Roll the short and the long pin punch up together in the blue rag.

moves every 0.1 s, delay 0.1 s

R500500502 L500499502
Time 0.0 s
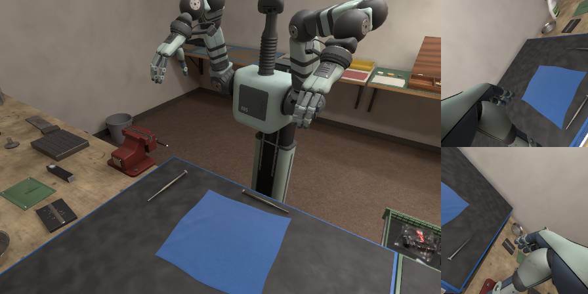C533 R466560440500600500431500428081t513490603i518589604m503590605r489590602e491531520 L551564383500600499569500572081t513510603i518411604m503411605r489410602e564528461

B502504505
B508515519
B515529538
B521540553
B524547562
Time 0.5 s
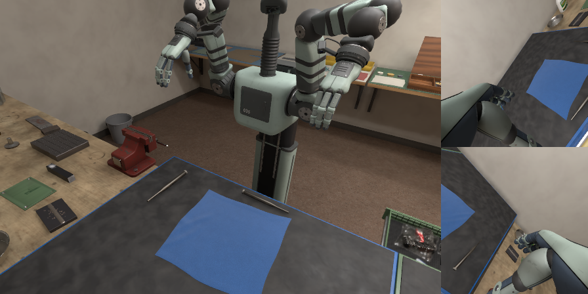C533 R473560428501600499436500423081t513490603i518589604m503590605r489590602e493531510 L563563377501600499564500577081t513510603i518411604m503411605r489410602e569528455

B525549563
R502498502 B522545557
B517534545
B510520527
hold
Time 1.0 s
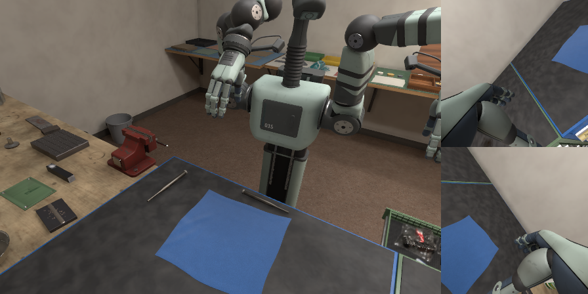C533 R507560386499600501453501412081t513490603i518589604m503590605r489590602e508531473 L605565354500600500547500588081t513510603i518411604m503411605r489410602e594528435

hold
hold
hold
hold
hold
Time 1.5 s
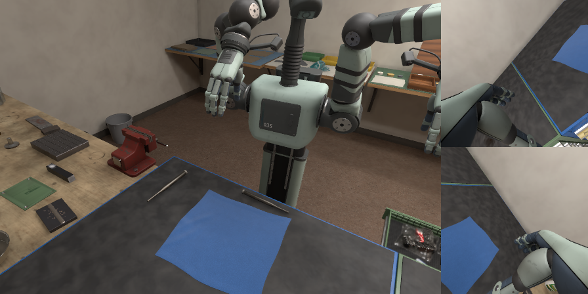C533 R505560388500600500453500412081t513490603i518589604m503590605r489590602e509531471 L604564357501600499546500589081t513510603i518411604m503411605r489410602e595528434

hold
hold
hold
hold
R496505503500496500500t500501500i500499500m500499500r500499500 L493510498t500499500i500501500m500501500r500501500e495501501
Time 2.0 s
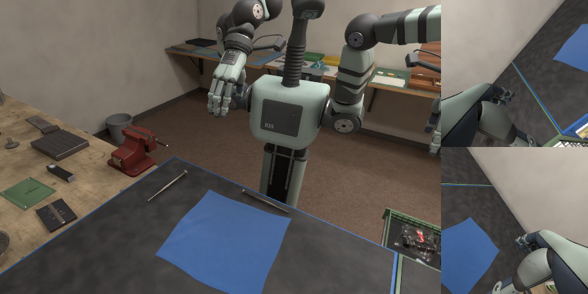C533 R506560387500600500453500412081t513490603i518589604m503590605r489590602e509531471 L605564356500600499546500589081t513510603i518411604m503411605r489410602e596528434

R492512505500492500500t500504501i500496501m500495500r500496500 L486522494t500496501i500504501m500504500r500505500e487503500
R484519509500487499500t500507501i500493501m500492500r500492500 L476534491500501500500t500493501i500507501m500508500r500508500
R479524511500483499500t500510501i500491501m500490500r500490500 L468542489t500490501i500509501m500510500r500510500
R476529513500479499500t500511500i500489500m500489500r500489500 L464549487500501499500t500489500i500511500m500511500r500510500
R475532514500477500500t500511500i500489500m500489500r500489500 L464551485500501500500t500489500i500511500m500511500r500511500
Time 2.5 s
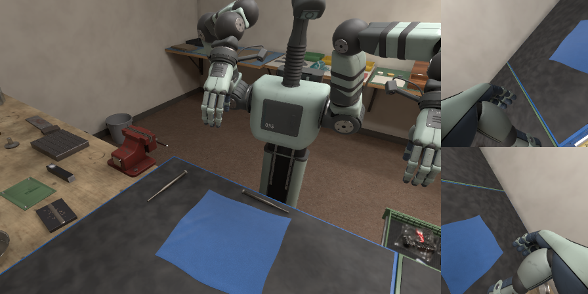C533 R500569390500600500473500404069t513498605i518580606m503580605r490580602e493532476 L594580351500600500547500588069t513502605i518420606m503420605r490419602e587531432

R475533515500476500500t500511500i500489500m500489500r500489500 L465553485500502500500t500489500i500511500m500511500r500511500e480514487
R475534515500475500500t500511500i500490500m500489500r500489500 L466552486t500489500i500510500m500511500r500511500e491508491
R474534515500475500500t500511500i500489500m500489500r500489500 L464551489499502500500t500489500i500511500m500511500r500511500e497505493
R474534515500475499500t500510499i500495499m500498499r500495500 L460548494t500490499i500505499m500502499r500505500e499504492
R473534515500475499500t500499500i500499500m500499500r500499500 L454540506500502500500t500501500i500501500m500501500r500501500e498501499
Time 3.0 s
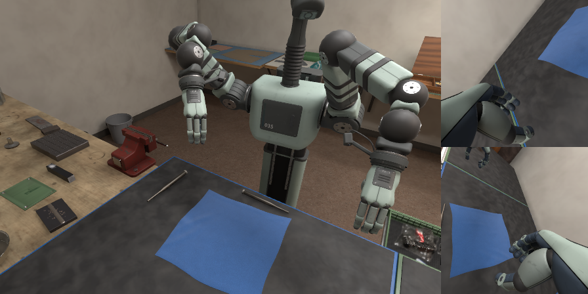C533 R486587397499600500517500402036t513515605i518563606m503563605r490564602e469544487 L574608343500600500550500586036t513485605i518437606m503436605r490436602e578537427

R473534515500476500500t500499500i500498500m500498500r500498500e479521511 L450530518500502500500t500501500i500502500m500502500r500502500e498498508
R473534515499475500500t500499500i500500501m500498500e485517508 L448519531500503500500t500501500i500500501m500502500e500494517
R474533515499475500500t501518496i500491498m500496499e487516503 L451510540499503500500t501482496i500509498m500504499e503490522
R474533515500475500500t500501500i500499500m500499500 L455504547499503500500t500499500i500501500m500501500e507488524
R475534514500476501500t500503500i500497499m500498500 L460503551500503500500t500497500i500503499m500501500e510489522
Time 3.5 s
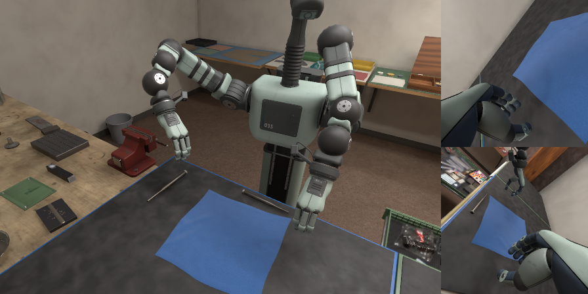C533 R471605405501600500559500419024t513523603i518558605m503561605r490561602e457555492 L548620357500600499554500584024t513477603i518442605m503439605r490439602e578534433

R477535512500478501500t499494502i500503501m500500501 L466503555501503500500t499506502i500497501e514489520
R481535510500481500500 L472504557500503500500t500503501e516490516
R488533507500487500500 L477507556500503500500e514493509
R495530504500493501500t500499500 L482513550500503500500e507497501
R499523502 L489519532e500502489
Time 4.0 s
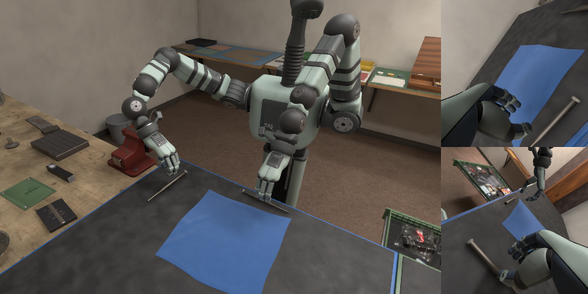C533 R461624410501600500582500443030t512518605i518560606m503561606r490561602e454561489 L531623385500600500558500582030t513481605i518440606m503439605r490439602e585529443

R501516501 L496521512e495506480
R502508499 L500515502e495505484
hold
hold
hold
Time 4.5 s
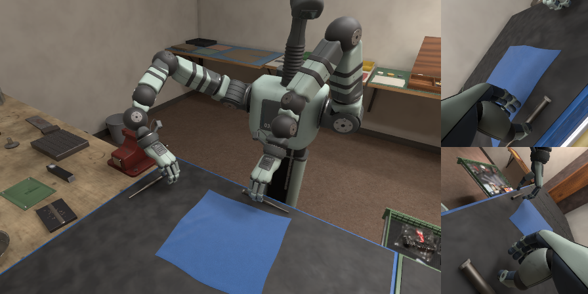C533 R461630410500600500583500444030t512518605i518560606m503561606r490561602e453564487 L529630390500600500559500581030t513481605i518440606m503439605r490439602e585530438

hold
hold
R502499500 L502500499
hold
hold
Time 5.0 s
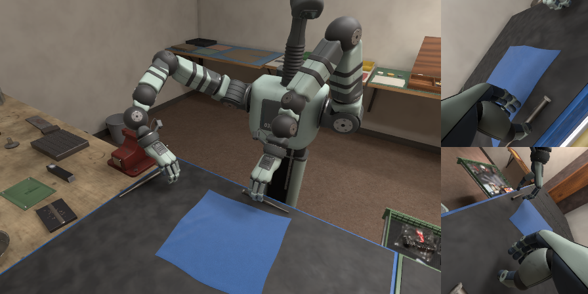C533 R461630410500600500582500443030t512518605i518560606m503561606r490561602e453564488 L529630390500600500559500581030t513481605i518440606m503439605r490439602e585530438

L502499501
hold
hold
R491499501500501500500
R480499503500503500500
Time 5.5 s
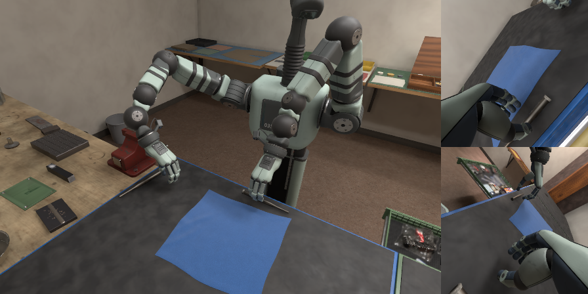C533 R461630410500600500582500443030t512518605i518560606m503561606r490561602e453564488 L529630391500600500559500581030t513481605i518440606m503439605r490439602e585530438

R469498505499504500500
R463498506499505500500
R467498505500505500500
R477499503
R488499501500501501500
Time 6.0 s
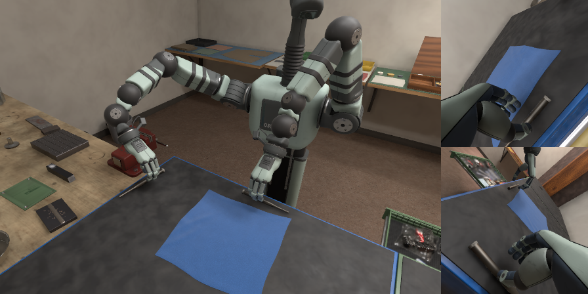C533 R444629412501600500578499437030t512518605i518560606m503561606r490561602e452565488 L529630391500600500559500581030t513481605i518440606m503439605r490439602e585530438

hold
hold
hold
hold
hold
R502503501 L503502500
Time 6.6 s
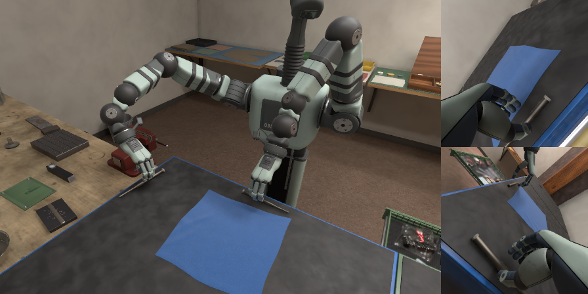C533 R442629412500600500578500437030t512518605i518560606m503561606r490561602e452565487 L529630391500600500559500581030t513481605i518440606m503439605r490439602e585530438

R502509501500501500500 L507508499500499500500
R501514501 L507512499
R501515501 L504514500
R502511500 L502512501
R502506501 L502508501
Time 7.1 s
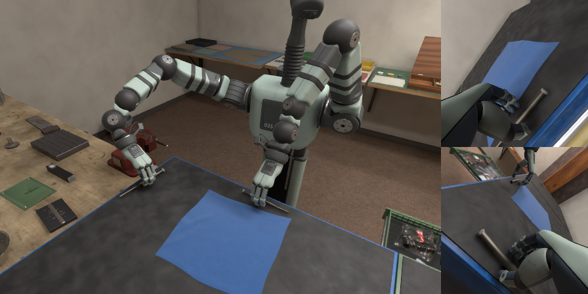C533 R442635413500600500577500436030t512518605i518560606m503561606r490561602e451567487 L531635390500600500558500582030t513481605i518440606m503439605r490439602e583531436

R502503501 L502504501
hold
R501502500 L502503501t500501500i500499500
hold
Rt502501500 L502502501t500502500
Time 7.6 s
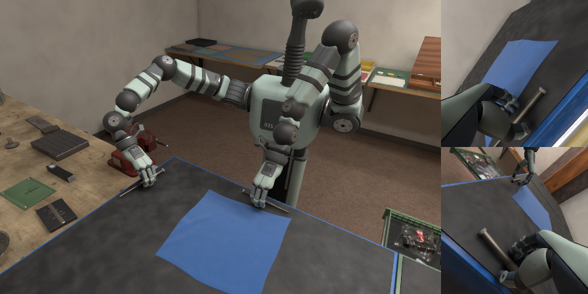C533 R442636412500600499577500436031t512518605i518560605m503561605r490561602e451568487 L531635390500600500558501582029t513481605i518440605m503439605r490439602e582532435

hold
Ri500501500
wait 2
Rt501504500i500496500m500496500r500496500 Lt500497500i500503500m500503500r500504500
Rt500505500i500495500m500495500r500495500 Lt500495500i500504500m500504500r500505500
Ri500494500m500495500r500495500 Lm500504500r500505500
Rt500506500i500494500m500494500r500495500 Lt500495500i500505500m500504500r500505500
Rt500506500i500494500m500495500r500495500 Lt500496500i500505500m500504500r500505500
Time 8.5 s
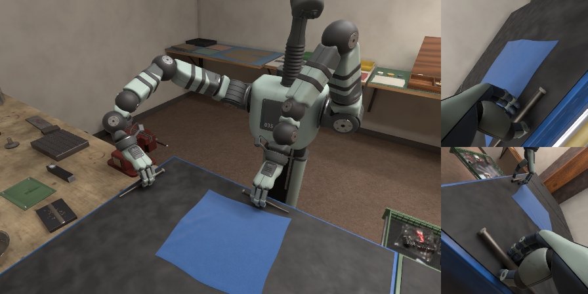C533 R442636412500600500577500436024t512520605i518556606m504556605r490556602e451568487 L531635390500600500558501582024t513478605i518441605m504443605r490444602e582532435

Rt500506500i500494500m500494500r500495500 Lt500496500i500505500m500504500r500505500
Rt500507500i500494500m500494500r500495500 Lt500496500i500506500m500504501r500505500
Rt500507500i500493500m500494500r500495500 Lt500496500i500507500m500504501r500505500
Rt500508499i500493499m500494499r500494500 Lt500496500i500507499m500505500r500505500
Rt500505499i500497499m500499499r500494500 Lt500495500i500508499m500506499r500506500
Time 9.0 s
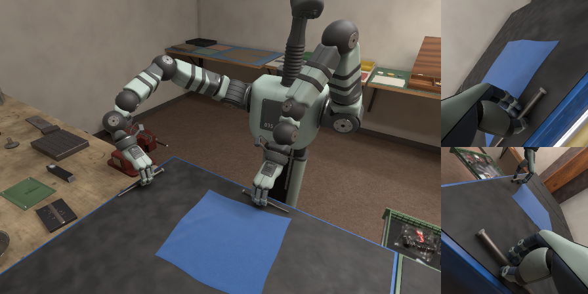C533 R442636412500600500577500436011t512524606i518548606m503548606r490548602e451568487 L531635390499600499558501582013t513473605i518446606m504449606r490451602e582532435

Rt501509497i500496498m500499498r500494500 Lt499500500i500507500m500506500r500500499
Rt501514496i499494498m500498499r500498499 Lt499499500i500501500m500501500r500502499
Rt502516495i499493497m500497499r500497499 Lt500494498i500502499m500501499
Lt501487496i500503498r500501500
Lt501486495i499505497m500502498r500501500
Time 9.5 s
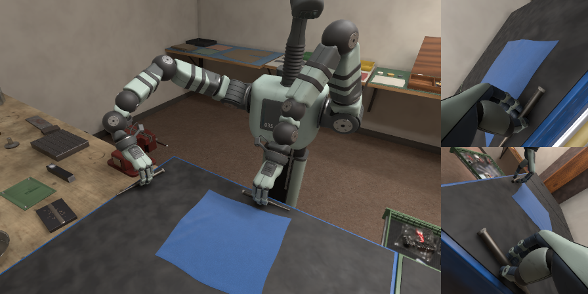C533 R442636412500600500577500436009t512525605i517547606m503546605r489545603e451568487 L531635390500600500558500582009t513472605i518451606m503452606r489454602e582532435

Rr501497499
R502496501 L502496501i499507498m500504498r500502499
R502486501501500500500t500515496i500492497 L502485500500499500500m500504499e515495497
R504474499 L502473498t500489497i500508498e527492492
R508467498500502500500 L505467496e533492488
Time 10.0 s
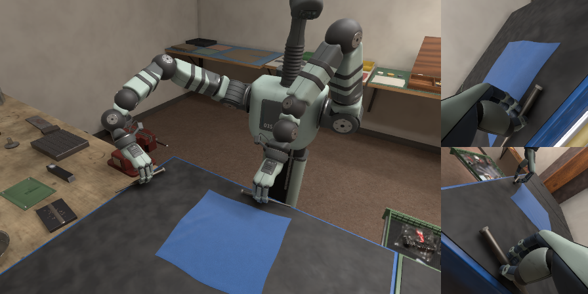C533 R442633412500600501577500436009t513526605i518548606m503547605r490544603e451567487 L531632390500600500557500582007t514470604i517450606m503451605r489454602e585531435

R518470493500507500500 L511471486e535496480
R532480485500514500500 L518481471e531502474
R543491477500519500500 L525491458
R550498473500523500500 L529497451
R554500472500525500500 L531499449
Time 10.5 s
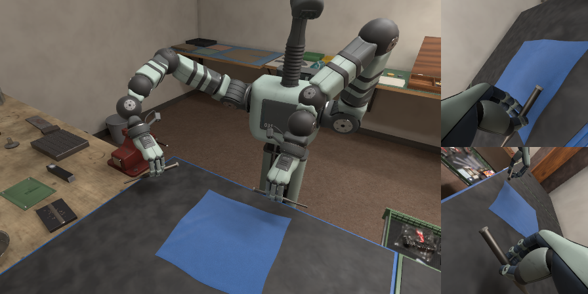C533 R456623405500600501561501421009t513526605i518548606m503547605r490544603e453562489 L539622376500600500557500582007t513470605i517450606m503452606r489455602e602530425

R555499473500525500500 L532499449
R555499474500525499500 L531499450
R555500474500526499500 L530499452500500501500
R554501473500526500500t498514495r500497498 L525499459
R554501473500525500500e534487455 L519500469
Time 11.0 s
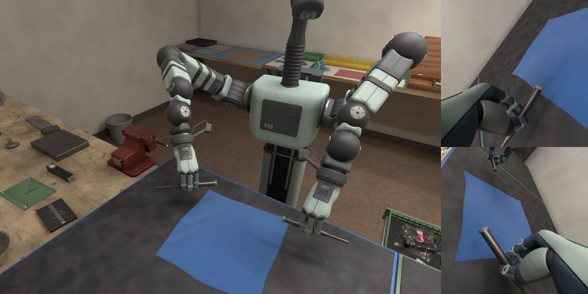C533 R484623390500600501520501402009t513526605i518548606m503547605r490544603e458558480 L555622349500600500557500582007t513470605i517450606m503452606r489455602e613536413

R553500474500525500500e542489452 L512499481
R552500474500526500500
R550501475499524500500
R545504478499522500500
R534511484500517500500
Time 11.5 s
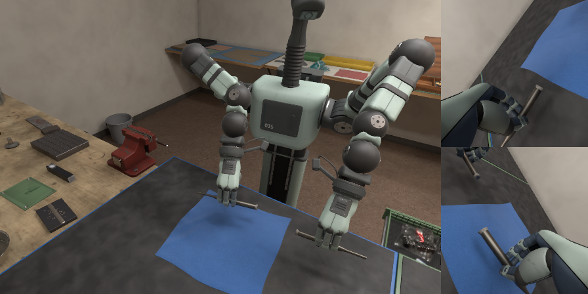C533 R510624375500600501476501403009t513526605i518548606m503547605r489544602e482551456 L559622342500600500557500582007t513470605i517450606m503452606r489455602e616538409

R520519492500510500500
R507523498499504500500 L499499501
R501524501 Lt499489496i500508497r501500500
R500517502
R500508502
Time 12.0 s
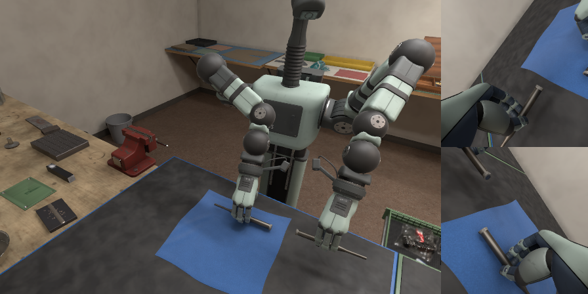C533 R518635371500600501463500407009t513526605i518548606m503547605r489544602e495556445 L559622342500600500557500582007t513470605i518450605m503452606r490454602e615538409

Rt501515496m500497499r501498499
hold
hold
hold
L499499502
L498499503
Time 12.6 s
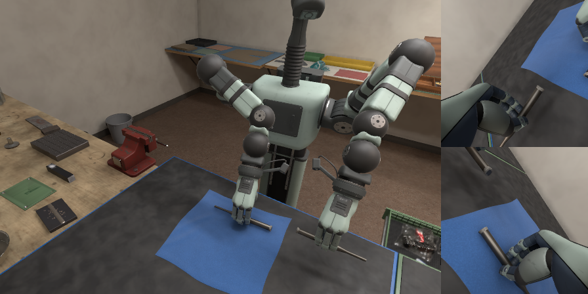C533 R518635371500600500463500407009t513525605i518547605m503546605r490544602e495557444 L559622342500600500557500582007t513471605i518451605m503452606r490454602e615538409

hold
L498499502
hold
hold
R499500502r500498499
Rt500512496i499495498m500499499r500501500
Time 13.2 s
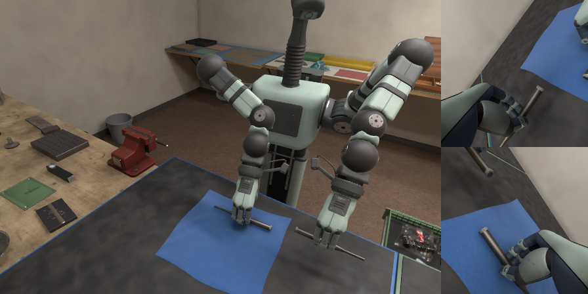C533 R518635371500600500463500407009t513525605i518547605m503546605r490544602e495557444 L559622342500600500557500582007t513471605i518451605m503452606r490454602e615538409

R500499501t500505498i499501499m500504500r500505500
R500496501t499500499i500506500m500508500r500506500 L498498502
R499487501t499498500i500506500m500507500r500510500 L490498507
R498478503i500505500m500505500r500507500 L480499512
R492475508i500503500r500504500 L469500519
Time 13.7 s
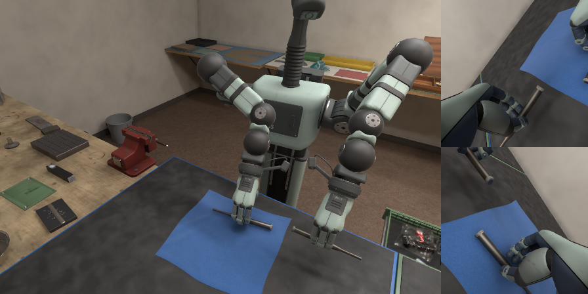C533 R518632371500600500463500407016t513525604i518553605m503554605r489553602e495556445 L556622343500600500557500582007t513471605i518451605m503452606r490454602e614538409

R484478514t500499500i500501500 L461500523
R472486522500501499500e473493519 L455500525500499499500
R462494531e462496525 L454500525
R455499536e458498531 L454501525
R454499537e459500536 L455500525
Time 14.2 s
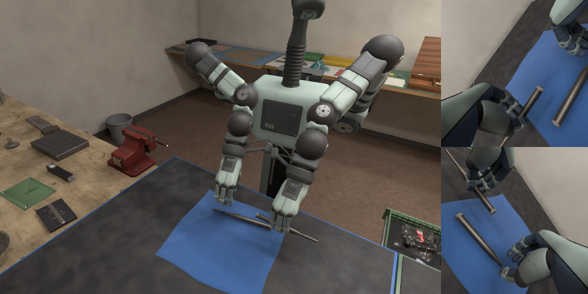C533 R505624381500600500463500407019t512524604i518555605m503555605r489555602e485550455 L534622355501600500556499583007t513471605i518451605m503452606r490454602e599537412

R455499538e460503539 L455500525t501488496i500507498m501505498r499500500
R456499538e463506541 L457501524
R458500535 L461504522
R462500531 L468508518
R472499523 L480515512
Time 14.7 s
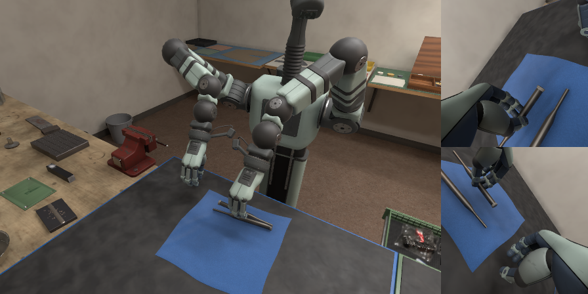C533 R482625400500600500463500407019t512524604i518555605m503555605r489555602e464552477 L511624367501600500556499583007t513471605i518451606m504452606r489454602e582540418

R482499516 L491521506
R493499508 L499523502
L502520500
R501499500 L502511500
hold
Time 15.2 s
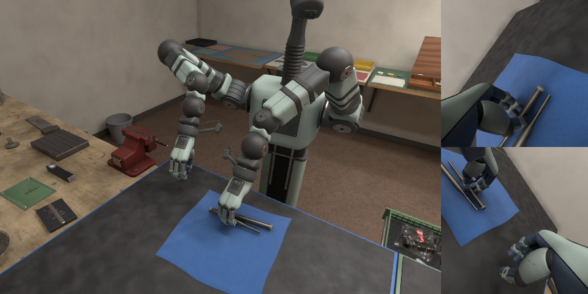C533 R475625406500600500463500407019t512524604i518555605m503555605r489555602e459554487 L507634369501600500556499583007t513471605i518451606m504452606r489454602e574545416

R501499501 L502499501
L502499501
hold
hold
L503499500
L504499499
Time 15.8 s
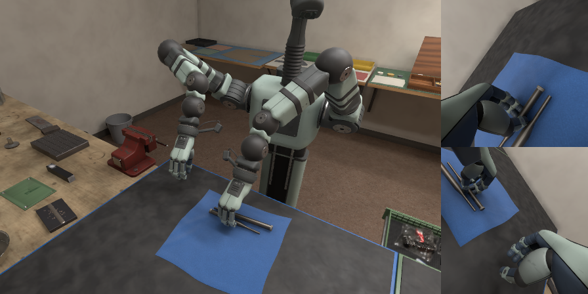C533 R475625406500600500463500407019t512524604i518555605m503555605r489555602e459554487 L507635369500600500556500583007t513471605i518451606m504452606r489454602e574545416

hold
hold
hold
Lt500494499i499504499m500502499
L502498501t500501500i500501500m500501500
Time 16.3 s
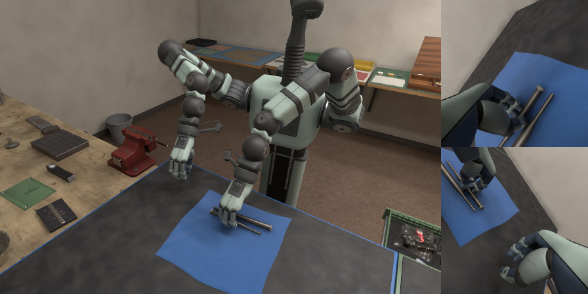C533 R475625406500600500463501407019t512524604i518555605m503555605r489555602e459554487 L508635369500600500556500583007t513471605i518451606m504452606r489454602e574545416

L502496501i500499500m500499500r500499500
L502494501
L502485501t500500499i500499500m500498500r500498500
R503499500 L505478501t500502500i500497500m500496500r500495500
R512500496 L518479501500499500500t500504500i500496500m500495500r500492500
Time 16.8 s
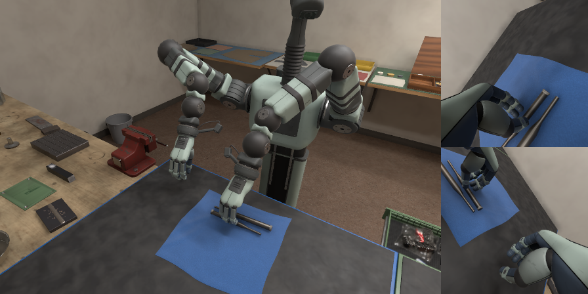C533 R475625406500600500463501407019t512524604i518555605m503555605r489555602e459554487 L508631369500600500556500583010t513472604i518449606m504450606r489452602e575544417

R522502490 L534486501
R533503484 L548494501
R539503481e521494465 L555499501i499499500
R539504481 L554502502
R534507484500501500500 L547504503t499500500
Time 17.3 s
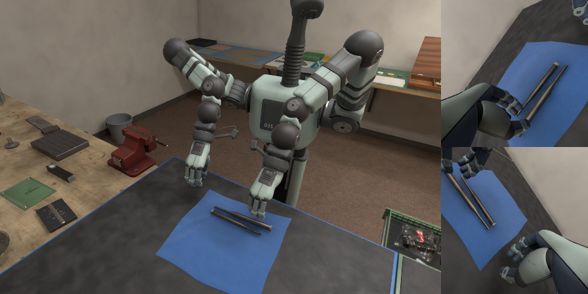C533 R489626399500600500463500407019t512524604i518555605m503555605r489555602e465551476 L529626369500600500555500583018t513476604i518446606m504446606r489445602e590536418

R524513489 L533510503500500500500
R514518494 L519517502
R504521498 L507521501
R500519501 L501520501500500500500e495510486
R500512502 L500512502
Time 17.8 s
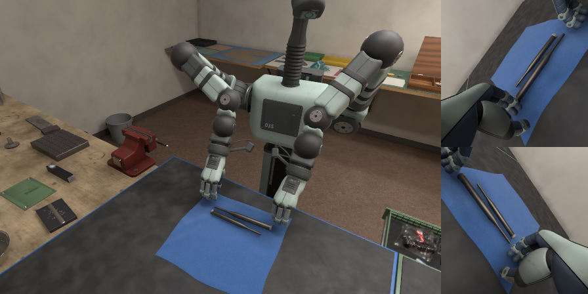C533 R497634394500600501462501408019t512524604i518555605m503555605r489555602e473552464 L541634370500600500556500583018t512476605i517445606m504445606r489445602e600535415

hold
Lm499499500
hold
Rt501501500i500499500m500499500r500498500 Lt500498500i500503500m500502500r501501500
Rt500504500i500495500m500496500r500495500 Lt500495500i500506500m500505500r501504500
Rr500495500 Lm500505500
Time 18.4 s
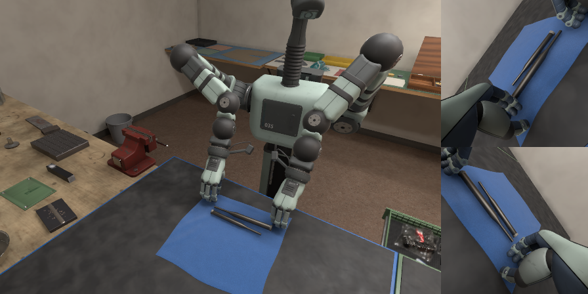C533 R497635394500600500462500408018t512525604i518554605m503555605r489555602e473553463 L541636370500600500555500583017t512475604i517446606m503446605r489445602e599536413

Ri500495500m500496500r500495500 Lt500495500i500507500m500506500r500504500
Rt500504500i500495500m500496500r500495500 Lt500495500i500507500m500506500r500504500
Ri500495500m500496500r500495500 Lt500495500i500507500m500506500r500504500
Rt501503500i500495500m500496500r500494500 Lt500495500i500508499m500506500r500504500
Rt501503500i500495500m500496500r500494500 Lt500495500i500508498m500506500r500504500
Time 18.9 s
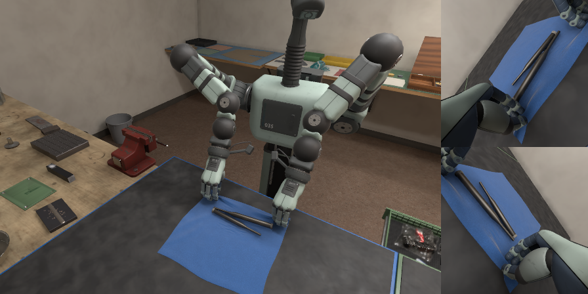C533 R498635394500600500462500408005t512530604i518547605m503548605r489547602e473553463 L541635370499600500555500583002t512468605i517454606m503454606r490451602e599536413

Rt500503501i500495500m500496501r500494500 Lt500494500m500506500r500504500
Rt500504500i500495499m500496500r500495500 Lt501493498m500502499r500506500
Rt500505500i500494498m500495500 Lt502480492i498513495m501506496r500507500
Rt500503500i500497499m500494500 Lt504470485i497518491m501509494
Rt500503499i499496499m501497500 Lt504469484i498520491m501510495
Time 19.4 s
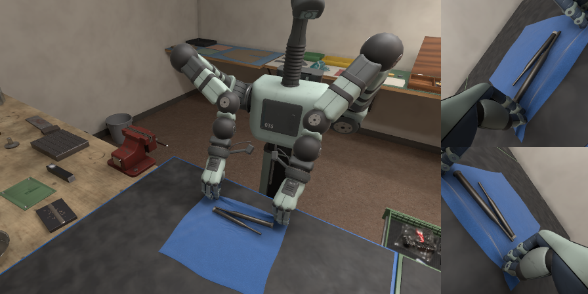C533 R498635393500600499462500408000t512532605i518543606m503544606r489539603e473553463 L541635370500600500556500583000t512466605i517458606m503459606r490458602e599536413

Rt502515495i498490496m501496498
Rt503526489i498484493m501493496
Rt504533484i497480490m501491495
R499504502 L500501500
R499498501 L500496499
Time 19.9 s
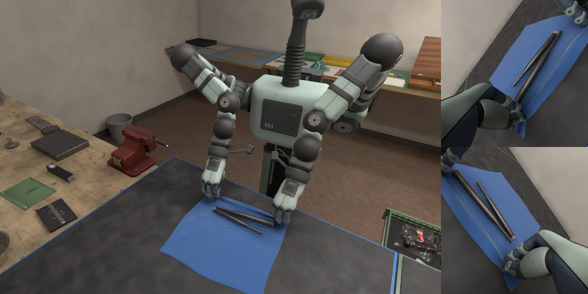C533 R498635394500600500462500408000t512532605i518542605m504542606r489538603e473553463 L541635370500600500555500583000t515463604i519456606m504459606r490461602e599536413

R498491500500499500500t504531484 L500490498
R498486499500499500500 L500486498
R499485500500499500500i496483491 L500485500
R500490501 L500490501
hold
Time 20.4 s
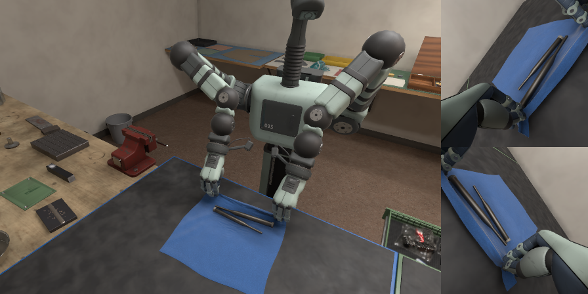C533 R497631393500600500463500407000t513533605i519540605m506543606r489538603e473551465 L541631369500600500556500583000t515463604i519456606m504459606r490461602e601535415

L500500500500500499500
hold
hold
R501499502
hold
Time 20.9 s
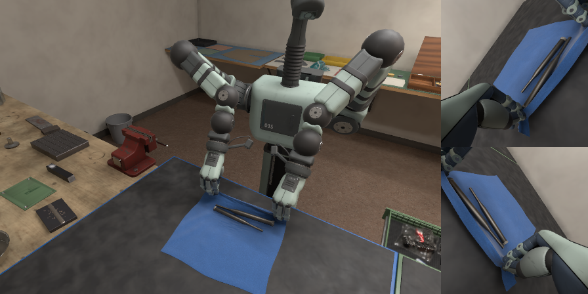C533 R497630393500600500463500407000t513533605i519540605m506543606r489538603e473551465 L541630369501600500555499583000t515462604i519455606m504459606r490461602e601535416

hold
L501499501
hold
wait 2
R497494494505500499500 L497495494504500498500
R493490486509500497500 L493490487508500495500
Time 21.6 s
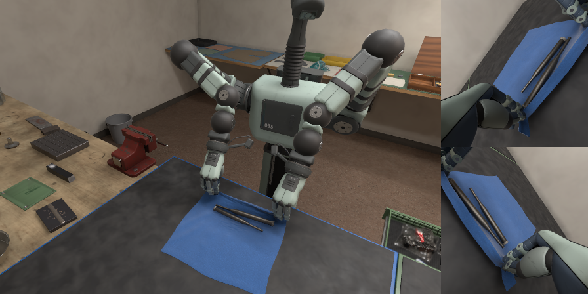C533 R497630393500600500463500407000t513533605i519540605m506543606r489538603e473551465 L541630369501600500555499583000t515462604i519455606m504459606r490461602e601534416

R489491479513500496500 L490491480512500493500
R488496477514500495500 L489496478513500491500
R488503476515500495500 L489503478513500491500
R488509478514500495500 L489510480513500492500
R491511482511500496500m498490494 L491513484511500493500
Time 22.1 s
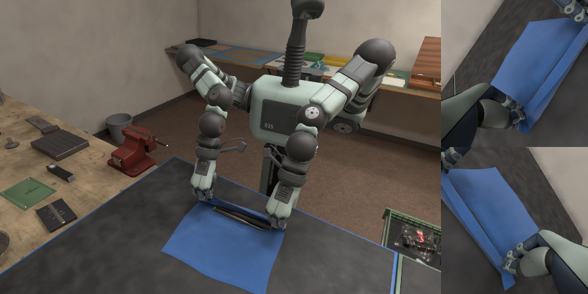C533 R492628383508597523464524410000t513533605i519540605m506543606r489538603e479553456 L536628360513597520554476581000t515461604i519455606m504459606r490462602e593540410

R494511487507500497500 L494512488507500495500
R497506495 L497507495503500498500
R499501500501500500500 L499501500501500499500
R500499502500500500500
L501499502
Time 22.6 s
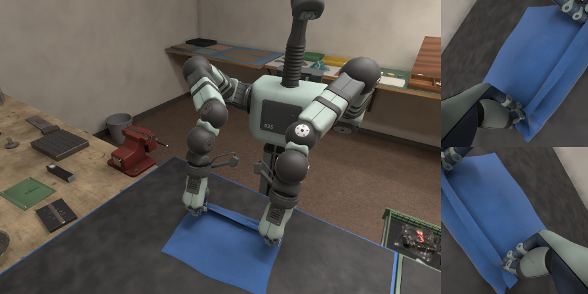C533 R489632377513593535465537414000t512534605i519540605m505543606r489538603e485559448 L533633354521593531552462577000t515461604i519454607m504459606r490461602e585548405

hold
hold
R499500502 L500500500
R499500502 L500500501
R499499502
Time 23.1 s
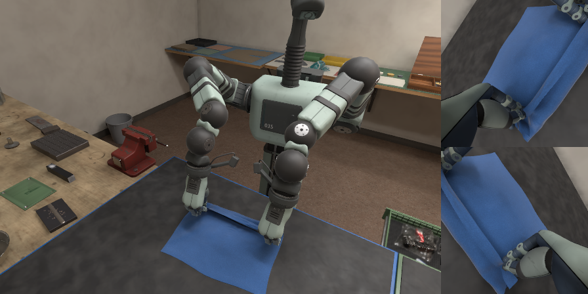C533 R489632378514593535466537414000t512534605i519540605m505543606r489538603e485559448 L533633354521593531552462577000t515461604i519454607m504459606r490461602e585548405

hold
hold
hold
R500499501t504526487i497486493m499492495r500501500 L501499501t501478488i496520491m500508495r499499500
R500497502t502513494i499497498m499499498r500507500 L501497501t499492495i498509496m500500497r499493501
R500496502t501496499i500511501m499508499r499513500 L501496501t498509500i498496499m500488500r500488501
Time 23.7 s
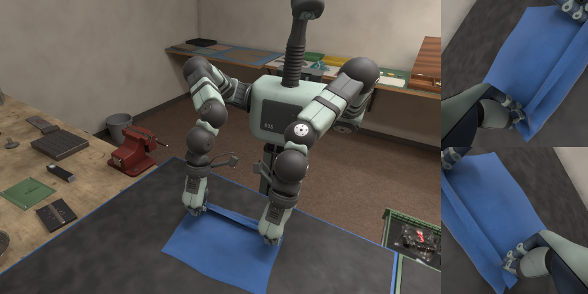C533 R489632378514593535465537414000t512534605i519540605m505543606r489538603e485559448 L533633355521593531552462577000t515461604i519454607m503459606r490461602e585548405

R500494501t500489500i500515501m499511499r500514500 L500494501t497515501i499492499m500485501r500487500
R499487499t500487501i499514500m499511500 L500486499499500501500t497518502i498492498m501485501r501492499
R498480495498500501500i499508499m500506500r501506500 L497480495498500502500t498512501m500493500r500494499
R491483483493500503500t500497500i499502499m500501500 L491483482494500504500t500504501i499498500m500498500r500496500
R484490469487500505500i500499500 L484491468489500507500m500501500
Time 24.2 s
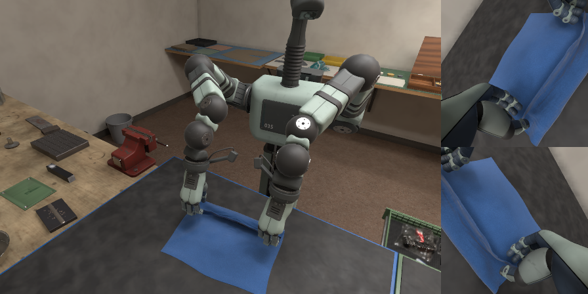C533 R488627377513593534465536414019t512524605i518556605m503555605r489554602e486557448 L532627353520593530552464578019t512476604i518445605m504444605r490448602e585546406

R478497458484499506500 L479497457486500509500t500499500
R476500455483499506500 L478500454485500510500
R479502458484500506500 L480502458486500510500
R483504466486500505500 L484504466487500509500
R490511480490500503500 L490512480491500506500
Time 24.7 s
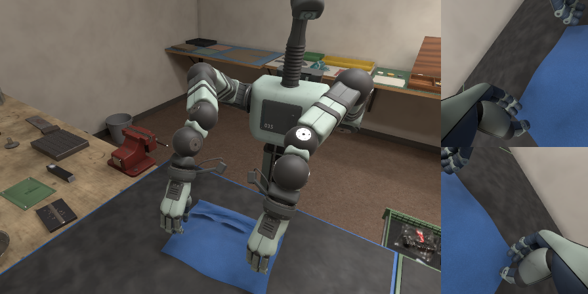C533 R476625355503600509463510408019t513524604i518555605m503555605r490555602e488563443 L522626332505600508555490583019t512476605i517445606m504445605r489445602e581555400

R496519493 L496520492
R499523500e494518494 L498523499
R500521501 L500520501
R500513502 L501512502
R501504502 L501504502
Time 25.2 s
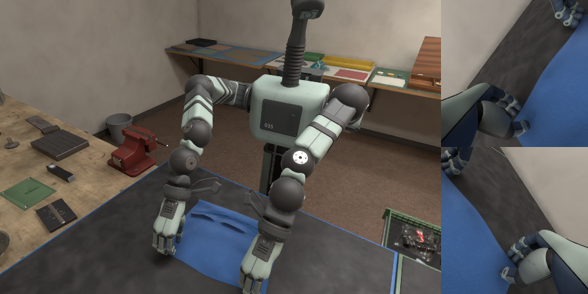C533 R473635349500600501463501407019t513524604i518555605m503555605r490555602e486571440 L518635325500600500556500583019t512476605i517445606m504445605r489445602e579562396

hold
hold
Ri499500500 Li501500500
Lt501499500
Rt500503500i500497500m500497500r500496500 Lt500496500i500503500m500503500r500503500
Rt500505500i500495500m500496500r500494500 Lt500495500i500504500m500505500r500505500
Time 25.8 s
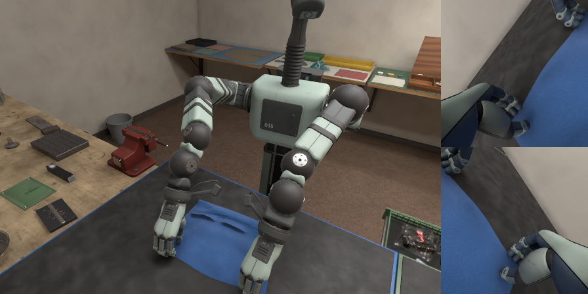C533 R473635349500600500463501407018t513524604i517554605m503554605r490555602e486572440 L518635325500600500556501583018t512476605i518446605m504446605r489445602e579562396

Rm500496500 Lt500495500i500505500r500505500
Rt500504500i500495500m500496500r500494500 Lt500494500i500505500m500505500r500505500
Rt500504500i500495500m500496500r500494500 Lt500494500i500505500m500505500r500505500
Rt500504500i500495500m500496500r500494500 Lt500494500i500505500m500505500r500505500
Rt500504500i500495500m500496500r500494499 Lt500494500i500505500m500505500r500505500
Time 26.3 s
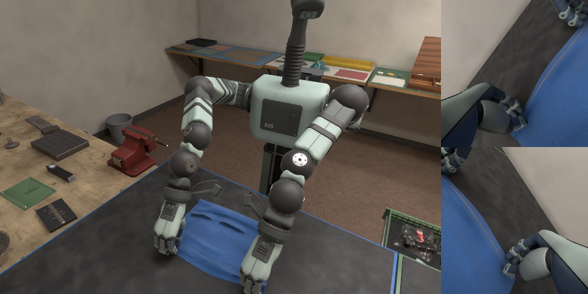C533 R473635349500600500463501407005t513530604i518547605m503548605r490546603e486572440 L518635326500600500556500583003t512469605i518453605m504453605r489452602e579562396

Rt500505500i500495500m500495500r500494499 Lt500494500i500505500m500505500r500505500
Rt500505500i500494499m500495500r500495500 Lt500493499i500506499m500505500r500505500
Rt500506500i500493498m500495500 Lt500497499i500507498m500505500r500506500
Rt500506499m500495500 Lt501489497i499506498m500502499
Rt500507499i500497499m500497500 Lt502477492i498512495m500505497
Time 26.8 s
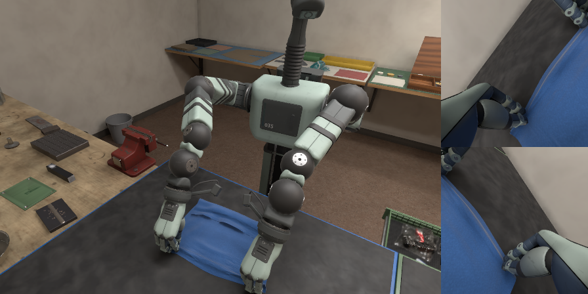C533 R473635349501600501463501407000t513534605i518541605m503541605r490539603e486572440 L518635325500600500556500583000t513469606i518457606m504459606r489460603e579562396

Rt501514495i499493497m500497498 Lt503466485i498517492m501507495
Rt503524490i498487494m501495497 Lt504465483i498519491m501509495
R500501501t504531484i497482491m501492495
hold
R501497502t505526486 L501500502
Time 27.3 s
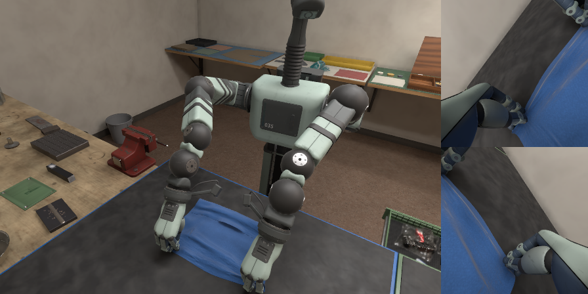C533 R473635349500600501463501407000t511540604i518539604m504540605r490538602e486572440 L518635325500600500556500583000t513466606i518456606m507458606r489462602e579562396

R501491503499500501500 L502494503
R501486503 L502488504
R502484504 L502485505
R503487504 L502488505
R502494503 L502493503
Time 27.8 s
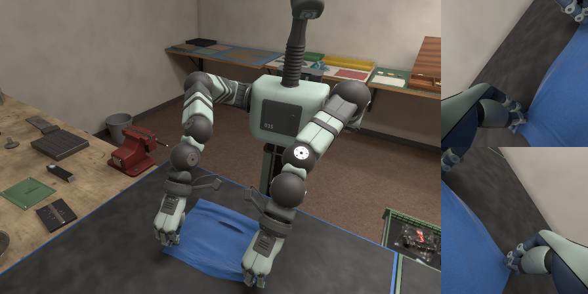C533 R474630350499600500463500407000t511540604i518539604m504540605r490538602e486568441 L519631326500600500556500583000t514466606i518456606m507458606r489462602e580559398

Rt501497501i500503501m499501500r500504500
Rt500496500i501504501m498502500
Rm498502501
Rt500500499i501500500
Rt500502499i500498500m500499500
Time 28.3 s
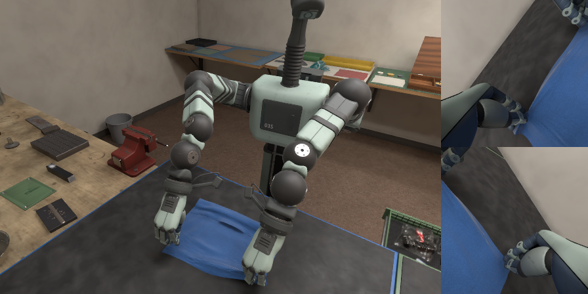C533 R474630350500600500463500407000t511537604i519543605m502542606r490542602e486568442 L519630326500600500556500583000t514466606i518456606m507458606r489462602e580559398

R502498504t500503499 L501498503
Rm500499499
Rt500499500i499500500m501500500
Ri500501500m500501500 L501499501
Rt501500500m501500500
Rt501502499i500499500m500499500
hold
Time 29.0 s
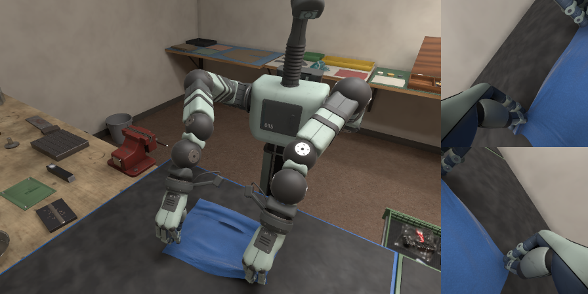C533 R474630351500600500463500407000t511537604i519541605m503543606r490542602e485567442 L519630327500600500556500583000t514466606i518456606m507458606r489462602e580558398

hold
hold
hold
Rm500499499
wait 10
Rt500502499
Rm501499499
hold
Rt500503499
Ri500498499
hold
hold
hold
hold
hold
hold
hold
Rt501502499
Rm500498500
hold
hold
hold
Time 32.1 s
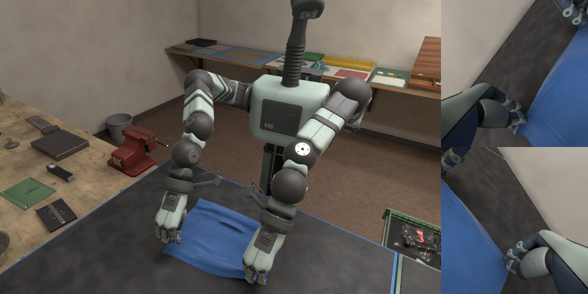C533 R474630351500600500463500407000t511537603i520542605m503542605r490542602e485567442 L519630327500600500556500583000t514466606i518456606m507458606r489462602e580558398

hold
Rm500499499
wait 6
Rt500501499i500499500r500501500
Rt500495500i500504501m500504500r500505500
Rt500488501i500510501m500509501r500510500
Rt500486501i500512501m500509501r500508500
Ri500513501m500509500r500508500
Ri500511500
Rt501499500i499508499
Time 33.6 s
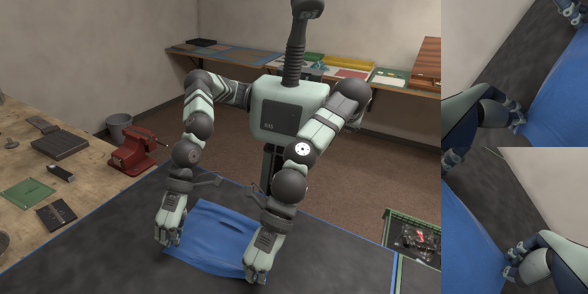C533 R474630351500600500463500407014t511525604i519550607m503551606r490552602e485567442 L519630327500600500556500583000t514466606i518456606m507458606r489462602e580558398

hold
Rt501501501i499500498
Ri499498499
R500502501
R500508500
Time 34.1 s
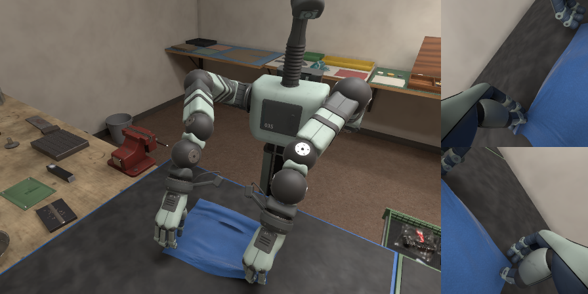C533 R474630351500600500463500407019t512524604i518555606m503554606r490555602e485567442 L519630327500600500556500583000t514466606i518456606m507458606r489462602e580558398

R501513500500500499500
R501515501
R501512502
hold
hold
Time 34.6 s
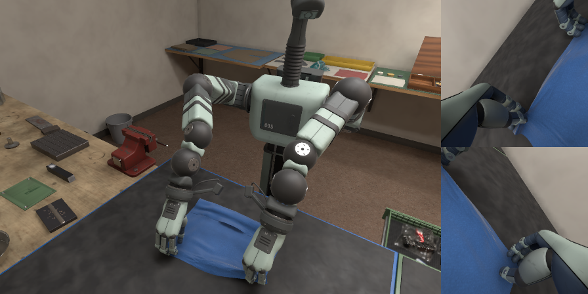C533 R474635350500600500463500407018t512524605i517554605m503554605r490555602e485570441 L519630327500600500556500583000t514466606i518456606m507458606r489462602e580558398

hold
Rm501501500
Rt500503500i500496500m501497500r500496500
Rt500505500i500495500m500495500r500494500
Rt500505500i500494500
Rt500505500i500494500m500495500r500494500
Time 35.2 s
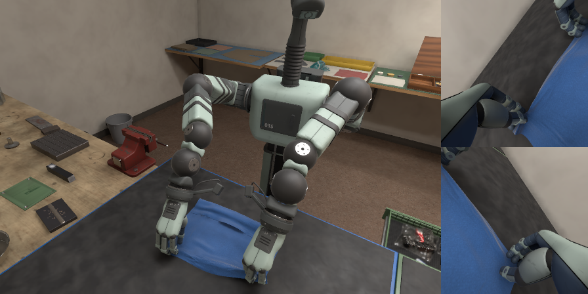C533 R474635350500600499463500407013t512526605i517552606m504552605r490552602e484570441 L519630327500600500556500583000t514466606i518456606m507458606r489462602e580558398

R500502502t500505500i500494500m500495500r500494500
Rt500505500i500494500m500495500r500494500
Rt500506500i500494499m500495500r500494500
Rt500506500i500494499m500495500r500494499
Rt500507499i500494498m500495500
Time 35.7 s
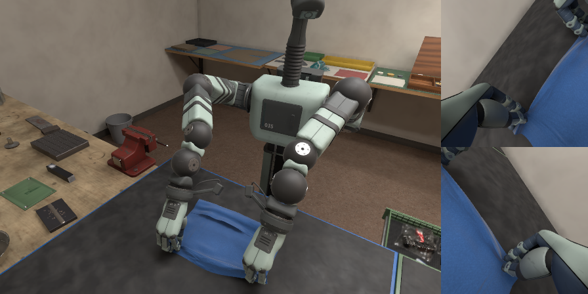C533 R474635350500600499463500407000t513532605i517544606m503544605r490543603e484570441 L519630327500600500556500583000t514466606i518456606m507458606r489462602e580558398

Rt500504499i500496499
Rt501515495i499492497m500496498
Rt503526489i498487494m501494496r500499500
Rt504534484i498482491m501492495
hold
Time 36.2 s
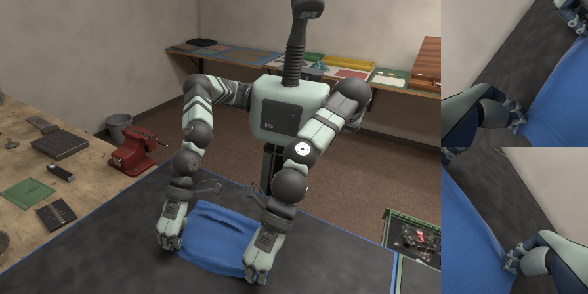C533 R474635350500600500463500407000t513534605i519542605m503541605r490538602e485570441 L519630327500600500556500583000t514466606i518456606m507458606r489462602e580558398

R500499502i497482491
R501493502
R501488503
R501484503500500501500
R501487504
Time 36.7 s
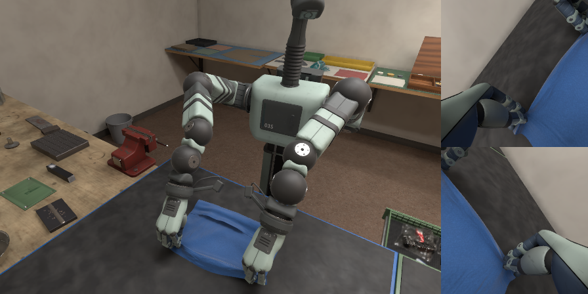C533 R474632350500600500463500407000t512536605i518543606m503541605r490538602e485569442 L519630327500600500556500583000t514466606i518456606m507458606r489462602e580558398

R501493503
hold
hold
R501500501
hold
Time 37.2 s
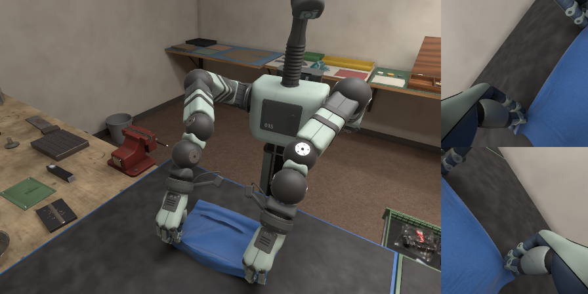C533 R475630351500600500463500407000t512536605i518543606m503541605r490538602e485567442 L519630327500600500556500583000t514466606i518456606m507458606r489462602e580558398

hold
hold
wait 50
R503491508 L504491508499500500500
R507483516499500500500 L508482516498500501500
R511475524498501500500 L512475525
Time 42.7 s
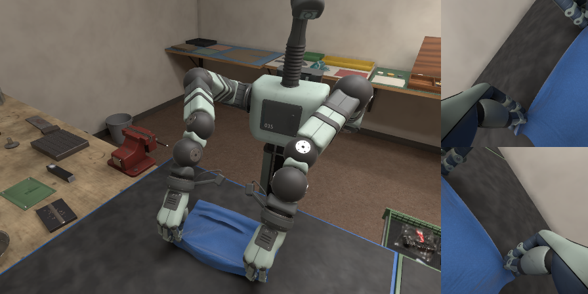C533 R475628352500600500463500407000t512536605i518543606m503541605r490538602e485566443 L520628328500600499556501583000t514466606i518456606m507458606r489462602e581557399

R514475531498501501500 L515474531498499501500
R518480536498500501500 L519481537498500501500
R521489541e485484527 L522490542e525475519
R522494543 L523495544499500500500e526478519
R522497543500500500500 L523497544e523480520
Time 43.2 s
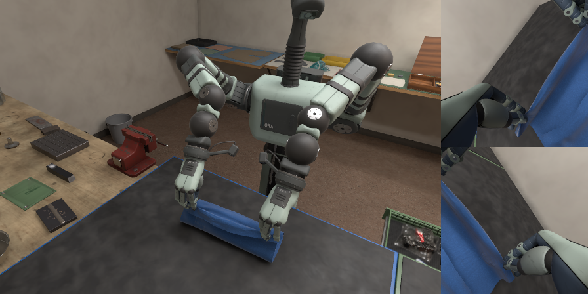C533 R484619370498600496463496407000t512536605i518543606m503541605r490538602e479553457 L529619346498600496555504583000t514466606i518456606m507458606r489462602e592541409

R521504543 L523504543
R521511543501500499500 L522511542
R520517540 L520517539501500499500
R518520536502501499500 L519520536502500499500
R515521529503500499500 L516521530502500499500
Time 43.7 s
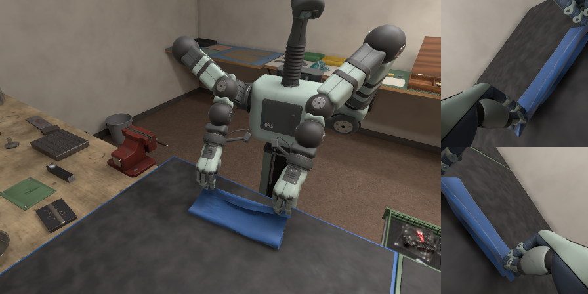C533 R495623391499600496463496407000t512536605i518543606m503541605r490538602e474548467 L540624368498600496555504583000t514466606i518456606m507458606r489462602e602533418

R512520524503500499500 L513519524502500498500
R510518520503500499500 L510518519502500498500
R508515516 L508515516502500499500
R504509509 L505508510
R502503504501500500500 L502502504
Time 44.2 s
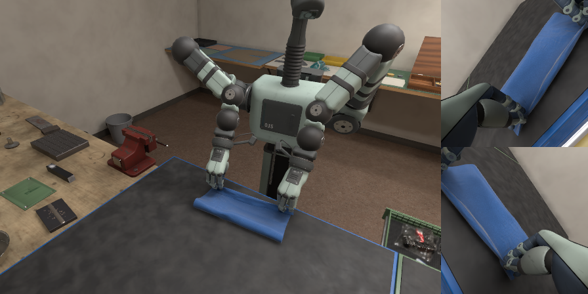C533 R501633401500600500463500407000t512536605i518543606m503541605r490538602e474548467 L546633379500600500555500583000t514466606i518456606m507458606r489462602e602532420

hold
hold
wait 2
R500499500
R500500500 L500500500
hold
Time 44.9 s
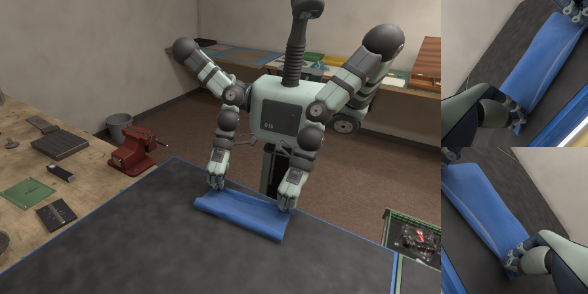C533 R501633401500600501463501407000t512536605i518543606m503541605r490538602e474549467 L546633379500600500555500583000t514466606i518456606m507458606r489462602e602532420

hold
hold
R501498501t504530484 L501498501t503467484i497519491m497509495
R500497501t503520490i499489495m501498497r499505501 L501497501t501477490i498512495m497504496r500494501
R500495501t501500497i500507500m501509499r499515501 L501496501t500498497i499495500m498493499r499486501
R500494501t500485499i500515500m501514500r499518501 L500494501t499513499i499487499m500482501r499478501
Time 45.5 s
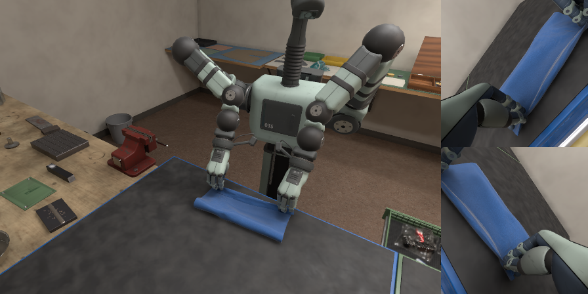C533 R501633401500600501463501407000t512536605i518543606m503542605r489539602e474549467 L546633379500600500555500583000t514466606i519455606m504458606r489461603e602532420

R500487499499500500500t500481500i499518500m501514500r500516500 L500487499t500517499i500486499m500484500r500486499
R498480496t500482501i499514499m500512501r501510499 L498481495i500487499m500488500r501493499
R492482484497500501500t500492500i499505499m500506500e497502501 L492483482498500501500t500508500i500494500m500496500r501496499
R485490472496500502500t500498500 L486490469497500502500t500502500i500499500m500499500
R481498466496500502500t500501500i500499500 L484498462497500502500
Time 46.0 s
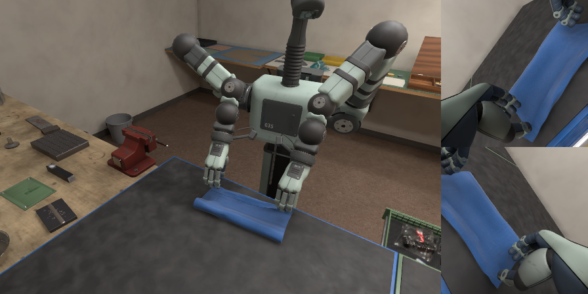C533 R499626398499600499463498407029t512518604i517561605m504559605r489559602e474547469 L544626376499600499555501583029t513481604i518440605m504440605r489442602e605531421

R482504467496500501500 L484503463497500502500
R489512480497500501500 L490511476497500502500
R496518493498500501500 L496518491
R500520500 L500521500
R501519502 L501519501
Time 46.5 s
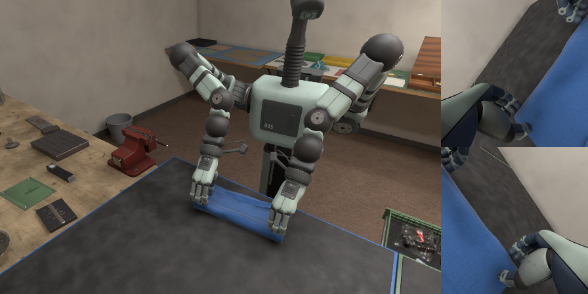C533 R492630385497600494463493407028t512519604i517560605m504559605r489560602e473552463 L538630360497600495555506583029t513481605i518440605m504440605r489440602e599537412

R501512501 L501512501
hold
hold
L500502501
R500501501t500501500m500499500r500499500 Lt500498500i500501500m500501500r500502500
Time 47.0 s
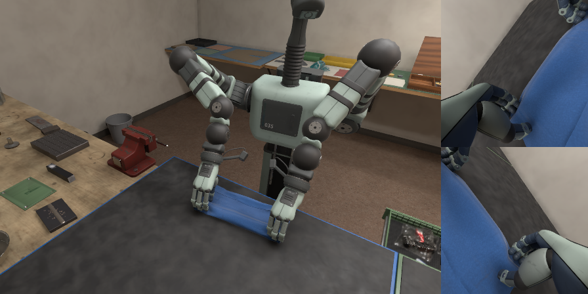C533 R492635385497600493463493407028t512519604i517560605m504559605r489560602e472555461 L538635360496600494555507583028t513481605i518441605m504441605r489440602e597539410

Rt500504500i500496500m500496500r500496500 Lt500494500i500505500m500504500r500505500
Lr500505500
Rt500504500m500496500r500496500 Lt500495500i500505500m500504500r500505500
Rt500504500i500496500m500496500r500496500 Lt500496500i500505500m500504501r500505500
Ri500496500r500496500 Lt500496500i500505500m500504501r500505500
Rt500503500i500496500m500496500r500496500 Lt500495500i500506500m500504500r500505500
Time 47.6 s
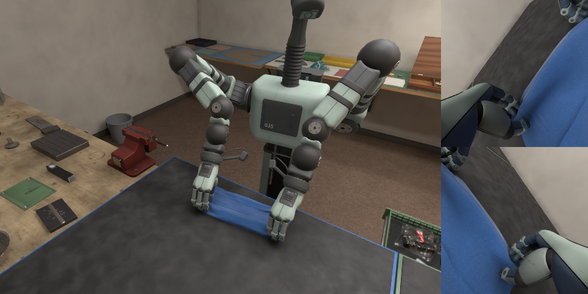C533 R492635385497600493463493407019t512524604i517556605m504555605r489555602e472555461 L538635360496600494555508583017t513475605i518445605m504446605r489446602e596539410

Rt500503500i500496500m500496500r500496500 Lt499495500i500506500m500505500r500505500
Rt500504500i500496500m500496501r500496500 Lt499495500i500507500m500505500r500506500
Rt500504500i500495500m500496500r500496500 Lt500494499i500507499m500505500r500506500
Rt500504500i500495500m500496500r500496500 L502503502t500493499i500508499m500505500r500506500
Rt500504500i500495500m500496500r500495500 Lt500493499i500505499m500505500r500506500
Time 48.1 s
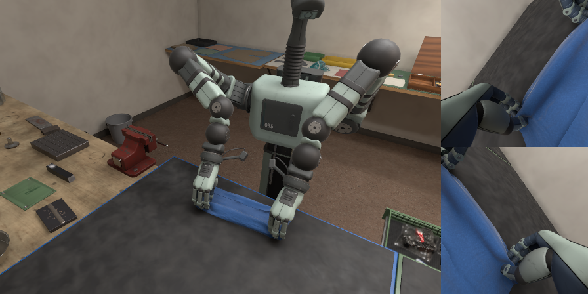C533 R492635385497600493463492407009t512528604i517551605m504549605r489549602e472555461 L538635360496600493555508583006t513470605i518452606m504452605r489455603e597539410

Rt500505500i500494500m500496500r500495500 Lt500498499i500502499m500505500r500506500
Rt500506500i500494500m500495500r500495500 Lt500492498i500507498m500502499r500503499
Rt500507500i500493499r500495500 Lt501481493i499513496m500505497r500502499
Ri500492498m500495500r500495500 Lt503471487i498518493m500507496
Rt501511497m500497499 Lt503468485i498520491m500509496
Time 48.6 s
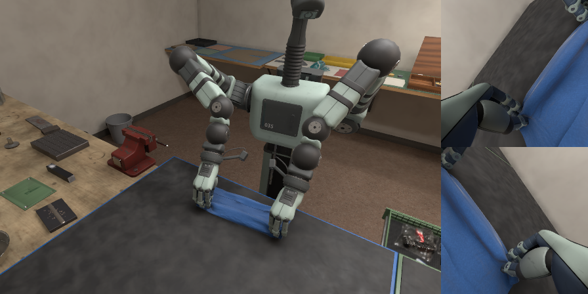C533 R492634385497600493463492407003t513530606i518546607m504545606r489542602e472555461 L538635360496600493555508583003t513470605i518454606m504454605r489461602e597539410

Rt502523491i499486494m500493497
Rt503533485i498480491m500490495 Lt503470485
Rt503534483i497479490m500490495 Lt503470485
R499501501501500499500 L502502500501500499500
R497492498505500498500 L500493497504500497500
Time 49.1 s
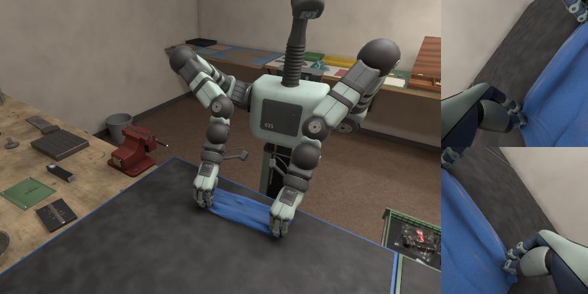C533 R492634385497600493463492407000t513532606i518545606m502544606r489538602e472555461 L538635360496600494555508583001t513468605i517455606m503455605r489462602e597539410

R495482493509500497500i498479490 L498483493508500494500
R493478488512500496500 L495480489512501492500
R493481486514500495500 L494482489513500492500m501508496
R496489491510500496500 L497489493509500495500i499520491
hold
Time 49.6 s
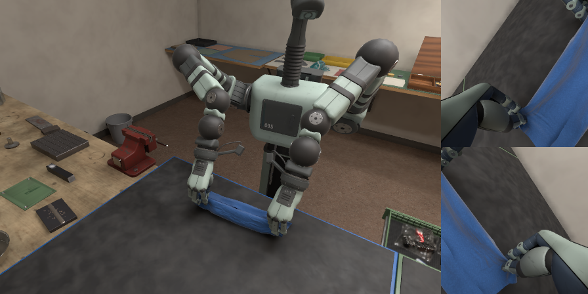C533 R490627381504599510463510408000t513532606i518545606m501543606r489538602e476553459 L536628357506599509555489583000t513467605i517455606m503456605r489462602e595539410

hold
Lt503470485
hold
R500499501
L500500500500500499500
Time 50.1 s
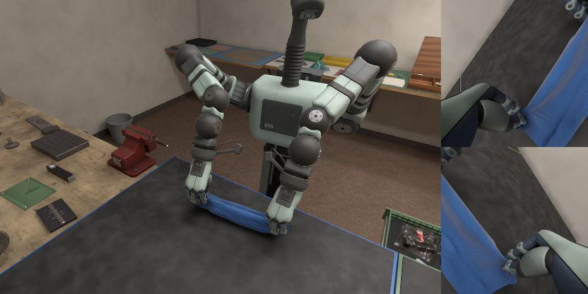C533 R489626381506599513463514408000t513532606i518545606m501543606r489538602e477553459 L536627356508599512555486582000t513467605i517456606m504456605r489462602e595539410

R498501496505500498500 L498501496504500496500
R495502491511500496500 L495502492509500493500
R493506486515499495500 L493506487513499491500
R491510484517499494500 L492510484516499490500
R492513485516500494500 L493513484515500491500
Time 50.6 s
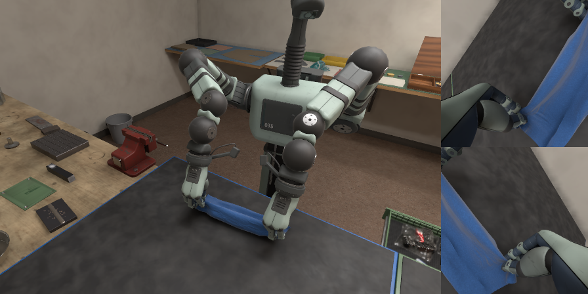C533 R488628377511596526464528411000t513532606i518545606m501543605r489538602e482556452 L534628353516596523553472580000t513467605i517456606m504456605r489462602e588544407

R494513487513500495500 L494514487512500492500
R498508494508499497500 L496509494507500495500
R500502499 L499503500503500498500
hold
L501500503
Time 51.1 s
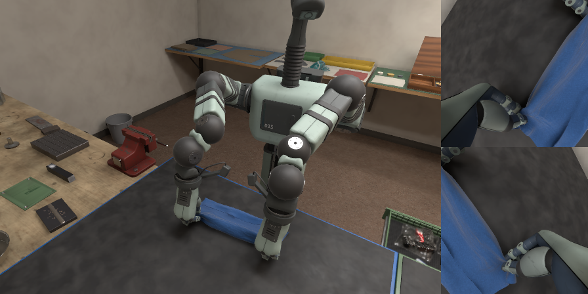C533 R485633372518588545468548418000t513532606i518544606m501543605r489538602e495567438 L531633347527588540548452573000t513468605i517456606m504456605r489462602e577557401

R500500502
hold
hold
R500501503 L500500501
hold
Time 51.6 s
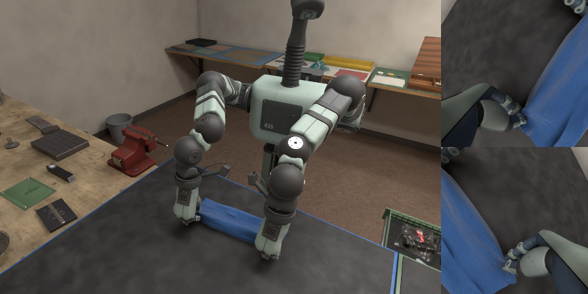C533 R485633372518588545468548418000t513532606i518544606m501543605r489538602e495567438 L531634348527588540548452573000t513468605i517456606m504456605r489462602e577557401

hold
hold
R500498502t503530485i498481491m502492496r500501500 L501499501t503471486i499518492m500507496r500499501
R500497502t502517492i499492496m501500498r499508501 L501498501t501484493i500507496m499500498r500492501
R500496502t500497498i500509500m501510500r499514501 L501496501t500503499i500492500m499490500r499484501
R500494502t500487499i500515500m501514500r500519500 L501494502t500513499i501485500m500487500r500482500
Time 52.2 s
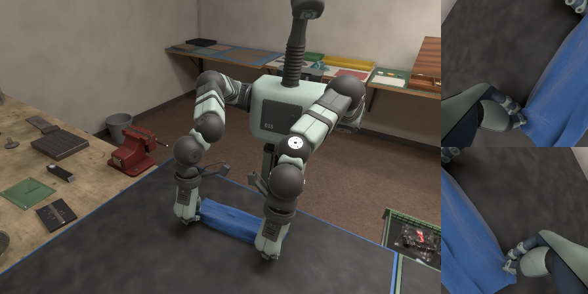C533 R485633372518588545468548418000t513532605i518545606m501544605r489540602e495567438 L531633348527588540549452573000t513467605i517455606m504455605r489460603e577557401

R501487503498500501500t500484500i500515499m502515500 L501487502498500501500t499517500i500485499m500486501r501488499
R501482504495501502500t500487500m501509500 L501481503495500503500t499513500i500490499m500492500r501492499
R502484507489501504500t500495500i500503499r501504500 L503482506490500507500t500505500i500497499
R504489509484500506500 L504488509485500510500
R505492510479500508500r500501500e461486531 L504493510482501512500
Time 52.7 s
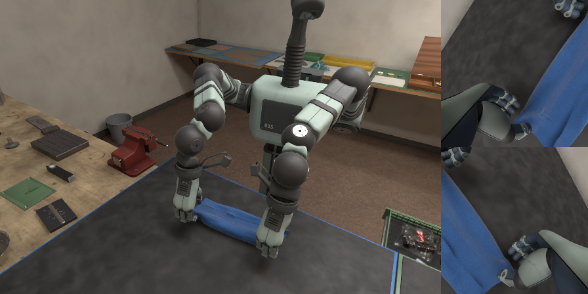C533 R485627373515591538466541415029t513518604i518560605m503560605r489559602e491561443 L532627348523592533550460576029t512481604i518440605m503440605r490441602e581551403

R505496509478501508500 L504496509480501513500
R505500508479501508500m500499500 L504500508481500512500
R505505507482500507500 L504504507484500511500
R504512505487500505500 L503512505488500508500
R502519504491500503500 L503519503492500506500
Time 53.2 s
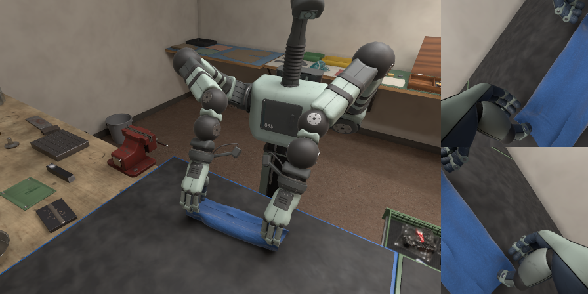C533 R487626376500600502462502407029t513518604i518560605m503560605r489560602e475555458 L533627351502600502556498583029t513481604i518440605m503440605r490440602e594540409

R501522502495500502500 L501522502496500503500e499510488
R500520501 L500519501
R501512501500500500500 L501511501
Lt500499500i500499500r500501500
Lt500493499i500502500m500501500r500504500
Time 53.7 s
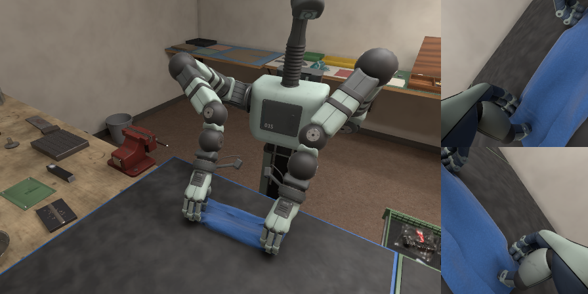C533 R487635376497600493463493408029t513519604i518560605m503559605r489560602e472559458 L533635352496600494555507583029t513481604i518441605m503440605r490440602e594543405

L501501501t501488497i500506499m500503499
R500501501i500499501 Lt501486497i499508499m500504499
Lt501492498r500503500
Lt500499501i500502500r500503500
Lt499503501r500503500
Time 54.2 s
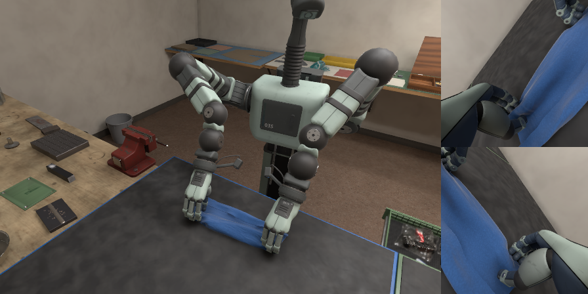C533 R487635376497600493462493408028t513519604i518560606m503559605r489560602e472559458 L533636352496600494555507583012t514468602i517446604m503443604r490444602e594543405

Lt499504502m500501501
Ri499500499 Lr500502500
Lt499503501i500500501
Ri499497499m500499500r500498500 Lt499500500i500501500m500501500r500502500
Rt500504500i500495500m500496500r500495500 Lt501492498i500506499m500504500r500502500
Ri501496500m500495500r500495500 Lt502482493i499511496m500506498
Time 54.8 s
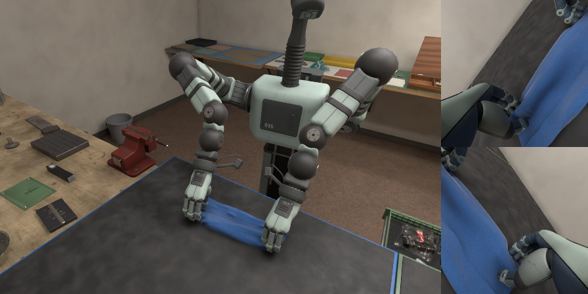C533 R487635376497600493462493408027t513519604i517558605m503559605r489559602e472559458 L533635352496600494555507583015t513473604i518446605m503445605r490449602e594543405

Rt500504500i501496500m500495500r500494500 Lt503477489i499514495m500508497
Rt500504500i500495500m500495500r500494500 Lt502481491i499512496r500502500
Rm500495500r500494500 Lt501485493i500511496
Rt500504500i500495500m500495500r500494500 Li500512496m501505499
Rt500504500i500495500m500495500r500494500 Lt501485493m501506499r500501500
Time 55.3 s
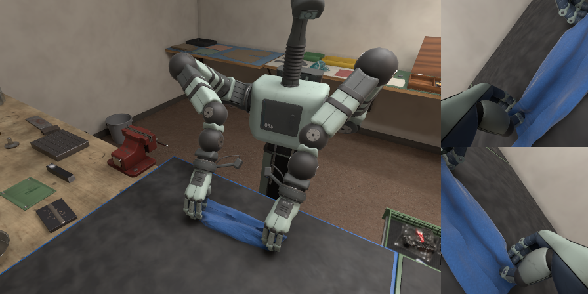C533 R487635376497600493462493408015t513525604i518553605m503551605r489550602e472559458 L533635352496600494556507583001t514463601i517449604m503449603r490451602e594543405

Rt500504500i500494500m500495500r500494500 Lt501484492i500513495r500502500
Rt499505500i500494500m500495500r500494500 Li500514495m500507498
Rt499505500i500493500m500494500r500494500 Lt501483492r500502500
Rt500506500i500492499m500494500r500494499 Lm500507497
Rt500507499i500491497m500493499 Li498515494
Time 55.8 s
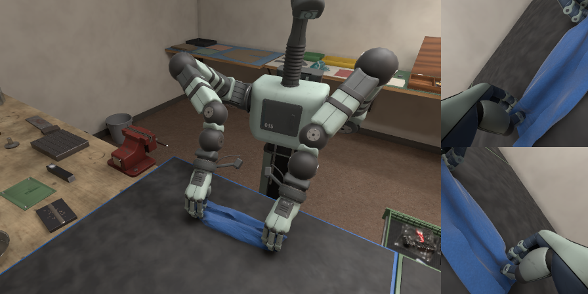C533 R487635376497600493462492408006t513528605i518547607m503545606r489541603e472559458 L533635352496600494555507583000t515463601i519450605m503450605r490453602e594543405

Rt500506499i500493498 Lm501507497r500501500
Rt501514496i499491497m501495498 Lt501482491
Rt502524490i498486494m501493495 Lr500501500
Rt503533484i497480491m501490494 Lm500507497
hold
hold
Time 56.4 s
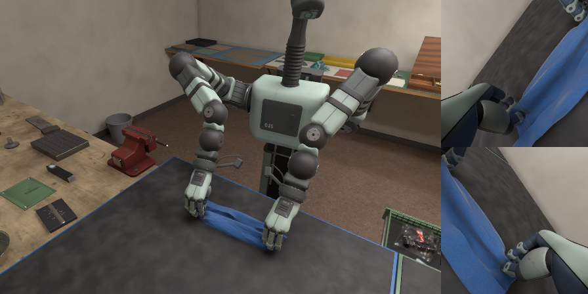C533 R487635376497600493462492408001t513530605i519543606m503543606r489538602e472559458 L533635352496600494556507583000t515462602i516449605m503450604r490454602e594543405

hold
hold
hold
hold
Lm501508497
hold
hold
Li500516494r500501500
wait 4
R499496500502500500500 L500496500501500499500i501516494
R498489499503499499500 L499488498502500499500
R497482496 L498481495
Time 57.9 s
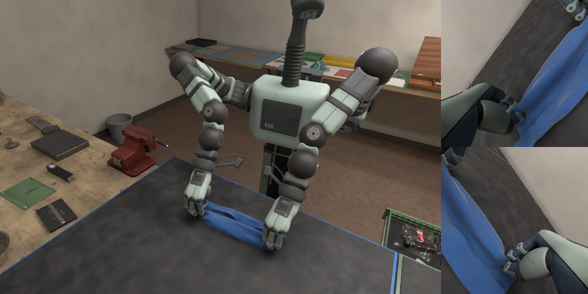C533 R487634376497600495463494407001t513530605i518543606m502543606r489538602e472558458 L533634352497600495556506583000t515463602i518450605m504451605r490455602e594543406

R497477495 L498477494t500481490i498516493m500508497r500501500
R498479495499500500500 L498478495t500480490
R498483495498500501500 L498482495498500501500
R498488497498500501500 L498489497i499517493
L499495499
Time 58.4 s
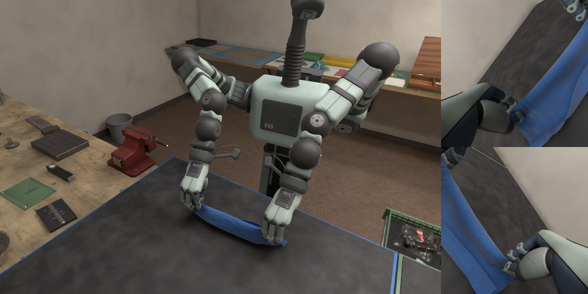C533 R485624373498600494463494407001t513530605i518543606m502543606r489538602e474555459 L532625348496600495556506583000t515463602i517450605m503452605r490456602e596540408

hold
hold
hold
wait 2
R501498501 L502498502
hold
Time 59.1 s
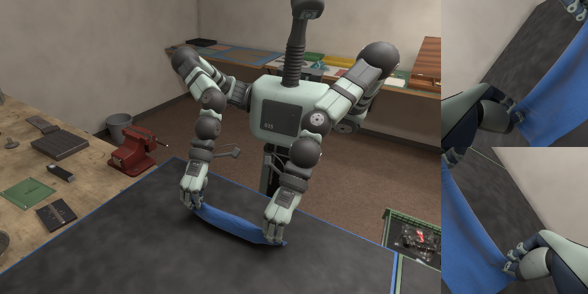C533 R485624373497600494463493407001t513530605i518543606m502543606r489538602e474555459 L531624348496600494556507583000t515463602i514450605m503452605r490456602e596540409

hold
hold
hold
R498488498497500501500 L498488497498500501500
R497477494495500502500e500497503 L496477493496499503500
R495469492493500503500 L496469491494499504500
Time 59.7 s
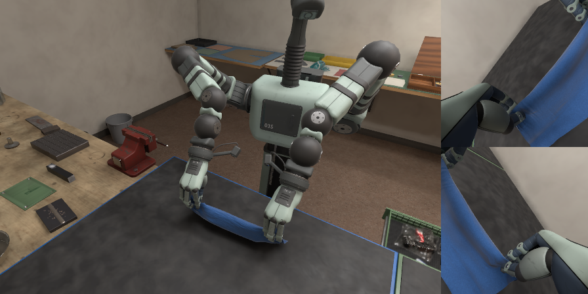C533 R485621371497600491463491407001t513530605i518543606m502543606r489538602e475554460 L531621347495600493556509583000t515463602i514450605m503452605r490456602e596540409

R495471492492500503500 L496470491493500505500
R498481496491500503500 L498481496491500506500
R502495503491500503500 L502495503491500505500
R507510514493500502500m502489494 L508509514494500504500
R511519524 L512518523497500502500
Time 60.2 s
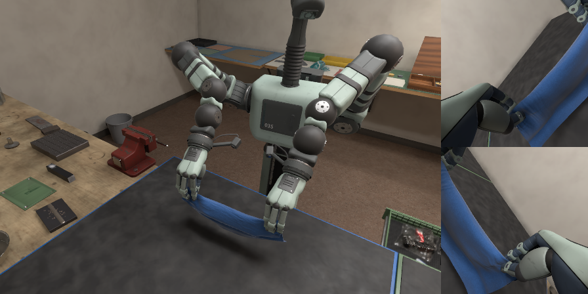C533 R484612369491597477464475410001t513530605i518543606m502543606r489538602e474551463 L530612345487597479554525581000t515462602i514450605m503452605r490456602e599537412

R514522530 L515522529
R516521532501500500500 L516521531
R517517534504500499500 L518517533503500498500
R517513535507500498500 L518513534506500496500
R515512529511500496500e500499502 L516511529510500494500
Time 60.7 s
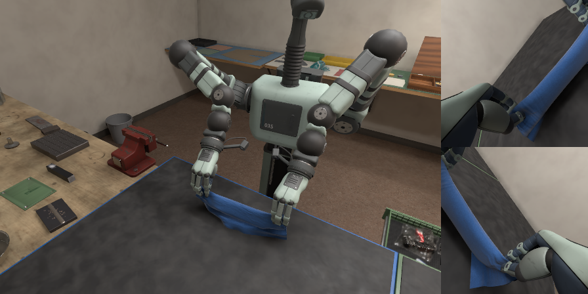C533 R492623384492597479464477409001t513530605i518543606m502543606r489538602e472551467 L538623360487597481554523581000t515462602i514450605m503452605r490456602e602534415

R511512521515500495500e500503497 L511512521513500491500
R504511508518500493500 L504511508516500489500
R498509496520500492500 L498509497519500488500
R494507488522500492500 L494507489520499487500
R493506485522500492500 L493506486519500487500
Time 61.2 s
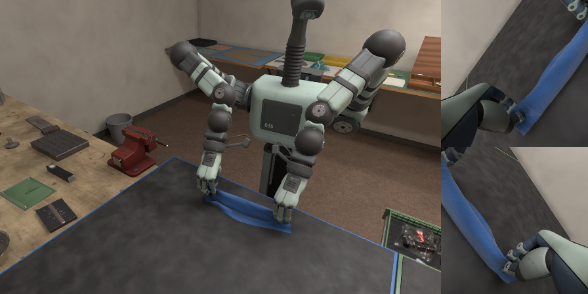C533 R495629391504600508463509408001t513530605i518543606m502543606r489538602e472552465 L541629367505600508555491583000t515463602i514450605m503452605r490456602e601535415

R493507485521500492500 L492507485519500487500
R492508485521499493500 L492508485519500488500
R491509484519499493500 L492510485518500489500
R492509485516500494500 L493509485515500490500
R496505491509500497500 L495506491509500494500
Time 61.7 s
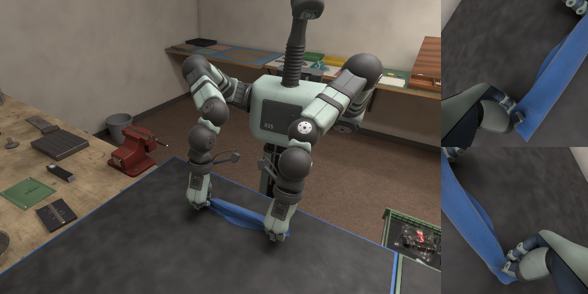C533 R491633383518588545468548418000t513530605i518542606m502543606r489538602e483558449 L537633359526588540549452573000t515463602i514450605m503452605r490456602e586546405

R499500497503500499500
Lr500501500
hold
R500500502
hold
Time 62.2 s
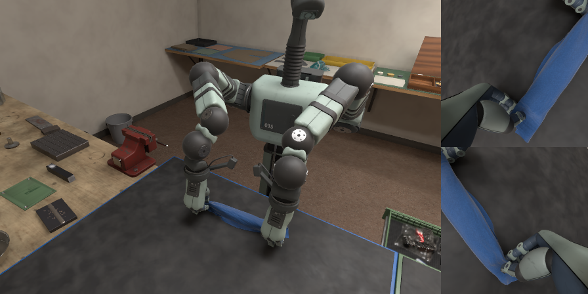C533 R490634382520585549469553421000t513530605i518542606m502543606r489538602e489562443 L536634358529585544547447571000t515463602i514450605m503453605r490457602e582551403

hold
hold
hold
hold
Rt503527488i498485493m502493496r500503501 L501498501t501484491i503515494m500505497r500498500
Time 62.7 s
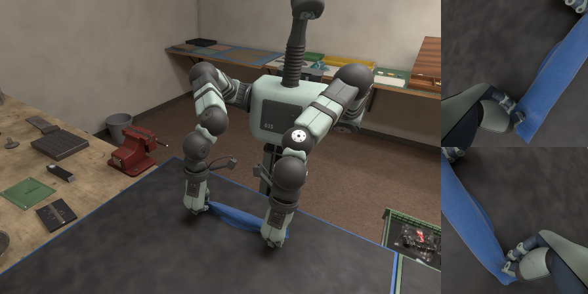C533 R490634382520585549469553421000t513530605i518542606m502543606r489538602e489562443 L536634357529585544547447571000t515463602i514450605m503453605r490457602e581551403

R500498501t501511495i499501499m501504498r500508501 L501497501t499498498i503505498m500497499r500491501
R500496502t500494499i500514500m501513500r500516501 L501496501t498514502i502493500m500489501r500485501
R501493502t500488500i500517500m501516500r499519500 L500494501t497519502i500489500m500488501r500488500
R501486502t500484500i500517499m501515500r500515500 L501485501t497520502i500487500m500490500r500492499
R500477503499500501500t500490500i500509499m500508499r501509499 L502477502499500500500t498511501i500493500m500495500r500494499
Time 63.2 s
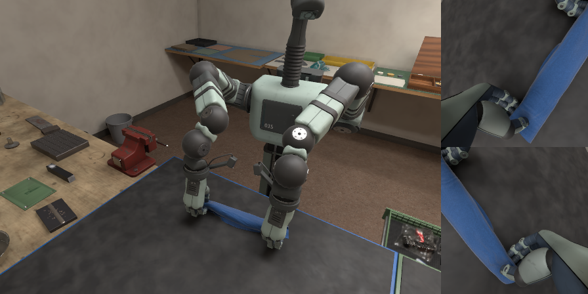C533 R490632382520585549469553421020t513524604i518556606m503556606r489555603e490561444 L536632357529585544547447571021t513476604i517443605m503442605r490444603e582551404

R497471509495500502500t500497500i500502500m500502500 L508471503496500503500t499503500i500498500
R494468516491500503500 L516467505492500505500
R489463526485501505500 L526462507486500509500
R487462533481501507500e460476555 L533461509482500511500m500501500
R490467531482500506500 L530467509484500510500
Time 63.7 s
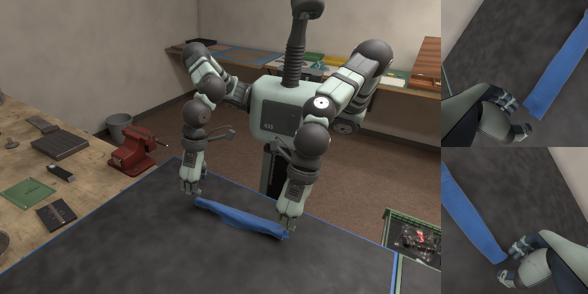C533 R486616388514593534465537414031t513518605i518561606m503561605r490561602e483550456 L544616358520593531551463577031t512482604i517439605m503439605r489439602e593539411

R493477522487499505500 L522477506489500507500
R496489510493500503500 L511489501494500504500
R498498501 L504498498
hold
hold
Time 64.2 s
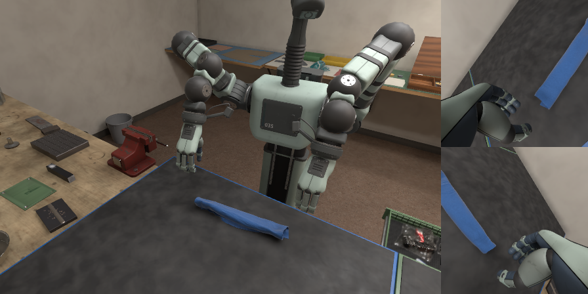C533 R483608396507598518463520409030t513518605i518561606m503560605r490561602e473545473 L552608359511598517554480582031t512482604i517439605m503440605r489439602e608531420

hold
hold
R501498503 L501498503
L500498502
hold
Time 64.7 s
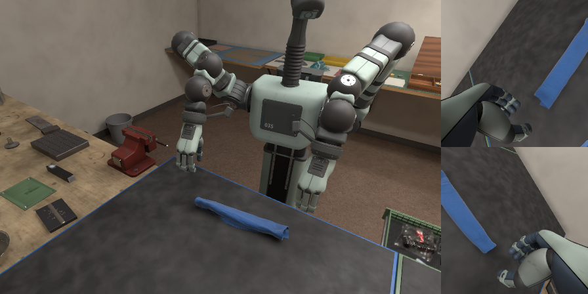C533 R484608396507598518463520409030t513518605i518561606m503560605r490561602e473545474 L552608360511598517554480582031t512482604i517439605m503440605r489439602e608531420

hold
R501499502
hold
hold
hold
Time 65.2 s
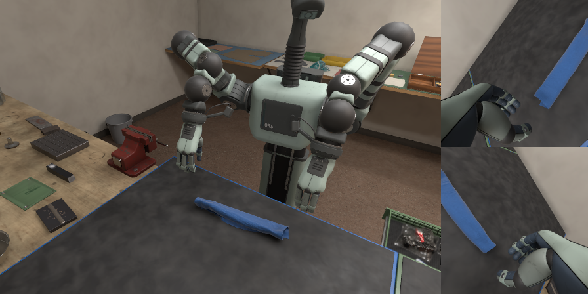C533 R484608396507598519463520409030t513518605i518561606m503560605r490561602e473545474 L552607360511598517554479582031t512482604i517439605m503440605r489439602e608531421

hold
hold
hold
hold
hold
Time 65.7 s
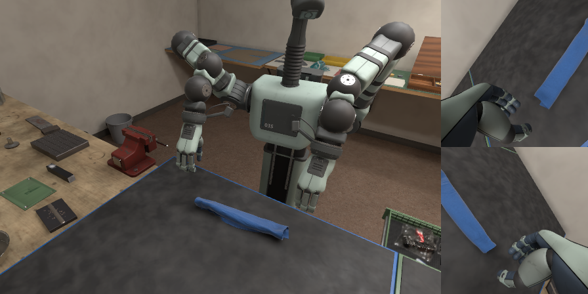C533 R484608396507598519463520409030t513518605i518561606m503560605r490561602e473545474 L552608360512598517554479582031t512482604i517439605m503440605r489439602e608531421

hold
hold
hold
hold
hold
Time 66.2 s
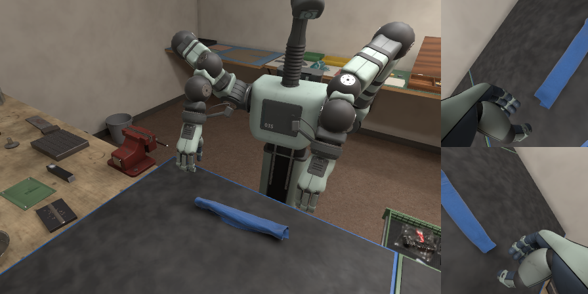C533 R484608396507598519463520409030t513518605i518561606m503560605r490561602e473545474 L552608360512598517554479582031t512482604i517439605m503440605r489439602e608531421

done
